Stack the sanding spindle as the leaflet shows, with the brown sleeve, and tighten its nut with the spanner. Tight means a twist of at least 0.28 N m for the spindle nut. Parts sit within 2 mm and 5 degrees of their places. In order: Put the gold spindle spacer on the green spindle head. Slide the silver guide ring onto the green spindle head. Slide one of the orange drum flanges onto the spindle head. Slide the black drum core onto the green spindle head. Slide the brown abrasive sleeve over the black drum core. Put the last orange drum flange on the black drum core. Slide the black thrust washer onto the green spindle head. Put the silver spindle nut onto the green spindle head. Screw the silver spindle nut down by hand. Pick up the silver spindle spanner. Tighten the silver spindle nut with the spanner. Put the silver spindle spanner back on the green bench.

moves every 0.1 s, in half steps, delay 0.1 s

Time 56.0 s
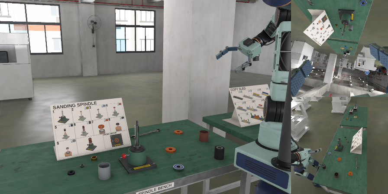C513 R602527558418555485541539418138e635475485

hold
B500501500
B498504500
B497509499
B495513499
B494517499
B492520498
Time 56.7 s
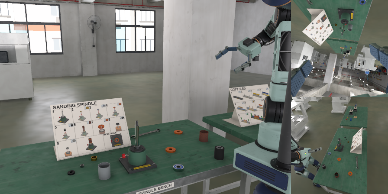C513 R600527554418555485541539418138e632475481

B491524498
B490528498
B489530498
B488532497
B488534497
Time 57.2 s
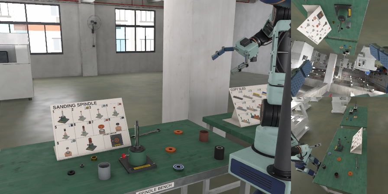C513 R592527543418555486541539417138e624475471

B487536497
B487536498
B486537497
B486537497
B487536497
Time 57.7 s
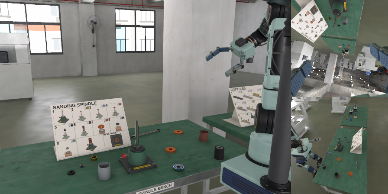C513 R580527527418555487540539417138e611475454

B487536497
B487535497
B488533498
B489529498
B490527498
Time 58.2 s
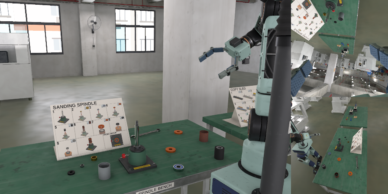C513 R567527509418555488539539417138e596475435

B491525498
B492522498
B494517499
B495513499
B497509499
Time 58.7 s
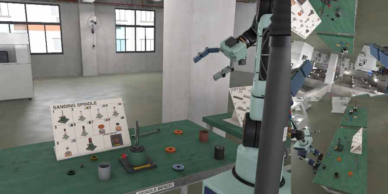C513 R559527500417555488538539416138e589475426

B498505500
hold
hold
hold
hold
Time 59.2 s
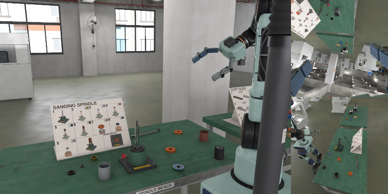C513 R558527499417555488538539416138e588475425

hold
R499504502501498498500
R496514509502494494500
R490530520503490487500
R484546531505484481500
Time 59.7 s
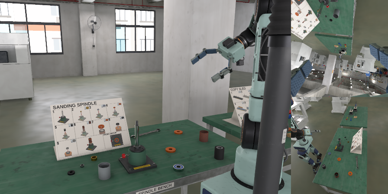C513 R557531501421559485544538419138e589475428

R478562539510476477500
R470574550515470471500
R460584562520464467500
R446592574527458465500
R431596583534452465500
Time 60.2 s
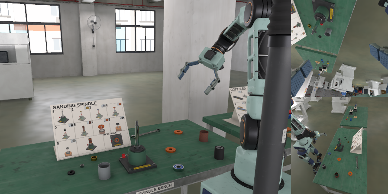C513 R549549514443579475572533439138e589478442

R411596590539448469500
R387594595545444474500
R363590594549442479500
R338584587552440484500
R316576573553440490500e407558550
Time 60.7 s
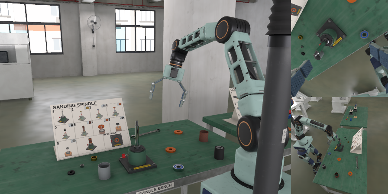C513 R519574539476596488597524498138e576491467

R306564553552442494500e408560535
R302556535550444500500e407560522
R302548515544448506500e412558510
R313540498540452508500e418554503
R335532485536460509500e431546495
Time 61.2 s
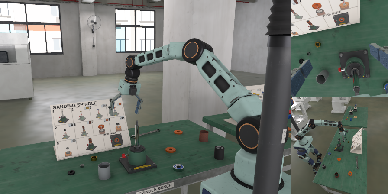C513 R462592549476595520580508559138e545513478

R360524476530466510500e443538489
R390518476524472508500e456530489
R422512481517480508500e469518491
R456506489509490504500e484510495
R484500495
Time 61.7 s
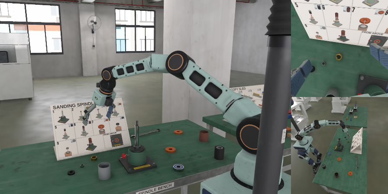C513 R435597543465589529565500576138e534521476

R497500500
R502500501500500503500
hold
R502500501500500500460
R500516500500500500460
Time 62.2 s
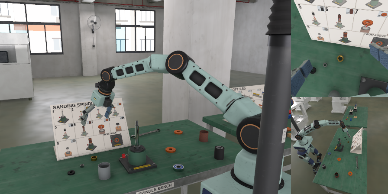C513 R435596543464588530565500576138e533521476

R500538500500500500460
R502566501500500500460
R500586500500500500460
R500598500500500500460
R500600500500500500462
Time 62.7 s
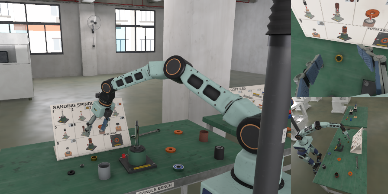C513 R435613543465589530565500576085e532525478

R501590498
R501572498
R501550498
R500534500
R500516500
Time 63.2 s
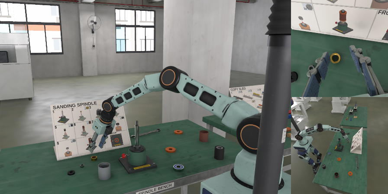C513 R435633543464589530565500576054e528535480

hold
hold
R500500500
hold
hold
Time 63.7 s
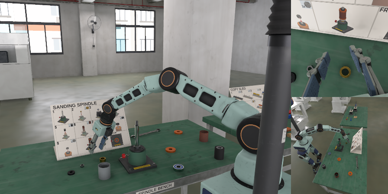C513 R435634543464588530565500576054e528536480

R512500491
R525502481
R537506471
R544512466500500497500
R532524474
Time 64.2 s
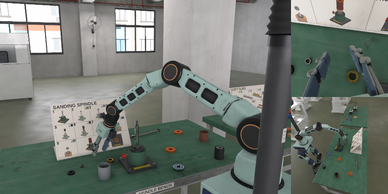C513 R441635538464588530565500576054e530530479

R515534487
R506536495
R501526498498500499500
R500512500
hold
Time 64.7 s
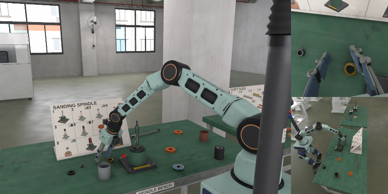C513 R444643535465589530565500576054e530529478

hold
R504498501500494500500
R509496502500490500500
R512496501498488499500
R513496500498486499500
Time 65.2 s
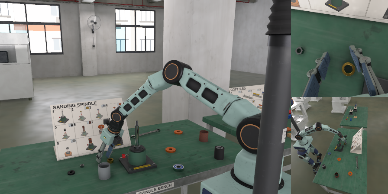C513 R445642536464589528561500579054e531529480

R513496500498484499500
R513496500500484500500
R522500494499488502500
R530504487497492500500
R528506486
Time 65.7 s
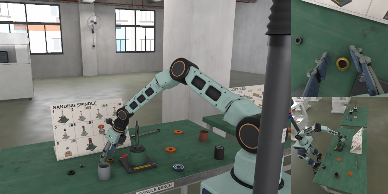C513 R451642534461590522550500587054e540527485

R521506489500500500500
R513504493
hold
R500500500
hold
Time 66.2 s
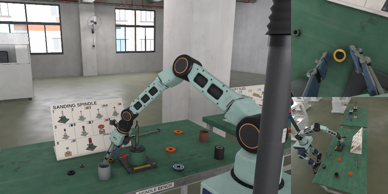C513 R454643533461589522550500587054e541525485

hold
hold
R500500500500500500473
hold
hold
hold
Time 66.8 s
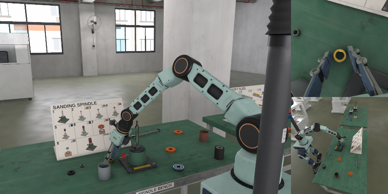C513 R454643533461590522550500587038e541525485

hold
hold
R500490500500500500495
R500474500e513488500
R501452498e518476496
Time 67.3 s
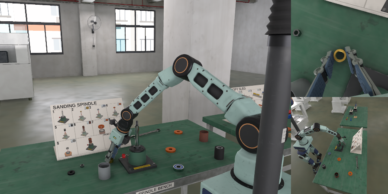C513 R454641533461590522550500587031e541524484

R507432500500504500500e523460487
R512414501500508500500
R523408500498512499500
R530402500500518500500
R534402501500520500500
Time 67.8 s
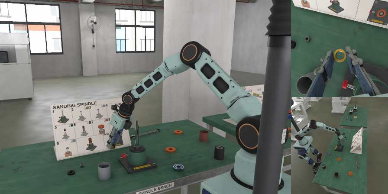C513 R459617533463589526558500582031e549508477

R536404499498520499500
R534406501498520499500
R537406501500520500500
R544410501500520500500
R556422500498518499500
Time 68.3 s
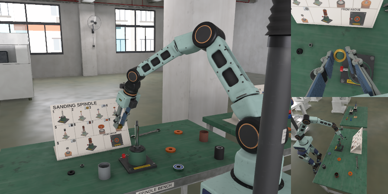C513 R468593532468589532571500571031e556496467

R568438499498514499500
R571460499500510500500
R568478499
R554492498
R536500499
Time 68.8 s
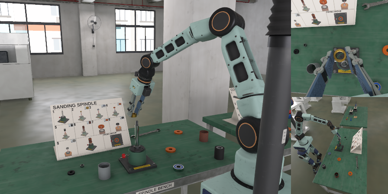C513 R486581532471589535577500564031e567486456

R520502500
R510500500
hold
R500500500
hold
R498504493
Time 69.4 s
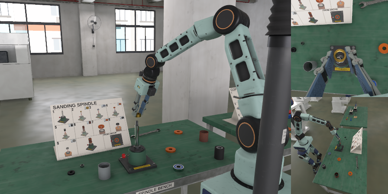C513 R490581532472590534577500564031e570484454

R494508478
R492520474
R495536484
R498542493
R500534497
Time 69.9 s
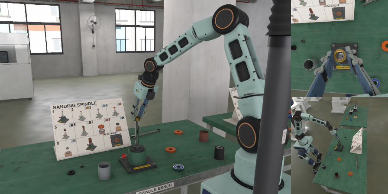C513 R489586528472589534577500564031e568484453

R501524498500502500500e497506513
R501520498
R502526501
R499540502
R499550502
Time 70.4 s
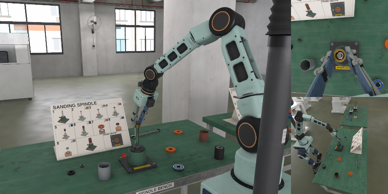C513 R489595527472590534578500563031e566487457

R500556500
R500560500
R500560500501500498500
R500554500
R500548500
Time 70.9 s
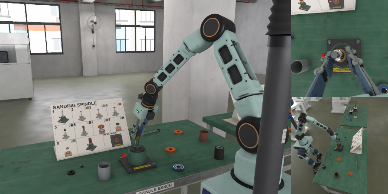C513 R489609527472590534578500563031e561490461

R500536500
R502522501
R500510500
hold
hold
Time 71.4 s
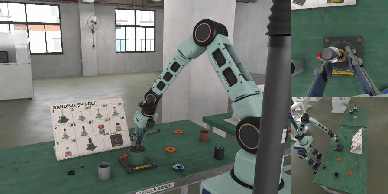C513 R489618527472589535578500563031e556493463

R500502500500500500540
R500502500500500500540
R500502500500500500540
R500500500500500500532
hold
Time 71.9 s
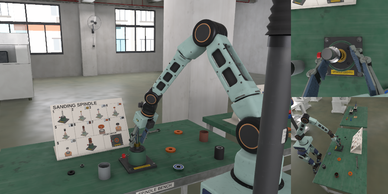C513 R489618527472589535578500563062e556493463

hold
R505494496
R511484488
R524474475
R539468465498500499500
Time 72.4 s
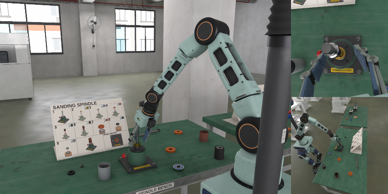C513 R492615525472589535578500563074e559490460

R558480464
R575504471497502498500
R584524479495502496500
R588534484494502495500
R583538487495502496500
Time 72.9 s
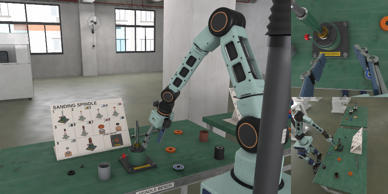C513 R510616518474591533578500562074e567485455

R585542487495502496500
R582542485495502496500
R579542485497502498500
R567538485498502499500
R553532487498502499500
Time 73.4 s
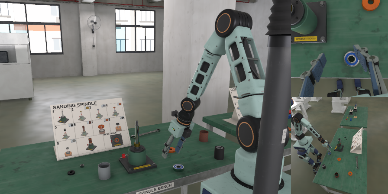C513 R532627514476592531579500561074e573486458

R537526491
R526520492
R515512497
hold
hold
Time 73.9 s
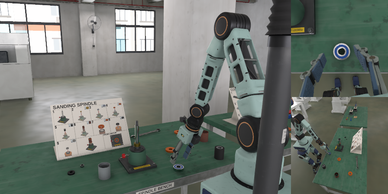C513 R540633512477592530580500561074e573487461

hold
R498512506
R497526510
R497536510
R497538508
R498532506501500498500
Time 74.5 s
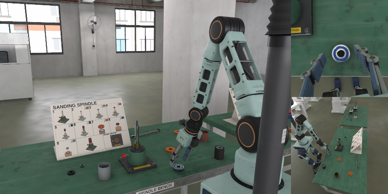C513 R539638514477593530580500561074e569491466

R500522503
R500510500
hold
hold
hold
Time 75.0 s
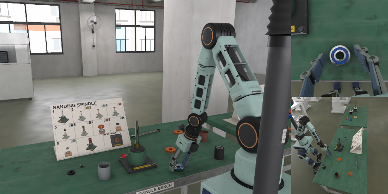C513 R539643515477593530580500560074e564495469

R500500500500500500472
hold
hold
hold
hold
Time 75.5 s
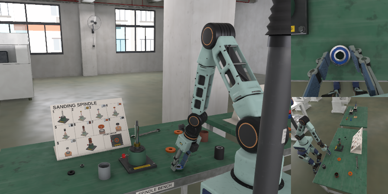C513 R539643514478593530580500560052e564495469

hold
R500490500
R500474500
R496454499
R489434502499500502500
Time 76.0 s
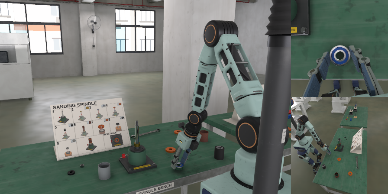C513 R539639515478593530580499560051e566493467

R478422506
R463414512500498500500
R452414514500496500500
R446418514499496502500e544486478
R445418516499496502500
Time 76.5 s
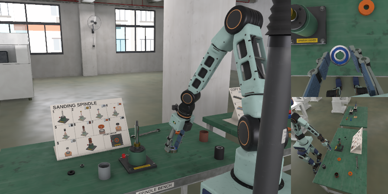C513 R530617517478593530579499562051e581484456

R444418518
R442420516500496503500
R442418516
R442424516
R434428517500496500500
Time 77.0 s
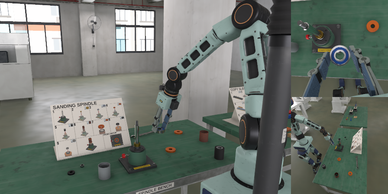C513 R515594521477593529577500564051e584481450

R428440518
R423458522
R429474521
R435486519
R449494514
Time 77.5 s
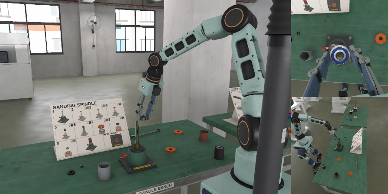C513 R495582526477593528576500565051e578484456

R468500509
R482500504
hold
R499498502
hold
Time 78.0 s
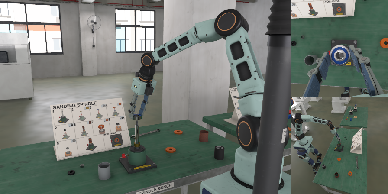C513 R489582528476593528576500565051e573487461

hold
R501516498
R501532498500498500500e502508514
R500538500
R503536500
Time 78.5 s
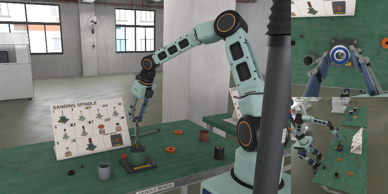C513 R489586528476593528576500565051e573488462

R501528498
R501520498
R500522500
R500530500
R500542500
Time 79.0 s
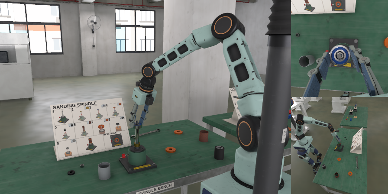C513 R489595528476593528576500566051e571490466

R501552498
R500558500502500501500
R502556501
R501548498
R501540498
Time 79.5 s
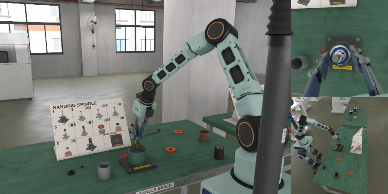C513 R489609528475593528575500566051e568493469

R500528500
R501516498
hold
hold
R500502500498500499529
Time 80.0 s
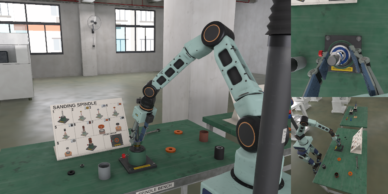C513 R489614528475593528576500566051e565495471

hold
R500502500500500500500
hold
hold
hold
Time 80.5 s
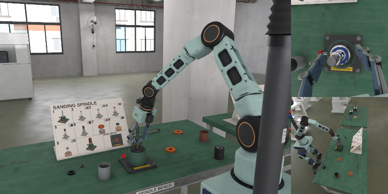C513 R489614528476593528576500566080e565496471

R505494494
R516484482
R531470469500502500500e530470470
R549458462500504500500
R563464483500508500500
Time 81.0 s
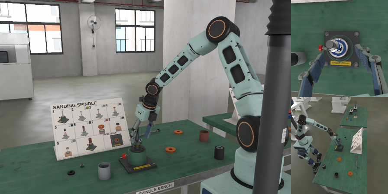C513 R494610523476593529576500565080e568492467

R569484528502516501500
R569504568502522501500
R565514583502524501500
R563518586502524501500
R563524586504522501500
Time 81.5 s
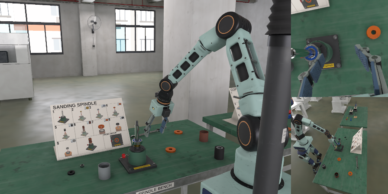C513 R512608536480592534586500551080e576488464

R563534583504520501500
R561544579503520500500
R558556569503516500500e502540547
R552568557504512501500
R544570544503508500500
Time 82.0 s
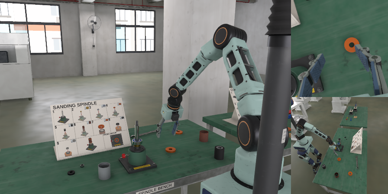C513 R528620557485591539594500535080e577497475

R535564534503504500500
R521550521
R513534513
R508520506
R502508501500502500500
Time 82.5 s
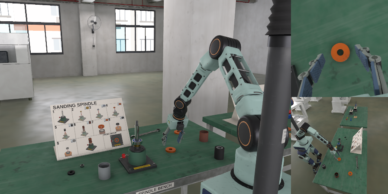C513 R536635564486591540595500532080e576507485

hold
hold
hold
R499512504
R496522509
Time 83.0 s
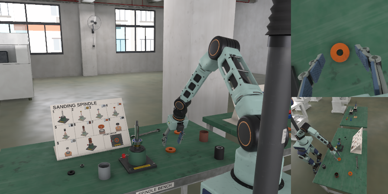C513 R536635564487591540595500531080e575507485

R494530511
R496532509
R498528506
R498520503
R498510499
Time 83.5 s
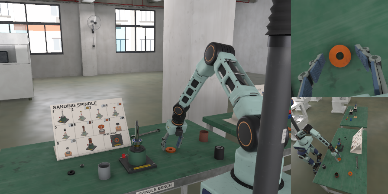C513 R535643566487591540595500531080e572513489

hold
hold
hold
R500500500500500500472
hold
hold
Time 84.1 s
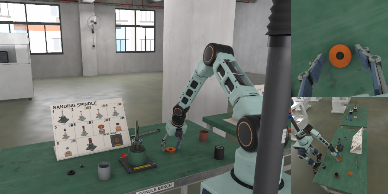C513 R535643566487591540595500531077e572513489

hold
hold
hold
R500498500
R500482500
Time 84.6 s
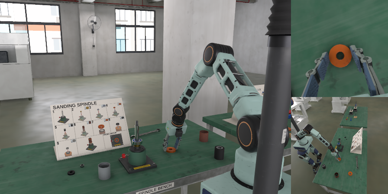C513 R535643566487591540595500531057e572513489

R500462500
R494440495500496500500
R483422489500494500500
R469416474500490500500
R457418464500486500500e528458463
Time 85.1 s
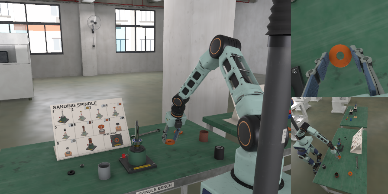C513 R532628564486590540594500534057e576506484

R452420461500484500500e527462465
R449420458497482500500e521464466
R446420456499480502500e517468465
R447422457499482502500
R447422457499482502500
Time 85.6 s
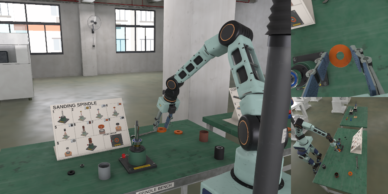C513 R519606553479590538587499549057e582495473

R444422458499482502500
R443426456500482500500
R439432451500484500500
R434446447499486502500
R433462446499490502500
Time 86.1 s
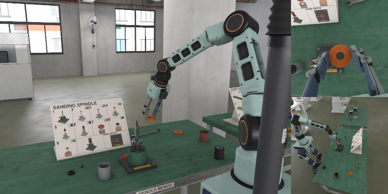C513 R503586540474590534578499562057e582488463

R441478452500494500500
R450490457
R465498471
R477500480
R489500492
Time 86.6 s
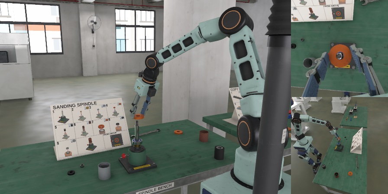C513 R489582528472590533576500565057e575485459

hold
R500500500
hold
R500502500e505504506
R500514500
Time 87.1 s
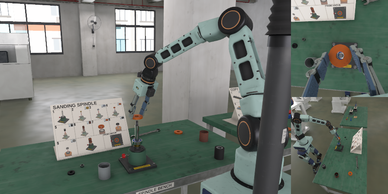C513 R489582527472590533576500565057e576486459

R500528500
R498536499
R500536500
R501528498
R501522498
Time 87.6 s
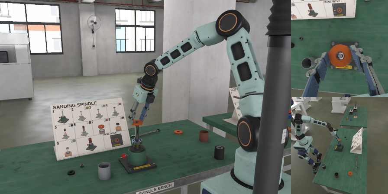C513 R489590528472590532576500565057e574487462

R500518500
R500522500
R500534500
R501546498
R501552498
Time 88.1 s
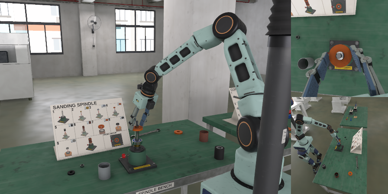C513 R489598528472590532576500565057e572489464

R501552498
R500544500
R501534498
R501522498
R501514498
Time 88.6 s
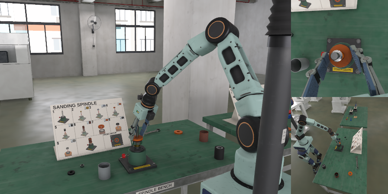C513 R489610528472590533576500565057e567493468

hold
hold
R500502500498500499515
hold
hold
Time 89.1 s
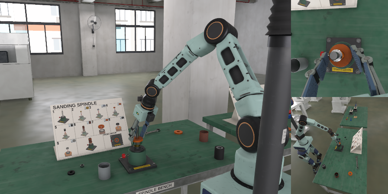C513 R489611527472591532576500565064e567493468

hold
R501498498
R510488490
R520476480
R539464472500504500500
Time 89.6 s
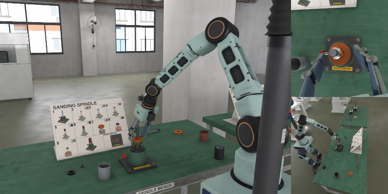C513 R490609526472591532576500565072e568492467

R562462472500508500500
R583480487500516500500e543470460
R598500507498522499500e537480471
R604512519496524499500
R600512521497526500500
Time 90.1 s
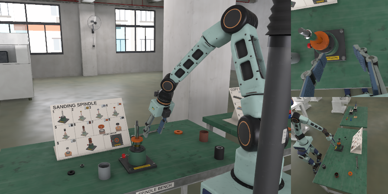C513 R511604523477591536584500554072e577484456

R600512521498526499500
R604514522500526497500
R603514520498526499500
R603514520498528499500
R600514521498526499500
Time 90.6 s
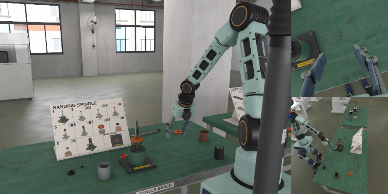C513 R539608529486591539595501532072e583482452

R600514521500526497500
R603514520500526497500
R600512521498524499500
R603514520498526499500
R603516520498526499500e526508515
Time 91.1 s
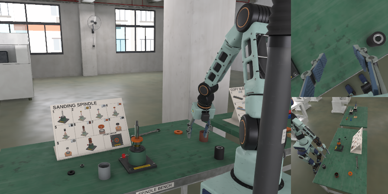C513 R567612535496592540600501508072e588482452

R597522518500520497500e527510521
R591526516501516498500
R574530511500512500500
R560528508
R541522506501504498500
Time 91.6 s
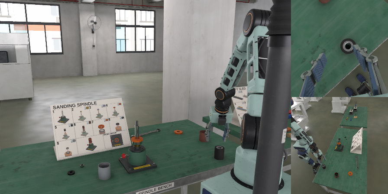C513 R591619540502592539600501492072e596485458

R526516502
R510508500
hold
R500498500
hold
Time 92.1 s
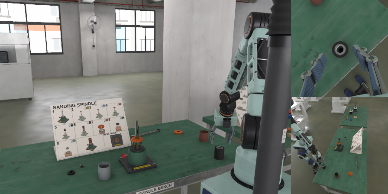C513 R596622540503592540600500491072e598487461

R500502503
R501510508
R501520516
R503532520
R504538518
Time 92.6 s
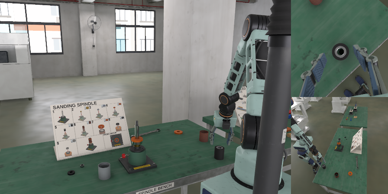C513 R596625543503592539600500491072e597489464

R503538512
R501534506
R500526500
R500518500
R501510498
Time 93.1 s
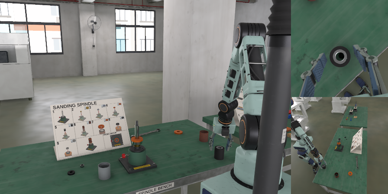C513 R597634545503592539600500491072e594494472

hold
hold
R500500500498500499472
hold
hold
hold
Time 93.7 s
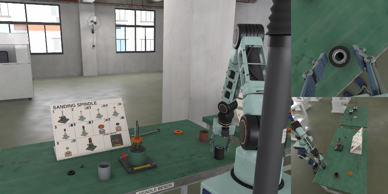C513 R597635545504592539600500491056e593495473

hold
hold
R500496500
R500480500
R496460499
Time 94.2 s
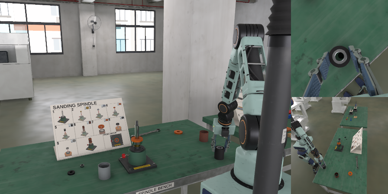C513 R597635545504592539600500491049e594494472

R482438497502496501500
R466426495502490501500
R440430492500484500500
R420440489499480502500
R406446488499476502500
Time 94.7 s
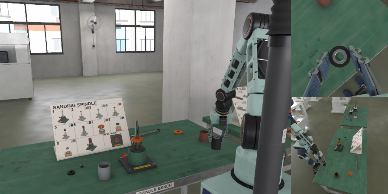C513 R590619543501592540600500498049e597487461

R404448487500476500500e499484469
R405448486500476500500e495486474
R407450487499476502500
R404448487499476502500
R404448487500476503500
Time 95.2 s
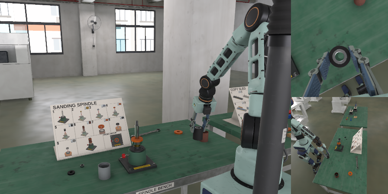C513 R561603539492592538598499522049e594482451

R404448487500476503500
R407450487499476502500
R406448488500474500500
R407448487500476500500
R405448486500476503500
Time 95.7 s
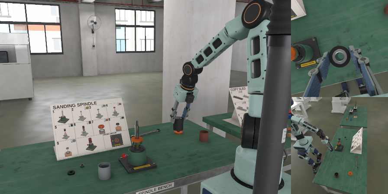C513 R538590536484592535591499542049e591480449

R404450487500476503500e492506514
R406454488500478500500e490510523
R404458487500480500500e482512527
R401468485502484501500e475512529
R404476484502488501500e469514531
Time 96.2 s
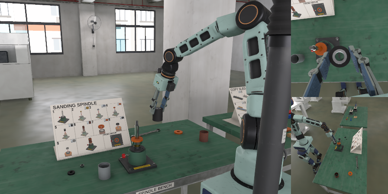C513 R511577532477592531580499560049e587482453

R418488488
R433496492500496503500
R450498492
R471498495
R487500497500500500500
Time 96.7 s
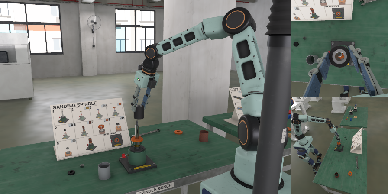C513 R490574528475592530576500565049e579486460

R496500499
hold
hold
hold
hold
R501514498
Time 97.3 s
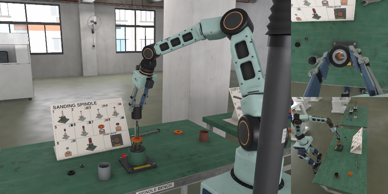C513 R488574528474592530576500565049e578487461

R501530498
R501538498
R503536500
R501526498
R501522498
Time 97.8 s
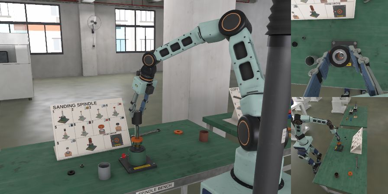C513 R489581528474592530576500565049e577488463

R500524500
R501532498
R501542498
R501550498
R501550498
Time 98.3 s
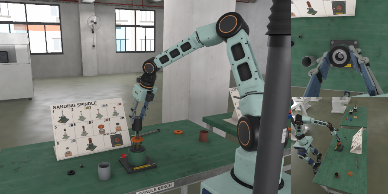C513 R489590528474592530576500565049e575489465

R501542498
R501528498
R501516498
R501506498
hold
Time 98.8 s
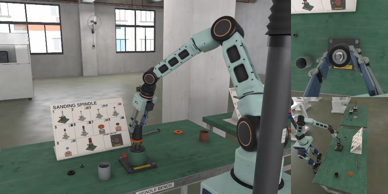C513 R489600528474592530576500565049e572492468

hold
R501500498500500500527
hold
hold
hold
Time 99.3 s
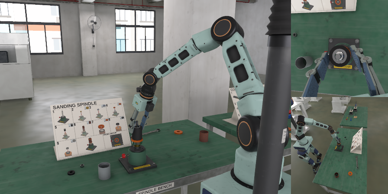C513 R489600528474592530576500565063e572492468

hold
hold
R506494495e510498497
R514482485e518486483
R530468480500502500500e527474468
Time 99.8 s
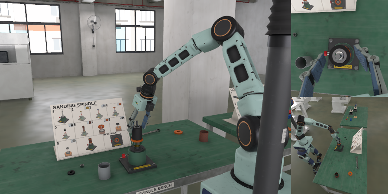C513 R489599527474592530576500565076e573492468

R553460483500506500500e538466454
R572468505500512500500e539472459
R579488538500516500500e533488483
R583504563500520500500e529500502
R585510570502520501500
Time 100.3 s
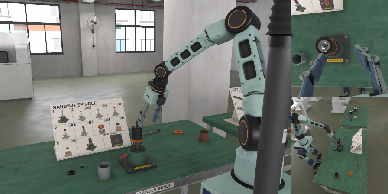C513 R505592528476592533581500559076e582485459

R583508569503520500500
R583508569503520500500
R581508569503520500500
R583508569503522500500
R583508569503520500500e525516524
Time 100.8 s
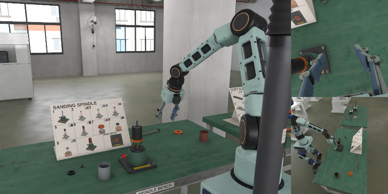C513 R527594547483591538590500543076e588487462

R582508567503520500500
R583508569502520501500
R580508566502520501500
R583508569503520500500
R582508567503520500500
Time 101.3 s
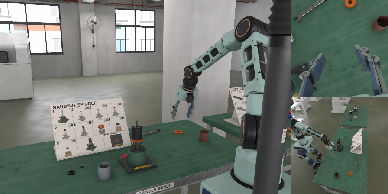C513 R550596566490590541597500524076e595492469

R582512567503520500500
R582516567503520500500e519534535
R577526564503518500500e521538536
R578538562504518498500e520544540
R569552555503514500500e517548541
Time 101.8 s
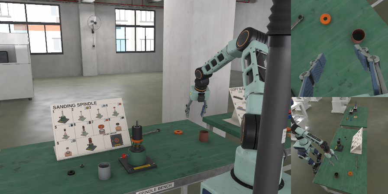C513 R573601585497590544600500506076e600501479

R562564547503510500500e515552539
R549566538503506500500
R537562528
R524550518503502500500
R514534511
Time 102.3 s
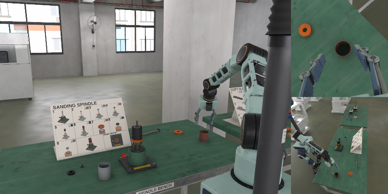C513 R589617597501589545600500497076e605516489

R506520505
hold
R500502500
hold
hold
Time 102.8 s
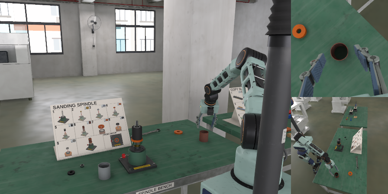C513 R591622599501589546600500497076e605519491

R498510506
R497520513
R497532518
R498538516
R497538508
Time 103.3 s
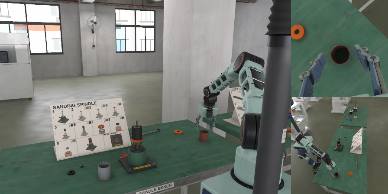C513 R590627602501589545600500497076e605523494

R498532503
R500526500
R502520501
R500510500
hold
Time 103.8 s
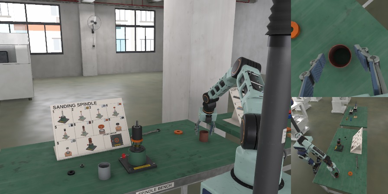C513 R590635603501589545600500497076e604528497

hold
hold
R500500500500500500477
hold
hold
hold
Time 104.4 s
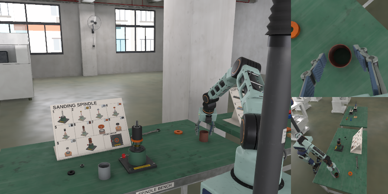C513 R590635603501589546600500497061e604528497

hold
hold
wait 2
R500482500
R498462499
R490440493500496500500
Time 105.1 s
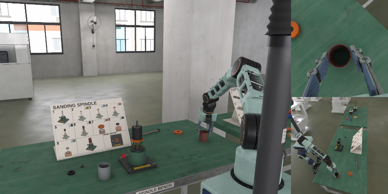C513 R590632603501589546600500497054e604526495

R476432482498494499500
R456436469498490499500e499450472
R436446456499484502500
R429454448499482502500
R426456446500482500500
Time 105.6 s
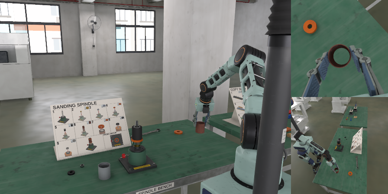C513 R581617596498589546600500505054e603514489

R426458446500482500500
R426460446497482500500
R426460446497482500500
R424460447499482502500
R423458446499482502500e491470468
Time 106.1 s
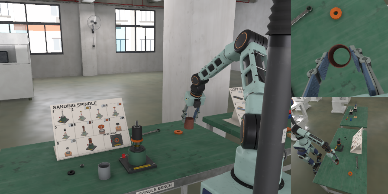C513 R560605581490589545598499522054e598501479

R426458446497482500500e493474470
R426458446497480500500e490474470
R426458446500480500500e489476472
R423458446500482500500
R423458446499482502500
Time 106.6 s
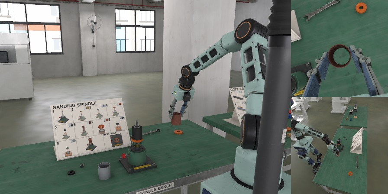C513 R539594565483589542592499539054e595493470

R424458445499482502500
R429458448497482500500
R426458446497480500500
R426460446500482500500
R422462443500484500500e485490483
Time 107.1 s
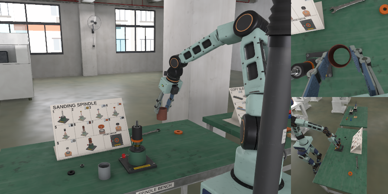C513 R517581548475589537583500556054e589486461

R421466445499486502500
R426478449499488502500
R424484447500490500500
R438490453
R451496462499498502500
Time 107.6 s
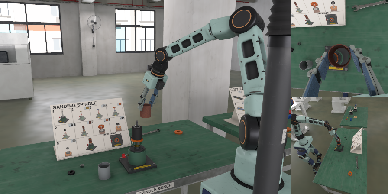C513 R496574533471589535576499565054e582485458

R464500475
R477502485
R489502492500500500500
hold
hold
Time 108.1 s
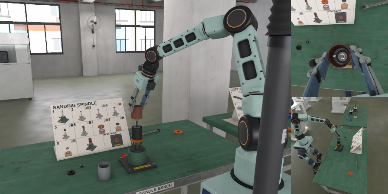C513 R489574528471589534576500565054e579485458

hold
R500516500
R500534500
R500544500
R501546498
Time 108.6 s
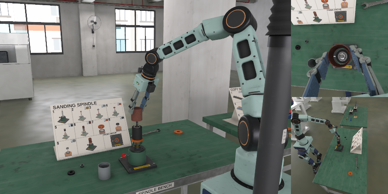C513 R489577528471589534576500565054e579485459

R501536498e499508514
R502524501
R502514501
R500510500
hold
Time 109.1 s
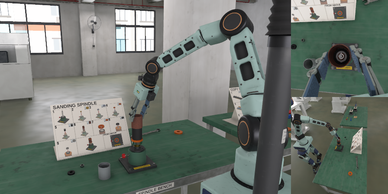C513 R489586528470589534576500565054e578487462

R500502500
hold
hold
hold
R500514500
R500530500
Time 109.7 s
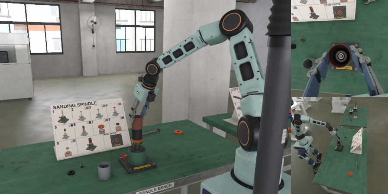C513 R489587528470589534576500565054e577487462

R500540500
R501544498
R500538500
R500532500
R501522498
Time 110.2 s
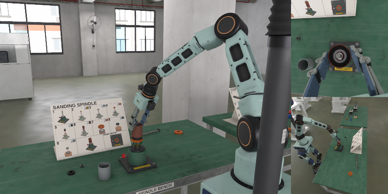C513 R489598528470589534576500565054e574489465

R500514500
R500506500
hold
hold
R500502500500500500526
hold
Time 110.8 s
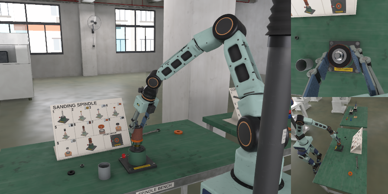C513 R489600528470589534576500565054e573490466

hold
hold
hold
hold
R500490500
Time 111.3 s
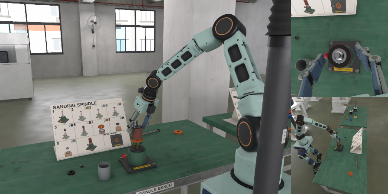C513 R489600528470589534576500565080e573490466

R500476500
R500458500
R500440500
R500434500
R500440500e517490488
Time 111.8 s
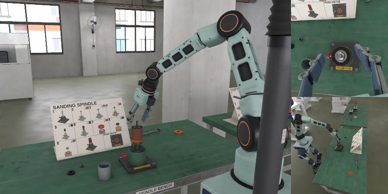C513 R489589528470589534576500565080e576488463

R499454502
R500468503
R500482500
hold
hold
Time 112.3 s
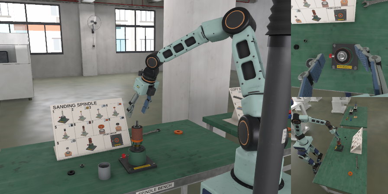C513 R489580528470589534576500565080e579486460

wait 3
B503496504
B507489512
B511481520
B515475525
B518471530
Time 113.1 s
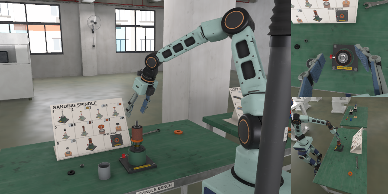C513 R488580529469589533574500568080e579486464

B520469532
B519470532
B517473528
B514477524
B510484517
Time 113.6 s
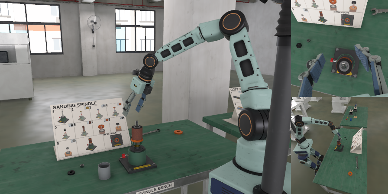C513 R483580533466589529565500576080e581486479

B505492509
hold
hold
hold
hold
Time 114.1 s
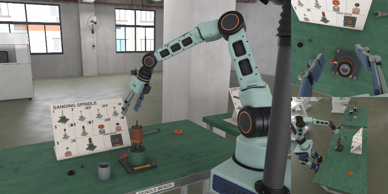C513 R481580534465589528563500578080e582486484

hold
R509506513500502500500
R521514527500506500500
R536524546500510500500
R545532559500514500500
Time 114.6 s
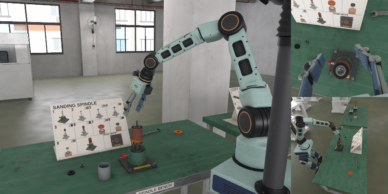C513 R484582539465589529565500576080e582486484

R555538569500516500500
R557538572500516500500
R560538575500516500500
R557538575503516500500e513518532
R556538574503516500500e511520530
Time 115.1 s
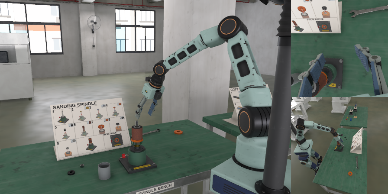C513 R501593560471589535577500564080e586490493

R559538574500516500500
R557538572500516500500
R560540575501518499500
R556538574503516500500
R556538573503516500500
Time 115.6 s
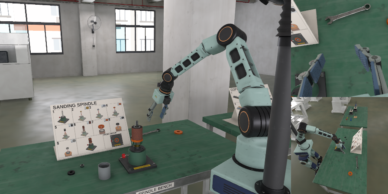C513 R515603579476589538585500553080e587496500

R557538572501518499500
R556538571500516500500e511536539
R557538575501516501500e514540539
R561540577503518500500e510542537
R555538572501516499500
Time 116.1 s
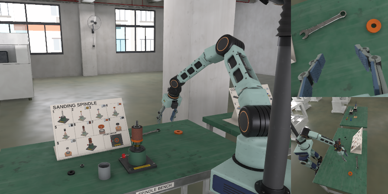C513 R531614600482589542592501539080e590506510

R556538573501516499500
R559540574503516500500
R557540572503516500500
R553540568503512500500
R546542563501510501500
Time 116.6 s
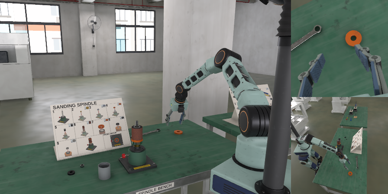C513 R547625620489589545597500525080e592520520

R541540554
R531532543501504499500
R521522529
R512516516
R507508507
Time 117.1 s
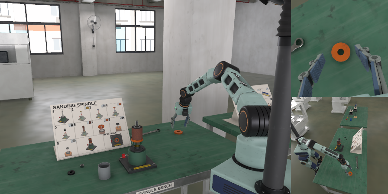C513 R556634632491589545598500520080e594535527

R503502503
hold
hold
R496510504
R494520508
R492530510
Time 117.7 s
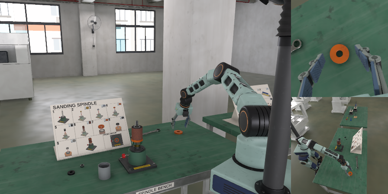C513 R556635633491589546598500520080e594537528

R494530508
R496526504
R499518501
R500510500
hold
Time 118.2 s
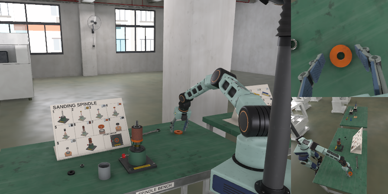C513 R555643635491589545598500520080e592543530

hold
R500498500500500500472
hold
hold
hold
hold
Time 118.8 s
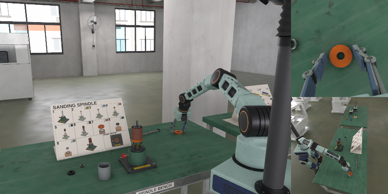C513 R555642635491589545598500520061e592543530

hold
R500498500
R500484500
R499464499e512480495
R493442490500498500500
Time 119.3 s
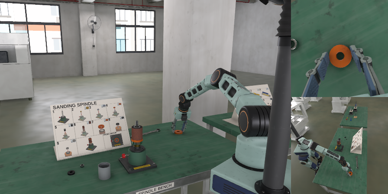C513 R555640635491589546598500520057e593541529

R486430475500494500500
R471434453500490500500
R459444434499486501500
R453452424499484501500
R450456421499482501500
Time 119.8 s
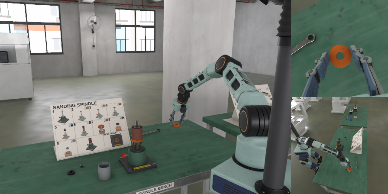C513 R549625625487588545596500527057e595525523

R449458420497482500500
R449458420497482500500
R450458421499482499500e503450462
R450458421500482500500
R450458421499482501500
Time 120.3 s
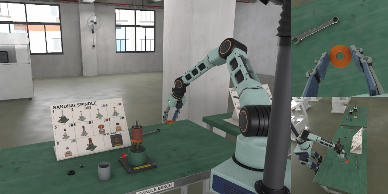C513 R535613603480588543590500543057e595508512

R451458423497482500500
R451458423497484500500
R450456421499482501500
R449456420499482501500
R450458424499484499500
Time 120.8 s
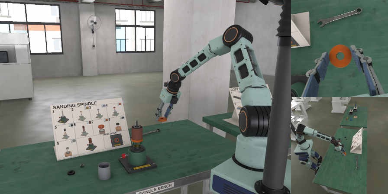C513 R522601581473588539582500557057e594495500

R447458421499482499500e502474466
R450458421499482501500
R453458424499484501500
R451460423499484501500
R450464421499484501500
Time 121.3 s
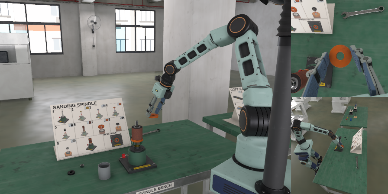C513 R509589559468588534572500569057e594487489

R450466421500486500500
R449474420500488500500
R449484422497492500500
R459492434497496500500e484494482
R467496449500498500500e488496487
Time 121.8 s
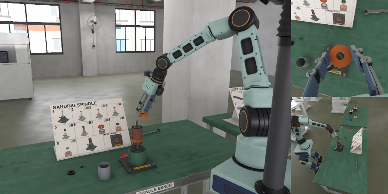C513 R495582537464588530564500577057e590482479

R476498465e488496489
R484500477
R494502487499498501500
R499500496
hold
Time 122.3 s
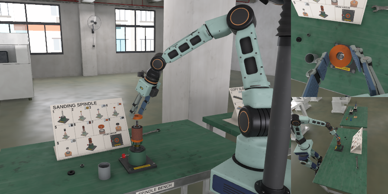C513 R489582527463588529562500578057e587481476

hold
R500518500
R503534500
R501540499
R501534499501502499500
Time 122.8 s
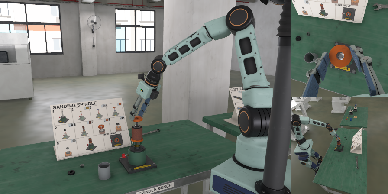C513 R489586528463588529562500578057e586482478

R501528499
R501518499500500500500
R501512499
R500510500
R500508500
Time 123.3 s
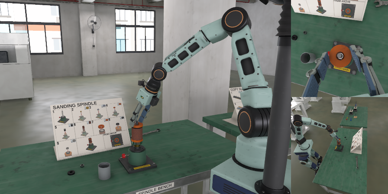C513 R489592527463588529563500578057e584483479

hold
hold
R500500500500500500514
hold
hold
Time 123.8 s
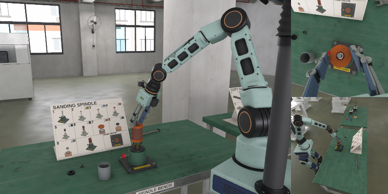C513 R489593527464588529563500578064e583483479

hold
R500498500
R499484499
R492468497500498500500
R465466491500494500500
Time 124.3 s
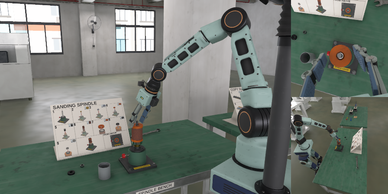C513 R489590527464588529563500578071e584482478

R437474484500492500500
R419502479500488500500
R411528476500486500500e443538547
R411542476500488500500e436544545
R409544474500488500500
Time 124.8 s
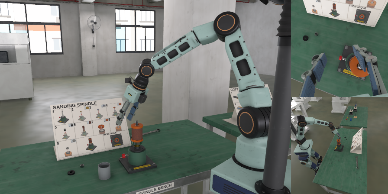C513 R472589523461589526555500583071e575488485

R409544474501486501500
R411544476501486501500
R412542477501488501500
R412544475501486501500
R412550475501486501500
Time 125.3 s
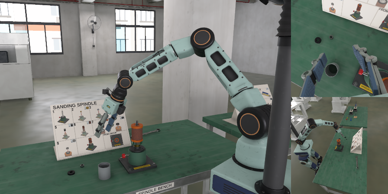C513 R448601516459589521545500589071e555502493

R418556478501490501500
R423564481500492503500e436572507
R427568479500492503500e439576504
R434574484500492503500
R443574484
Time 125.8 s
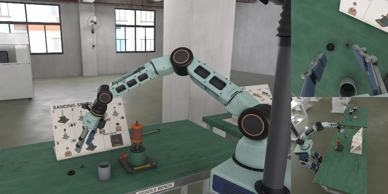C513 R426617510458589516536500593071e536521495

R457566488503498503500
R469554493503498503500
R480538496
R489526499
R494512500
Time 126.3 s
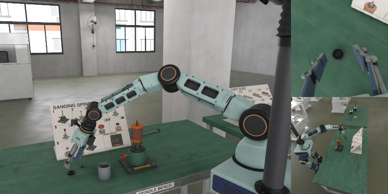C513 R415633507457589516533500594071e526536492

hold
R499500499500500500500
hold
R500500500
R500500500500500500485
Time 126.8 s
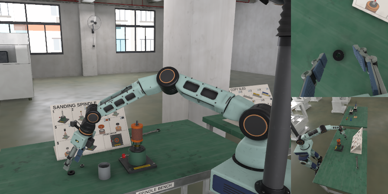C513 R414635506456589516533500594071e525538491

R497508497
R492518494
R492528494
R495530494
R497524497
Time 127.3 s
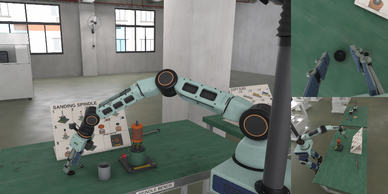C513 R412640505457589516533500594056e523542490

R499518499
hold
R500502500
hold
hold
R500500500500500500473
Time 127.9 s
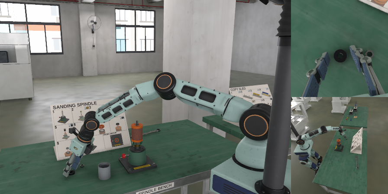C513 R412643505456589516534500594056e522543490

hold
hold
hold
hold
hold
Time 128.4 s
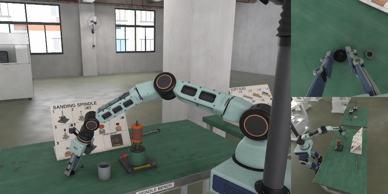C513 R412643505456589516534500594033e522543490

R500496500
R500480500
R501460501
R513438505500502500500e521460511
R526422508500504500500
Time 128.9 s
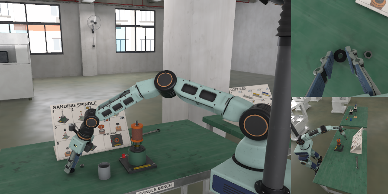C513 R413637505456589516534500594033e524538491

R550420514499508499500
R568426519499510499500
R579432525499512499500
R579434525499514499500
R582434525499514499500
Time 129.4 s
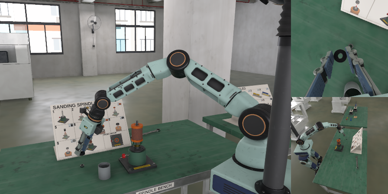C513 R427618509457588519540500591033e536519493

R582434522499514499500e570432496
R581434524499514499500e571438495
R582434525499514499500
R581434524499514499500
R581434524499512499500
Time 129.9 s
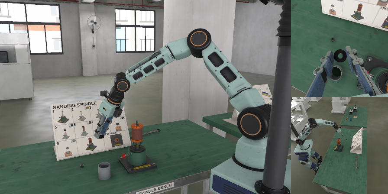C513 R451598517460588525553500585033e560496489

R584438524499512499500
R588442525499512499500
R589454527499510499500
R588470525499506499500
R578484524499504499500e556478476
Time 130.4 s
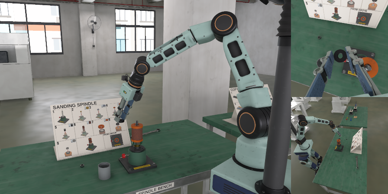C513 R475583523463588529561500579033e579484479

R567490520e545484481
R546498515e528490486
R529502509e516494491
R514500504e507498496
Re503500500
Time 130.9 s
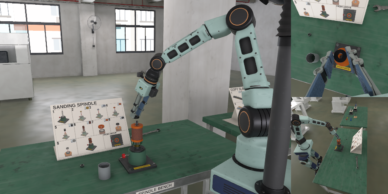C513 R489582527463589529562500578033e587481475

hold
hold
R500512500
R501524501
R501526501
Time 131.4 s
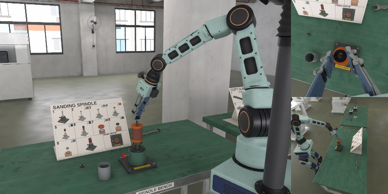C513 R489583527464589529562500578033e587481476

R500520500
R501518499
R501520499
R500518500
R500514500
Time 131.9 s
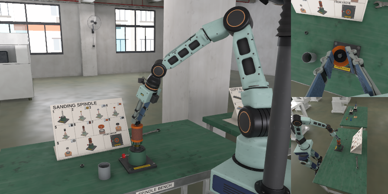C513 R490590527463589529562500578033e584483478

R500508500
hold
hold
R500502500500500500517
hold
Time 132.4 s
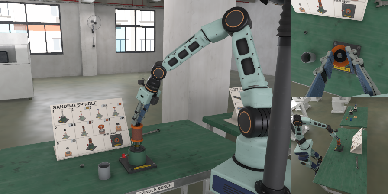C513 R489591527464589529562500578033e584483478

hold
hold
R500496500
R500484500
R500472500
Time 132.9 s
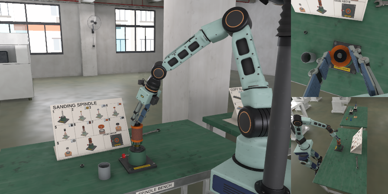C513 R490590527464589529562500578050e584483478

R500462500
R499458501
R500466500
R500478500
R500488500
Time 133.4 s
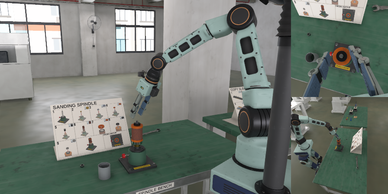C513 R490581527464589529562500578050e587481475

hold
hold
hold
B504499499
B514496497
B529492495
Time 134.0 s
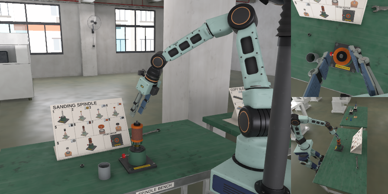C513 R489580528464588529563500578050e586480476

B542489492
B551486490
B553485490
B551486490
B543488492
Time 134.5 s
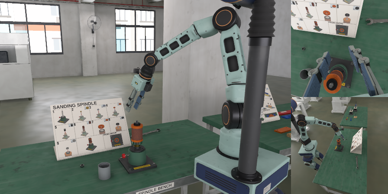C513 R481580556465589530565500576050e576480502

B531492494
B517495497
hold
hold
hold
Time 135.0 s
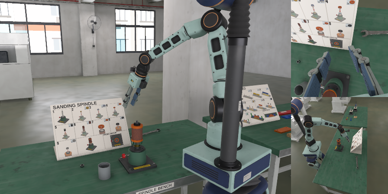C513 R478580569465589530566500575050e573481511

R499502501
hold
hold
hold
R493506496500494497491
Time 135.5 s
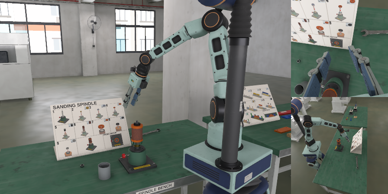C513 R478580568465589531566500575050e573481510

R486514489500488494500
R476524482500480494500
R466532475500472492500
R463536472500468489500
R460538469501466487500
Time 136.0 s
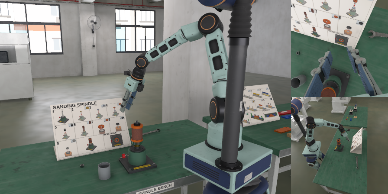C513 R472586564466591524551496586041e570483516

R460538469500466489500
R460538469500466489500
R460538469500466489500
R460538469500466489500
R460538469500466489500
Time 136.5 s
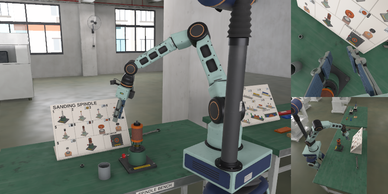C513 R460597554471595513517491598041e559494531

R460538469500466489500e456544535
R459538468500466489500e453546533
R460538469500466489500e451546524
R462538470501466487500e448548518
R462536470501466490500
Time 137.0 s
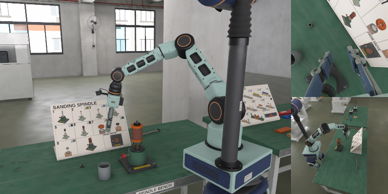C513 R450607547479598506487491599041e548505537

R460538469501466490500
R462538470500468489500
R460538469500466489500
R460538469500466489500
R460536469501468490500
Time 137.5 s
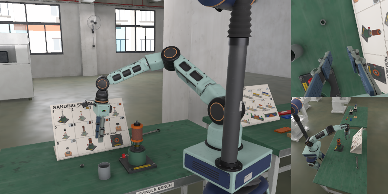C513 R439617538489599501454494589041e532519539

R459538468501468490500
R453544465501468490500
R448550462501472490500
R450548462501480493500
R458540466501490499500
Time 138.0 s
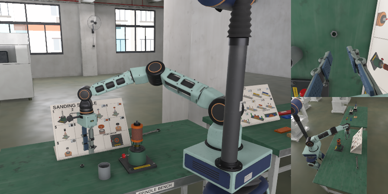C513 R425631527500600499430501571041e510539529

R470528479501496501500
R480518486
R492508494
R497502497
hold
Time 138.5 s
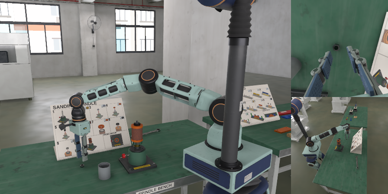C513 R420635524500600500428500570041e506544525

R500500500500500500500
hold
R500510494
R500520489
R501530487e496516501
R501532490500502500500e496522504
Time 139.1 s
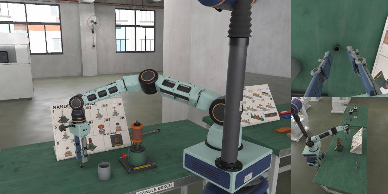C513 R420637523500600500428500570041e505545525

R501528496e497516503
R501518499
R499508499
R500504500
hold
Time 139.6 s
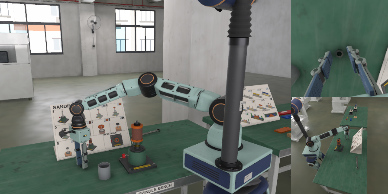C513 R420643521500600500429500571041e505548525

hold
R500498500500500500473
hold
hold
hold
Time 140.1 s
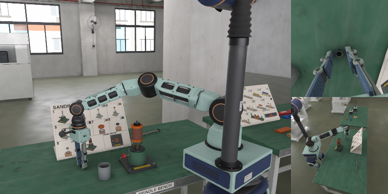C513 R421643521500600500429500571027e505548525

hold
hold
R500498500
R500484500500500500495
R500464500
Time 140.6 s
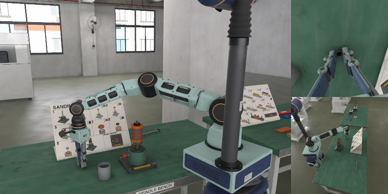C513 R421643521500600500429500571018e505548525

R508442500500496500500
R520426503500490500500
R540418506500480500500
R557420506499472499500
R565424506497466497500e561438535
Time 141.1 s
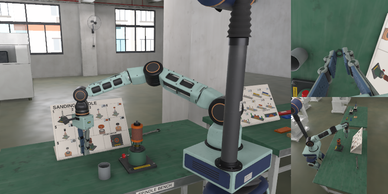C513 R427625522499600501422499562018e511535528

R568426506497466497500e565444534
R569428507499464499500e568442528
R569428507499464499500e567444521
R569428507499466496500e566450515
R571426506499464496500e569452513
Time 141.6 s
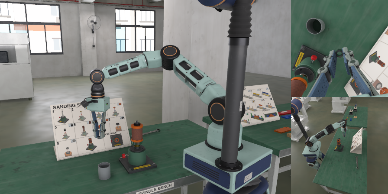C513 R448603524499600500405499530018e534515537

R571428506499464499500e571454511
R569430507499466499500e572458507
R574432508497468497500e575462504
R576440508499470499500e578466501
R582454508499476499500e582468500
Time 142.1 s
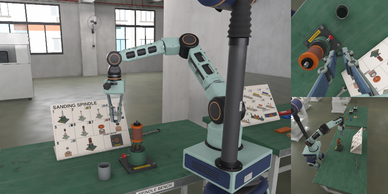C513 R468584526499600501400499498018e556502538

R583466507499482499500e581474498
R575480507497490497500
R561492507497496497500
R541498504499498499500
R528500503
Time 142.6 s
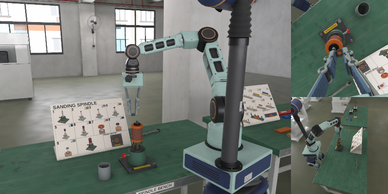C513 R486579528500600500401500489018e572497537

R514500500
hold
hold
hold
R501514501
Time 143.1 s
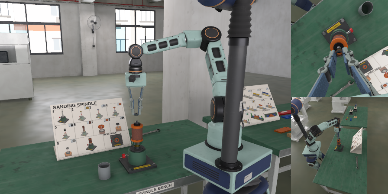C513 R489579528500600500401500489018e576496537

R503526503
R503528503
R501522501
R501512499
hold
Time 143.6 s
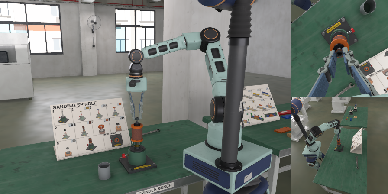C513 R489585528500600500401500489018e575498538

R500500500
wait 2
R500504500
R499506501
R499508501
R500508500
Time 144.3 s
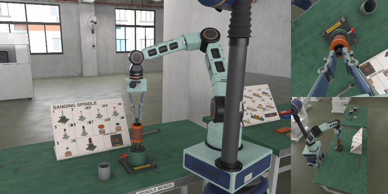C513 R489586528500600500401500489018e575498539

R500508500
R500508500
hold
hold
R499502501500506500500
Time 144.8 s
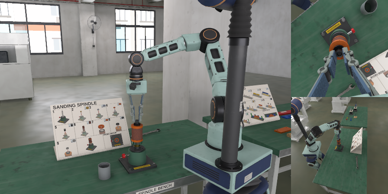C513 R489588528500600500401500489018e575498539

R499502501500538500500
R499502501500574500500
R499502501501590499500
R499502501501592499500
R499502501501592499500
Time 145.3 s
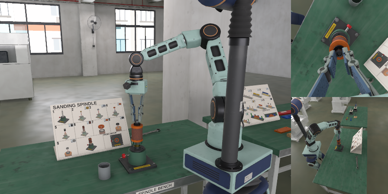C513 R489588528500600500406500534018e574493532

R499502501501590499500
R499500501501590499500
R499502501501592499500
R499502501501590499500
R499502501501592499500
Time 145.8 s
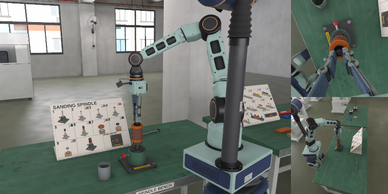C513 R489588528500600499473501596018e569484517

R499502501501594499500
R499502501501592499500
R499502501501592499500
R499502501501592499500
R499502501501592499500
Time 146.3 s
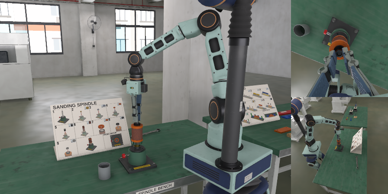C513 R489588528500600499557501582018e566480508

R499502501501592499500
R499502501501590499500
R499504501501590499500
R499502501501592499500
R499502501501592499500
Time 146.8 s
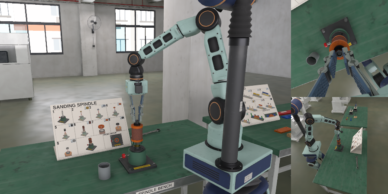C513 R489588528500600500600501509018e564479502

R499502501501590499500
R499504501501592499500
R499504501501592499500
R499502501501592499500
R499502501501592499500
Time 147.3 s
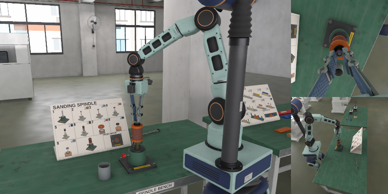C513 R489588528500600500577500436018e562479500

R499502501501590499500
R499504501500590500500
R499504501500576500500
R499504501501538499500
hold
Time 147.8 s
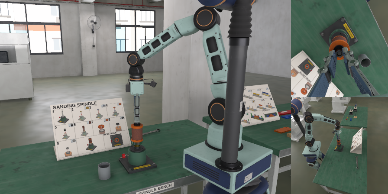C513 R489588528500600500505500400018e561478497

R499504501500500500500
hold
hold
R499500501500500500500
hold
hold
hold
R500500500500500500500
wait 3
R500500500500500500510
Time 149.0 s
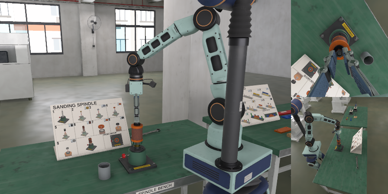C513 R489588528500600500500500400018e561478497

R500500500500500500509
hold
hold
R500500500500492500500
R500502500500452500500
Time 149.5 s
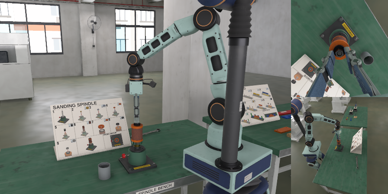C513 R489588528500600500503500400027e561478497

R500504500500414500500
R500502500500400500500
R500500500499396501500
R500500500499394501500
R500500500500396500500
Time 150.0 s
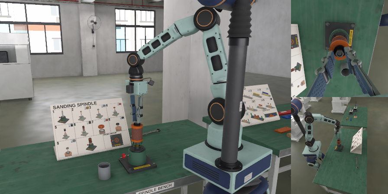C513 R489588528500600500576500434027e562479498

R500500500500396500500
R500500500499396499500e507504518
R500500500499396499500
R499500501499396501500
R500500500499394501500
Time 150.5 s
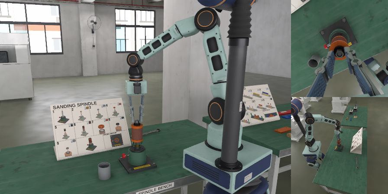C513 R489588528500600500596500528027e563479502

R500500500499394501500
R500502500499394501500
R500500500500394500500e509504523
R500500500500396500500
R500500500499398501500
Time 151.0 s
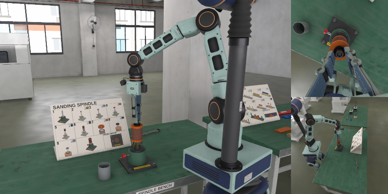C513 R489588528500600500527500596027e565480506

R500500500499394501500
R500500500500396500500e513510530
R500502500500394500500
R500500500500394500500
R501500499499396501500e516518541
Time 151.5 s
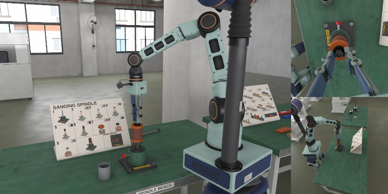C513 R489588528500600500425500567027e569483515

R500500500499396501500
R501502501500394500500
R500502500500396500500
R499500499499396501500e513536558
R500500500499404501500
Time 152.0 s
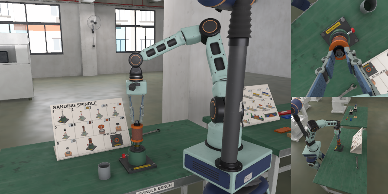C513 R489589528500600500401500483027e572489526

R501500501500440500500
R500502500500480500500
hold
R500500500
R500500500500502500489
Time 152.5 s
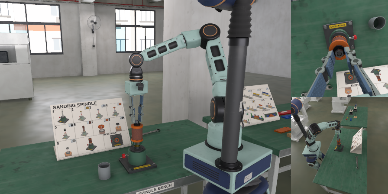C513 R489589528500600500415500448027e574494533

hold
hold
hold
R500500500500508500500
R501500499500544500500
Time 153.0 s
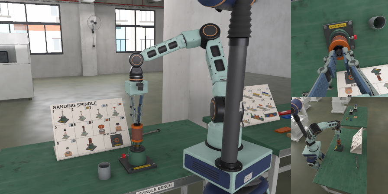C513 R489589528500600500413500451019e574493533

R501500499501584499500
R500500500501602499500
R500500500501606499500
R499500499501606499500
R499500499501606499500e486480458
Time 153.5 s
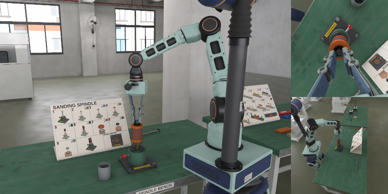C513 R489589528500600500404500529019e571486522

R499498499500606500500
R499498499500606500500
R499498499501606499500
R497498500501604499500
R497498500501606499500
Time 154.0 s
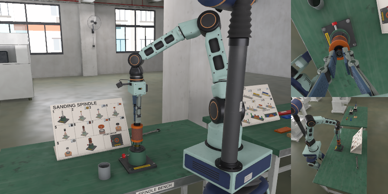C513 R490589528500600500474500596019e567482511

R497498500501604499500
R497498500501604499500
R499498501500604500500e494496489
R499498501500606500500
R499498501501606499500
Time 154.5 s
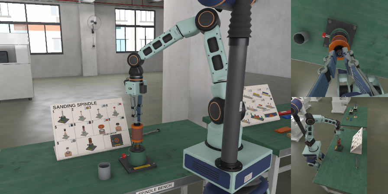C513 R489589528500600499575500566019e564480504

R499498501501604499500
R499498501503604500500
R499500501503604500500
R499500501501602499500
R500500503501606499500
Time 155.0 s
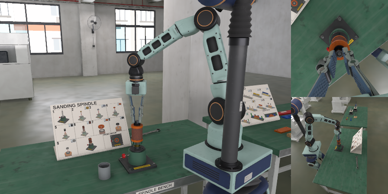C513 R489589528500600500598500482019e562479500

R500500503501604499500
R500500503501606499500
R500500503501606499500e499500496
R501500501501606499500
R501498501501598499500
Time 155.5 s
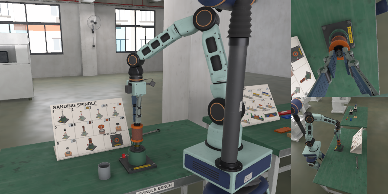C513 R489589528500600500537500407019e561479498

R501498501501560499500
hold
hold
hold
R501498501500500500508
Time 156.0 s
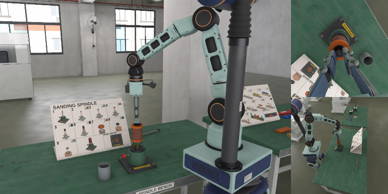C513 R489589528500600500502500400019e560479497

hold
hold
hold
R499502499500476500500
R499502499500434500500
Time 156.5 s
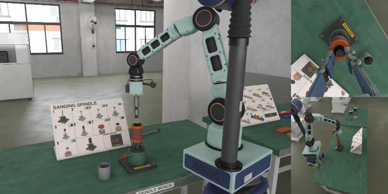C513 R489589528500600500509500400027e560479497

R500500500500404500500
R500500500500396500500
R501500499499394501500
R500500500499396501500e509502514
R500500500500394500500
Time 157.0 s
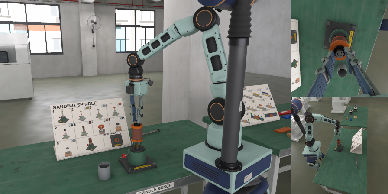C513 R489589528500600500581500442027e561479498

R501500501500394500500
R500500500499396501500
R500500500499396501500
R500500500500394500500
R500500500500394500500
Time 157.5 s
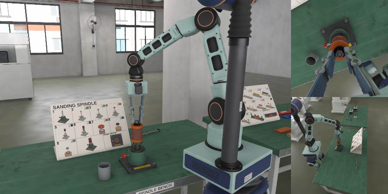C513 R489589528500600500588500547027e563479502

R500500500500396500500e509504523
R500500500500398500500
R500500500499394499500
R500500500497394500500
R500500500499396501500
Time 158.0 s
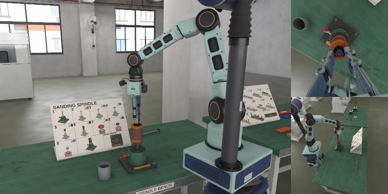C513 R489589528500600500507500600027e565481508

R500500500500396500500
R500500500500396500500e513512533
R500502500499394501500
R501502501499396501500
R500500500500396500500
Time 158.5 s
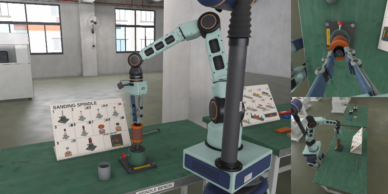C513 R489589528500600500426500567027e568483514

R500500500500394500500e516524549
R500500500499396501500
R500500500499398501500
R500502500500394500500
R500502500500420500500
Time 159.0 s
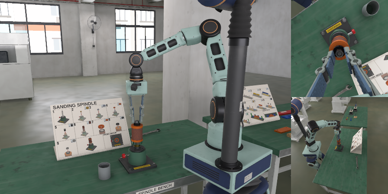C513 R489589528500600500407500464027e573491530

R500500500500462500500
R499500499500492500500
R499500499
hold
R501500501500500500489
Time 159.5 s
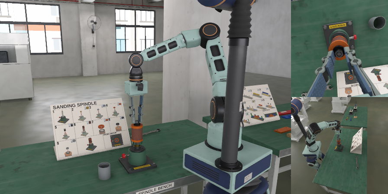C513 R489589528500600500414500449027e573493532

hold
hold
hold
R500500500500524500500
R500500500500568500500
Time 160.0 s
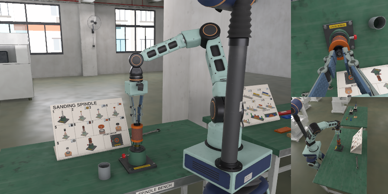C513 R489589528500600500413500450019e573493532

R500500500501596499500
R500500500501604499500e486472452
R500500500501606499500
R499500499501606499500
R499500499501604499500
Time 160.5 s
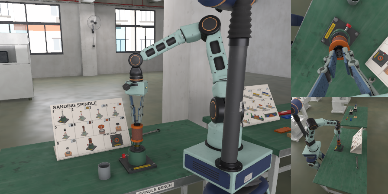C513 R489589528500600500408500539019e570486521

R499500499501604499500
R499500499501604499500
R497500500501606499500
R497500500501604499500e490492479
R497500500501606499500
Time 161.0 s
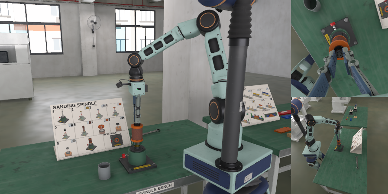C513 R490589528500600500493500600019e566481508

R497500500500606500500
R499500501503604500500
R499500501501606499500
R499500501501604499500
R499500501501604499500
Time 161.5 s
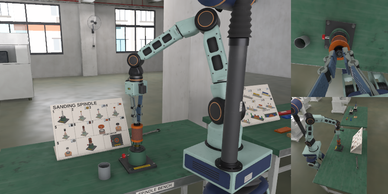C513 R489589528501600500581500558019e563480503

R499500501503604500500
R499500501503604500500e499498493
R499500501501604499500
R500500503500604500500
R500500503501606499500
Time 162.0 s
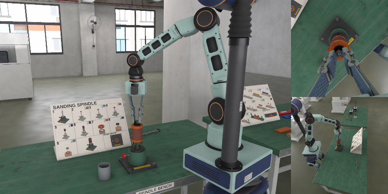C513 R489589528500600499596500472019e562479501

R500500503501606499500
R500500503501604499500
R500500503501606499500
R501500501501604499500
R501500501501582499500
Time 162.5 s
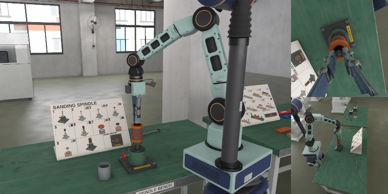C513 R489589528500600499518499402019e560479497

R501500501501538499500
hold
hold
R501500501500498500508
hold
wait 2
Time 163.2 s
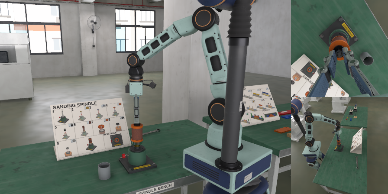C513 R489589528500600499501499400019e560479497

hold
R500500500
R499500499501492499500
R499500499500456500500
R500500500499416501500
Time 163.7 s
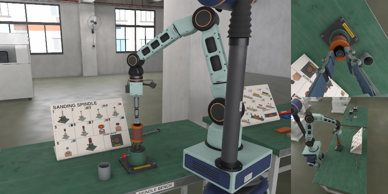C513 R489589528500600500508500400027e560479497

R501500499500396500500
R501500499500396500500e507502513
R500500500499398501500
R500500503499394501500
R500500500500394500500
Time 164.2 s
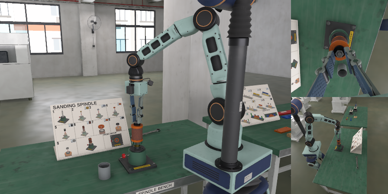C513 R489589528500600500581500442027e561479499

R499500499500394500500
R500500500500394500500
R500500500500394500500
R500500500497396500500e509504520
R500500500497396500500
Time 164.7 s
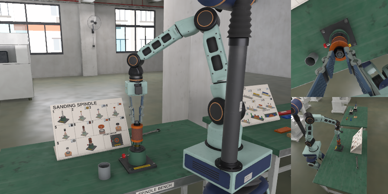C513 R489589528500600501592500538027e563479501

R501500501500396500500
R500500500500394500500
R500500500500394500500e510506524
R500500500499396501500
R500502500499396501500
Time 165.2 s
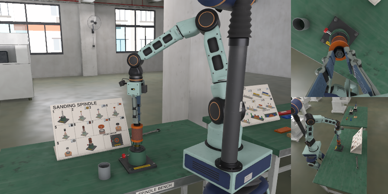C513 R489589528500600501517499599027e565480507

R500500500500396500500
R500500500500396500500
R500500500500396500500e514514537
R500500500500396500500
R500500500499394501500
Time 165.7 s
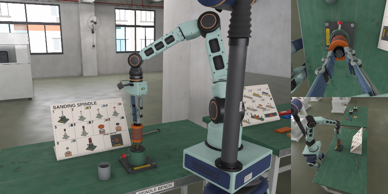C513 R489589528500600501426499568027e568483514

R500502500497396500500
R500502500500398500500
R500500500500394500500e513532555
R501500499500400500500
R499500501500438500500
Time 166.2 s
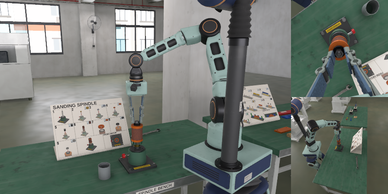C513 R489589528500600500403500474027e572490528

hold
hold
hold
R501500501500500500489
hold
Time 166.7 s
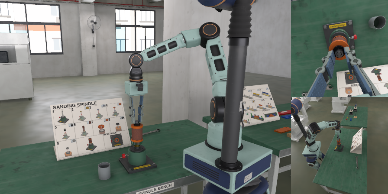C513 R489589528500600501414500449027e573492532

hold
hold
R501500499500508500500
R501500499500546500500
R501500499500584500500
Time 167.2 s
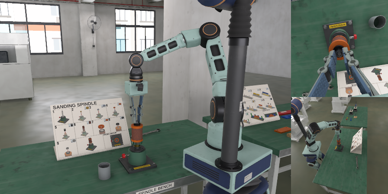C513 R489589528500600501413500451019e573492531

R501500499500602500500
R499500499500606500500
R499500499501604499500
R499500499500604497500
R499500499501604499500e486486466
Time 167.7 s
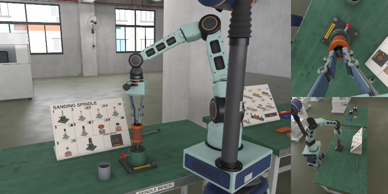C513 R489589528500600500408500539019e570484518

R499500499501604499500
R499500499500606500500
R497500500500604500500
R497500500501606499500
R497500500501604499500
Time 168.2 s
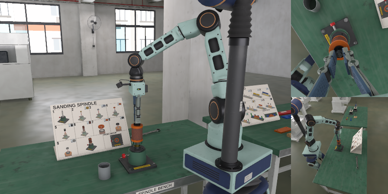C513 R490589528500600500485500599019e566481509

R497500500501602499500
R497500500500604500500
R499500501501606501500
R499500501503604500500e496498490
R497500503501604499500
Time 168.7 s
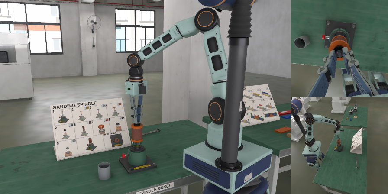C513 R489589528500600500581500559019e563479503

R497500503500606500500
R499500501501604499500
R500500503501604499500
R500500503501602499500
R500500503501604499500
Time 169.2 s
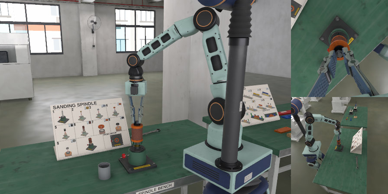C513 R489589528500600499596500472019e561479500

R500500503501606499500
R500500503501606499500
R501500501501606499500
R501500501501598499500
R501500501501560499500
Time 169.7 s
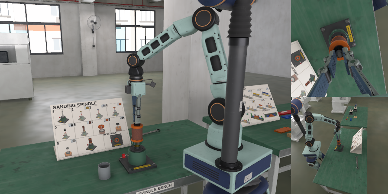C513 R489590528500600499528499404019e560479497

hold
hold
hold
R501500501501500499508
hold
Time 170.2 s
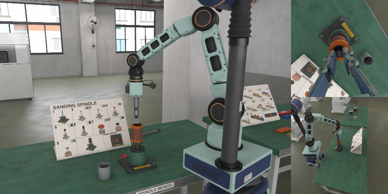C513 R489590528500600499502499400019e560479497

hold
hold
R499500499500476500500
R499500499499432501500e507502510
R500500500499404501500
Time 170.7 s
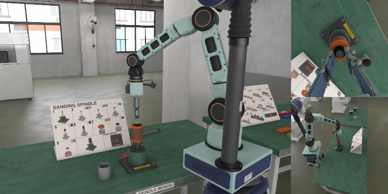C513 R489589528500600500517500401027e560479497

R501500501500398500500
R500500497500396500500
R500500500499396501500
R501500501499396501500
R500500500500394500500
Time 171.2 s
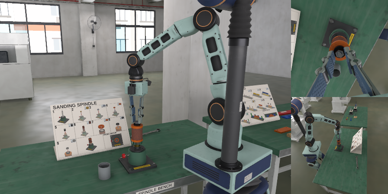C513 R489589528500600500591500459027e561479499

R500502500500394500500e504502518
R500500500499396499500
R501500501500394500500
R499500499499394501500
R500500500499394501500
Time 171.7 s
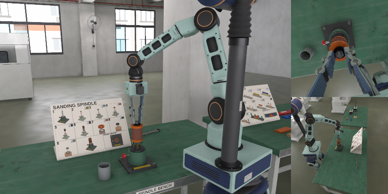C513 R489590528500600501583499556027e563479503

R500500500500396500500
R500500500500394500500e509506523
R500500500500396500500
R500500503500398500500
R500500500500396500500
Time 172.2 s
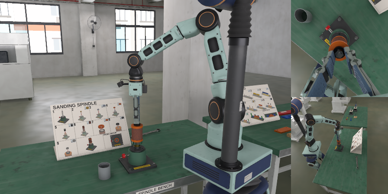C513 R489590528500600501497499600027e565480507

R499500499499396501500e514512531
R500500500497396500500
R501500501500394500500
R500500500500396500500
R500502497500394500500
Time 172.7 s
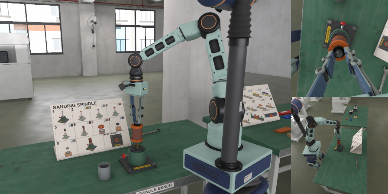C513 R489589528500600501409500542027e569484517

R500502500500394500500e516526552
R500500500500396500500
R500500500497396500500
R500500500497418500500
R500500503500460500500
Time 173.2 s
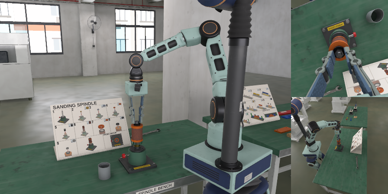C513 R489589528500600500410500457027e573491529

R500500500
hold
hold
R500502500500502500490
hold
hold
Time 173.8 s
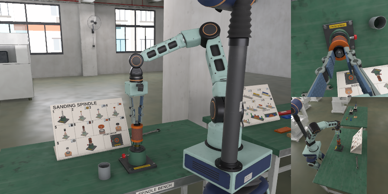C513 R489590528500600500414500449026e573492531

hold
R500498500500522500500
R500498500500562500500
R500498500500588500500
R500498500500596500500
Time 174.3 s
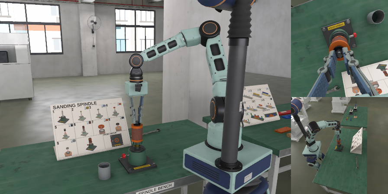C513 R489590528500600500405500469019e572490528

R500498500501596499500
R500498500501598499500
R500498500501596499500
R500498500501598499500e486486469
R500498500501600499500
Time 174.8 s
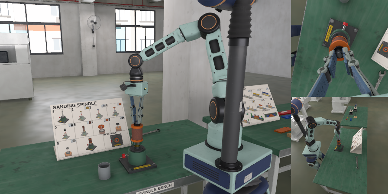C513 R489590528500600500418500557019e568483515

R499498501501598499500
R499498501501598499500
R499498501501598499500
R499498501501596499500
R499498501503600500500
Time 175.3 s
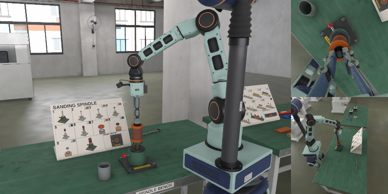C513 R489590528501600500498500600019e565481508

R499498501503598500500
R499498501500598500500
R499498501500588500500e499498493
R499498501503566500500
R499498501503554500500
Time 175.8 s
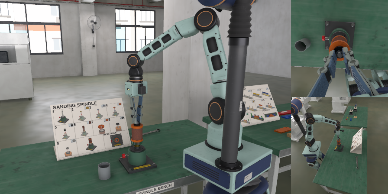C513 R489590528501600499578500563019e563480504

R499498501500550500500
R499498501500550500500
R499500501501550499500
R499500501501542499500
R499500501500528500500
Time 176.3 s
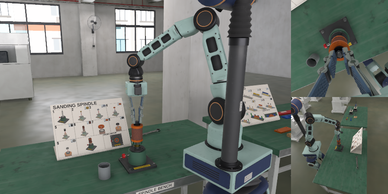C513 R489590528501600500598500518019e562479502

R499500501501518501500
R499500501501516501500
R499500501500516500500
R500500500500494500500
hold
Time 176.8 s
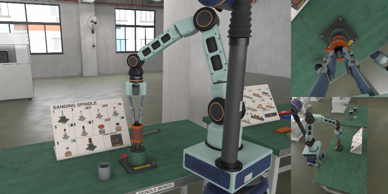C513 R489590528500600499600500498019e562479501

R500500500500494500497
hold
hold
R500500500500498500531
hold
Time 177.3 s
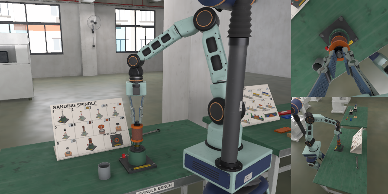C513 R489590528500600499600500503019e562479501

R500500500500500500500
hold
hold
hold
R500492500
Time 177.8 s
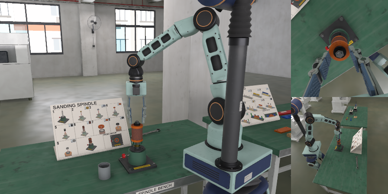C513 R489590528500600500600500503050e562479501

R500474500
R501470518500506500500
R503486548500516500500
R504510575500524500500
R504532589500528500500
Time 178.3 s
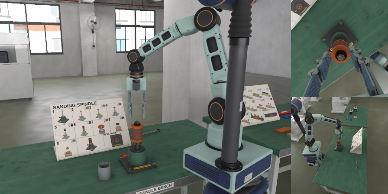C513 R490586535500600500600500495050e562479501

R506544591500530500500
R506548593501530499500
R506546591501530499500
R506546591503530500500
R507546592503530500500
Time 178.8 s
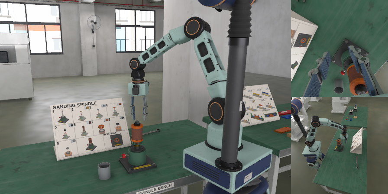C513 R491597560501600499594499467050e556487517

R506546593501532501500
R504546592501530501500
R507548592503530500500e486548557
R506548593504530501500
R504544592504530501500
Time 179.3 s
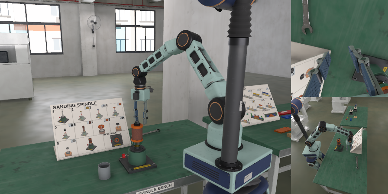C513 R493610586501600499581499441050e551499533

R504546592503530500500
R504546589503528500500
R504546586503524500500
R504548586501522501500
R503546576501516501500
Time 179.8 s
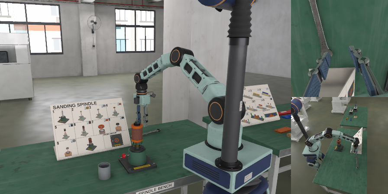C513 R494623611501600499562499422050e545518547

R502540561503508500500
R500530545504504501500
R500520528
R501512518
hold
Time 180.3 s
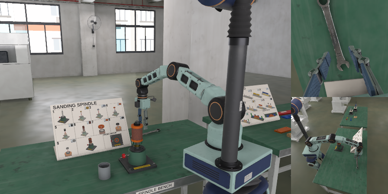C513 R495632625500600500557500418050e542536555

hold
hold
R500500500
R501502501
R508512508
R516526516
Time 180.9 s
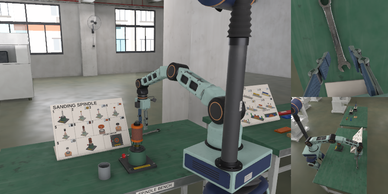C513 R495632625500600500557500418050e542537555

R520538520
R520542523
R513536516
R506526506
R501512501500500500500
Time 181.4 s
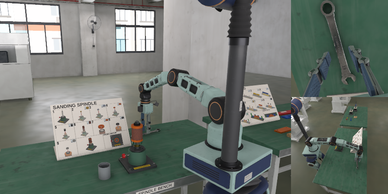C513 R500642630500600500557500418050e543546558

hold
hold
hold
hold
hold
R499500499500500500460
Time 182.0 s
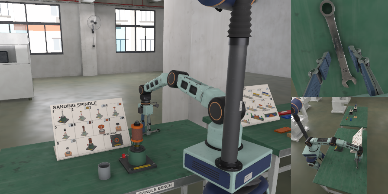C513 R500643630500600500557500418050e543547559

hold
R500500500
hold
hold
hold
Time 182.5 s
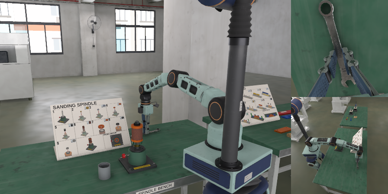C513 R500643630500600500557500418015e543547559

hold
hold
R500492500500498500500
R500474500500494500500
R500448500500488500500
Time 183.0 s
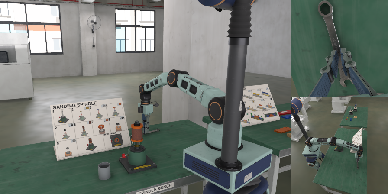C513 R500641630500600500558500419009e543545558

R499422499500480500500
R496408490499474499500
R491402480499468499500
R486412469499466501500e514440483
R482428459499464501500
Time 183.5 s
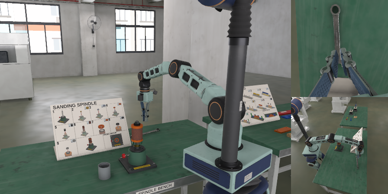C513 R498619627500600500575500434010e545533555

R477444449499464499500
R470458439499464499500
R469468435497462500500
R469472435497464500500
R469474432499464499500
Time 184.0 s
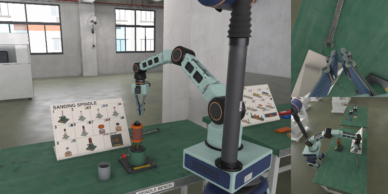C513 R491606612500600500593500464009e547517548

R467474431499462499500
R469474435497464500500
R469472432497464500500
R467472431499464501500
R467474431499464501500e503476477
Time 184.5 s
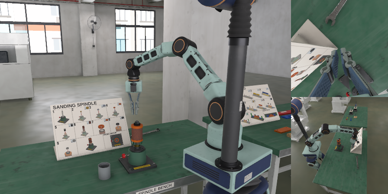C513 R482598592501600500600499499010e547507539

R470474434499464499500e503480480
R470474434499464499500
R469474432497464500500
R467474434497464500500
R467474434497464500500
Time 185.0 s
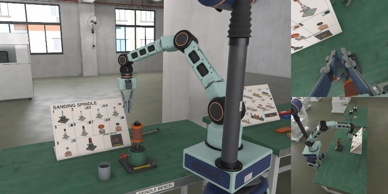C513 R474591573501600500594500534010e547500532

R469474432500464500500
R467474431500462500500
R469474435497464500500
R476488442497470500500
R484508453500476500500
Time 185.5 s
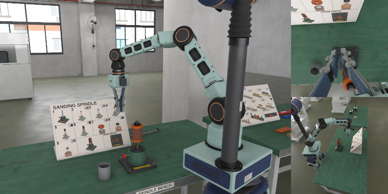C513 R465584555501600499577500564010e545496525

R493522467500484500500
R500526483
R503520494
R503508500
hold
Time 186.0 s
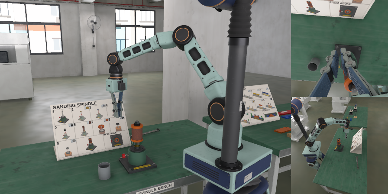C513 R464589549501600500570499571010e544496524

R500500500
R500500500500498500500
hold
R500500500
R500490503500502500540
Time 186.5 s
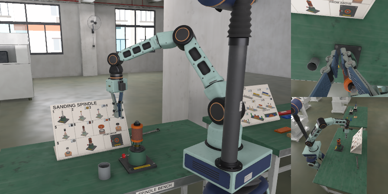C513 R464589549501600500570499572009e544495524

R501474507500506500500
R507472516500514500500
R514486531500524500500
R518506544500532500500e507506516
R520522548500536500500
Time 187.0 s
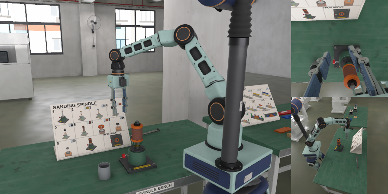C513 R466585554501600500579499561050e545495523

R521530549500538500500
R520532548500536500500
R520532548501536501500
R521534549500538500500
R520532548500538500500
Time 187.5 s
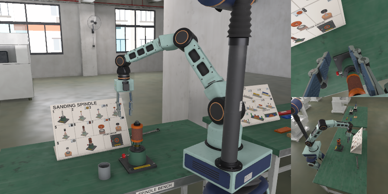C513 R473594569500600499597500525050e546499530

R520532548503536500500
R523532548503536500500
R521530549500536500500
R521532549500538500500
R520534548503538500500
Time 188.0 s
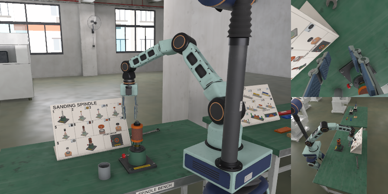C513 R478603583500600499599500490050e545504535

R520532548503538500500
R520532548501536499500
R521534549500536500500
R521532549501538501500e503528525
R523530548503538500500e501528524
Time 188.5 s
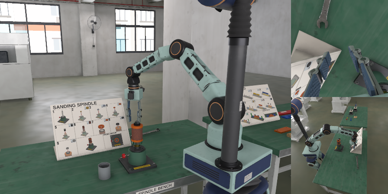C513 R483611595500600499591499459050e544509539

R521532549501538499500
R520534548501538499500
R521534549503538500500
R523534554501536501500
R526542559501532501500
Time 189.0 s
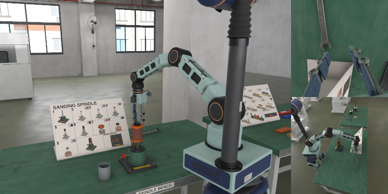C513 R489620608500600500570499429050e543518546

R527546561501526499500
R524542555501516499500
R518534547501508501500
R513524530501504501500
R507514516
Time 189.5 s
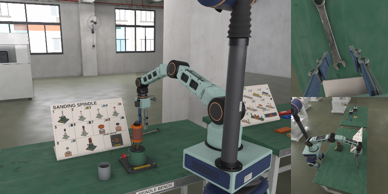C513 R496632624500600499556499417050e542535555

hold
hold
hold
hold
R503514511
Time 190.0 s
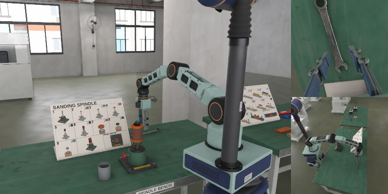C513 R496632624500600500556500417050e542536555

R509528523
R514540528
R514544528
R511540520
R504528510
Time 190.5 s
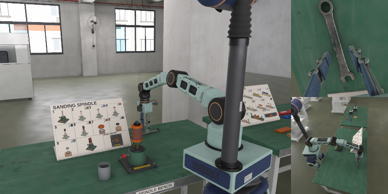C513 R499641630500600499556499417050e542546558

R500514503
hold
hold
hold
R500498500500500500460
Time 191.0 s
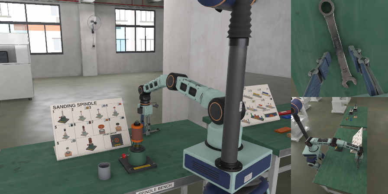C513 R499644631500600500556500417050e542550559

hold
R500500500
hold
hold
hold
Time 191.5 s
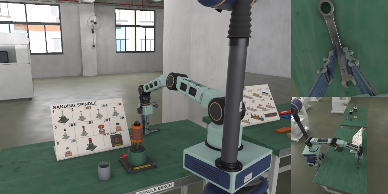C513 R499644631500600500556500417020e542550559

hold
hold
hold
hold
R500482500500496500500
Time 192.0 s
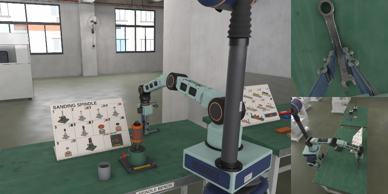C513 R499644631500600500556500417019e542550559

R500460500500490500500
R500430500500484500500
R499410496500478500500
R494402486500470500500
R489406475499466499500
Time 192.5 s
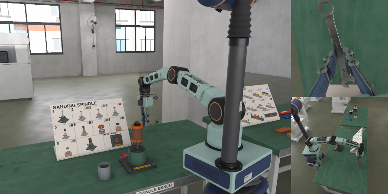C513 R499627630500600500568500426019e543541557

R482418462499464499500
R479434451497464500500e511436477
R476452442497464500500e513440476
R474462438499464501500
R470470434499464501500
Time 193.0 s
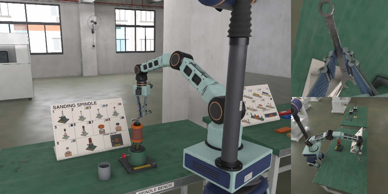C513 R493609618500600500589500455019e545523550

R469472432499464499500
R467472431499464499500
R469472432497464500500
R470472431497464500500
R470472431497464500500
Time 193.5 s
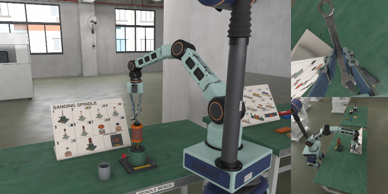C513 R485601599500600500599500488019e546510541

R469472429499464499500
R469472429500464500500
R467472431499462501500
R470472434497464500500
R469474432497464500500e500486480
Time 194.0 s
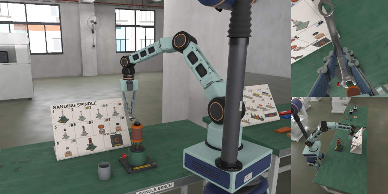C513 R476594579500600500597500524019e546501533

R469472429499464499500e500486480
R470472431499464499500
R469472432499464501500
R470474434499464501500
R472476435499466499500
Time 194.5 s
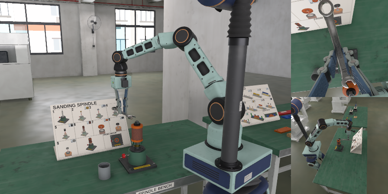C513 R467586558501600500581500559019e545496525

R480496446499472499500
R490518459499480501500
R499526476499490501500
R503522489500496500500
R503514497
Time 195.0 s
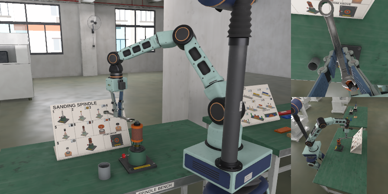C513 R464589549501600500570499571019e544495523

hold
hold
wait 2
R503498497
R506498494
R507498493
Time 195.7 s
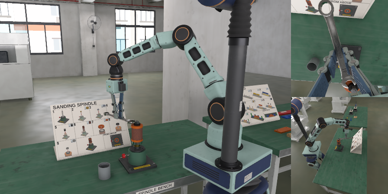C513 R465590548501600500570499571019e544495523

R510498493
R511498494
R510498496
R508498494
R508500494
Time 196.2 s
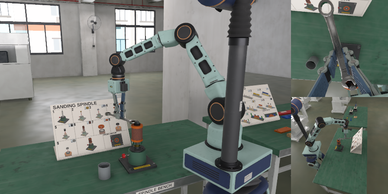C513 R467590547501600500570499571019e546493521

R511500494
R511498494
R508498494
R507498496499500499500
R506500497
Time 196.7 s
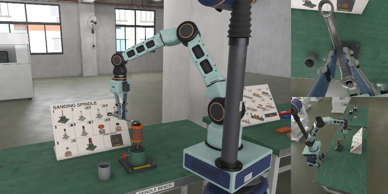C513 R470590545501600500570499571019e548491520

hold
hold
hold
R504498504500506500500
R510498510500516500500
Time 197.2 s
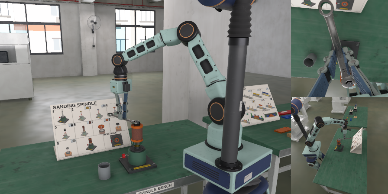C513 R470590545502600499570499571019e548491520

R517498514501524501500
R521498516500530500500
R525500517500534500500
R527500516500534500500
R527500513500534500500
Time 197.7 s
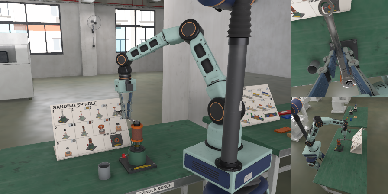C513 R476590549501600499587500550019e551489519

R528500511500534500500
R528500508500532500500
R530500507500534500500e517492494
R530500504500534500500
R531500503499534499500
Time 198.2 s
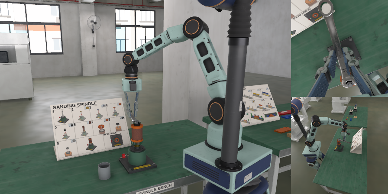C513 R483590553500600499598500519019e555487516

R531500500499534499500
R531498497499534499500
R530498496499532499500
R531498494499534499500
R531500491499534499500
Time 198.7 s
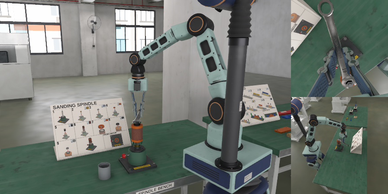C513 R491590553500600499599500487019e558484512

R530498490499534499500
R530500487499534499500
R528498486499534499500
R528498483499534499500
R525498483499532499500
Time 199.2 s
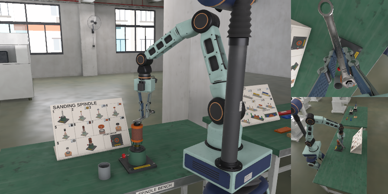C513 R499590551499600499590500455019e562481506

R520498483499526499500
R514498486499518499500
R507500490499510499500
hold
hold
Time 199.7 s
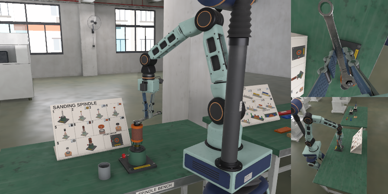C513 R503590549499600499580500440019e564479501

R499498499499498499500
R500498506499494499500
R504500518
R511498534
R518484544
R524474549501502501500
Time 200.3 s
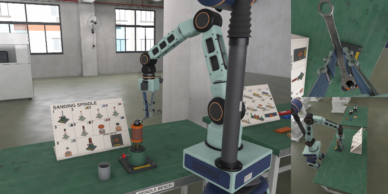C513 R505589556500600498581499442019e564480505

R537492557501508501500
R547520564500514500500
R545546568500516500500
R534558571501518499500
R513554578501516499500e487534569
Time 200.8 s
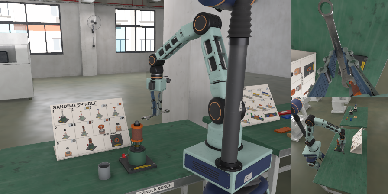C513 R515594571499600498575499433019e565482511

R494546588501512499500e483544576
R479534592503510500500
R469526593503508500500
R466524593503506500500
R466526593503506500500
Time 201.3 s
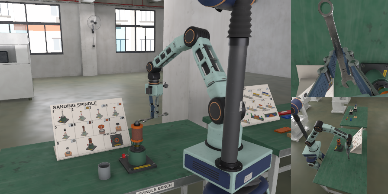C513 R510605598500600498567498426019e557499535

R466524593503506500500
R466526591503506503500
R469538585503508503500
R472552579503508500500
R475568565503506500500
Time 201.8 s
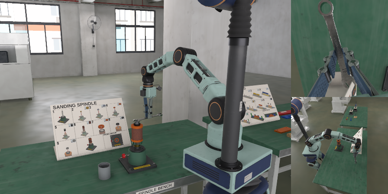C513 R503614621500600498562499421019e549518549

R480580551503506500500
R486584534503506500500
R490580518503506500500
R494566506501504501500
R499550501501502501500
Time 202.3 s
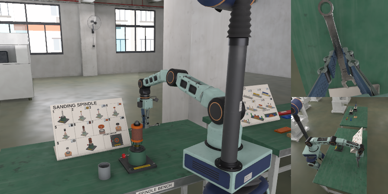C513 R499636631501600499557499418019e542544557

R500532500
R499522499
R499514499
R500512500
hold
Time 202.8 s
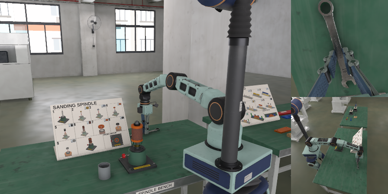C513 R499643631500600500556500417019e541549558

hold
R500500500
hold
R500502500500500500540
R500502500500500500540
R500500500500500500540
hold
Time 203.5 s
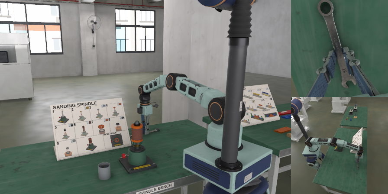C513 R499644631500600500557500417027e541550558

hold
hold
R500498500
R500484500
R500464500
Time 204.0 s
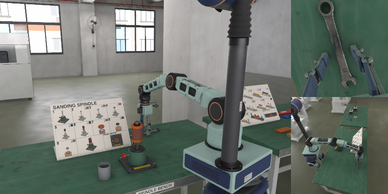C513 R499643631500600500557500418060e541549558

R501440496503502503500
R506424492507502504500e524410487
R511416483513500507500
R516418473517500508500
R517414466520500511500
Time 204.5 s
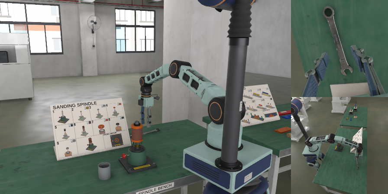C513 R500627629497600506556507417060e546530554

R520414463523500514500
R518424467521500513500
R517438472517500508500
R511456480511500506500
R507470487507500504500
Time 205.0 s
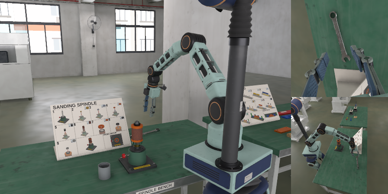C513 R505605620486595526554530421060e557499536

R504486493
R500496497500500500500
hold
R500500500
hold
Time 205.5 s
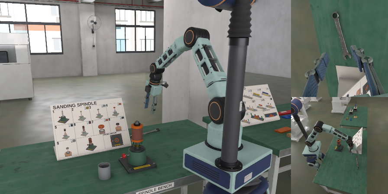C513 R506601618484594530553534422060e559495532

hold
hold
hold
hold
hold
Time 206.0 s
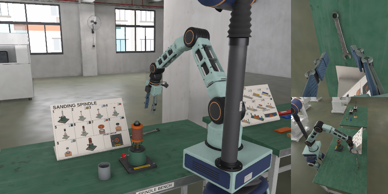C513 R506601618484594530553534422060e559495532

hold
hold
hold
hold
hold
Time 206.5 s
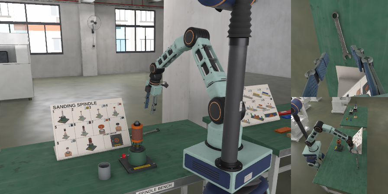C513 R506601618484594530553534422060e559495532

done
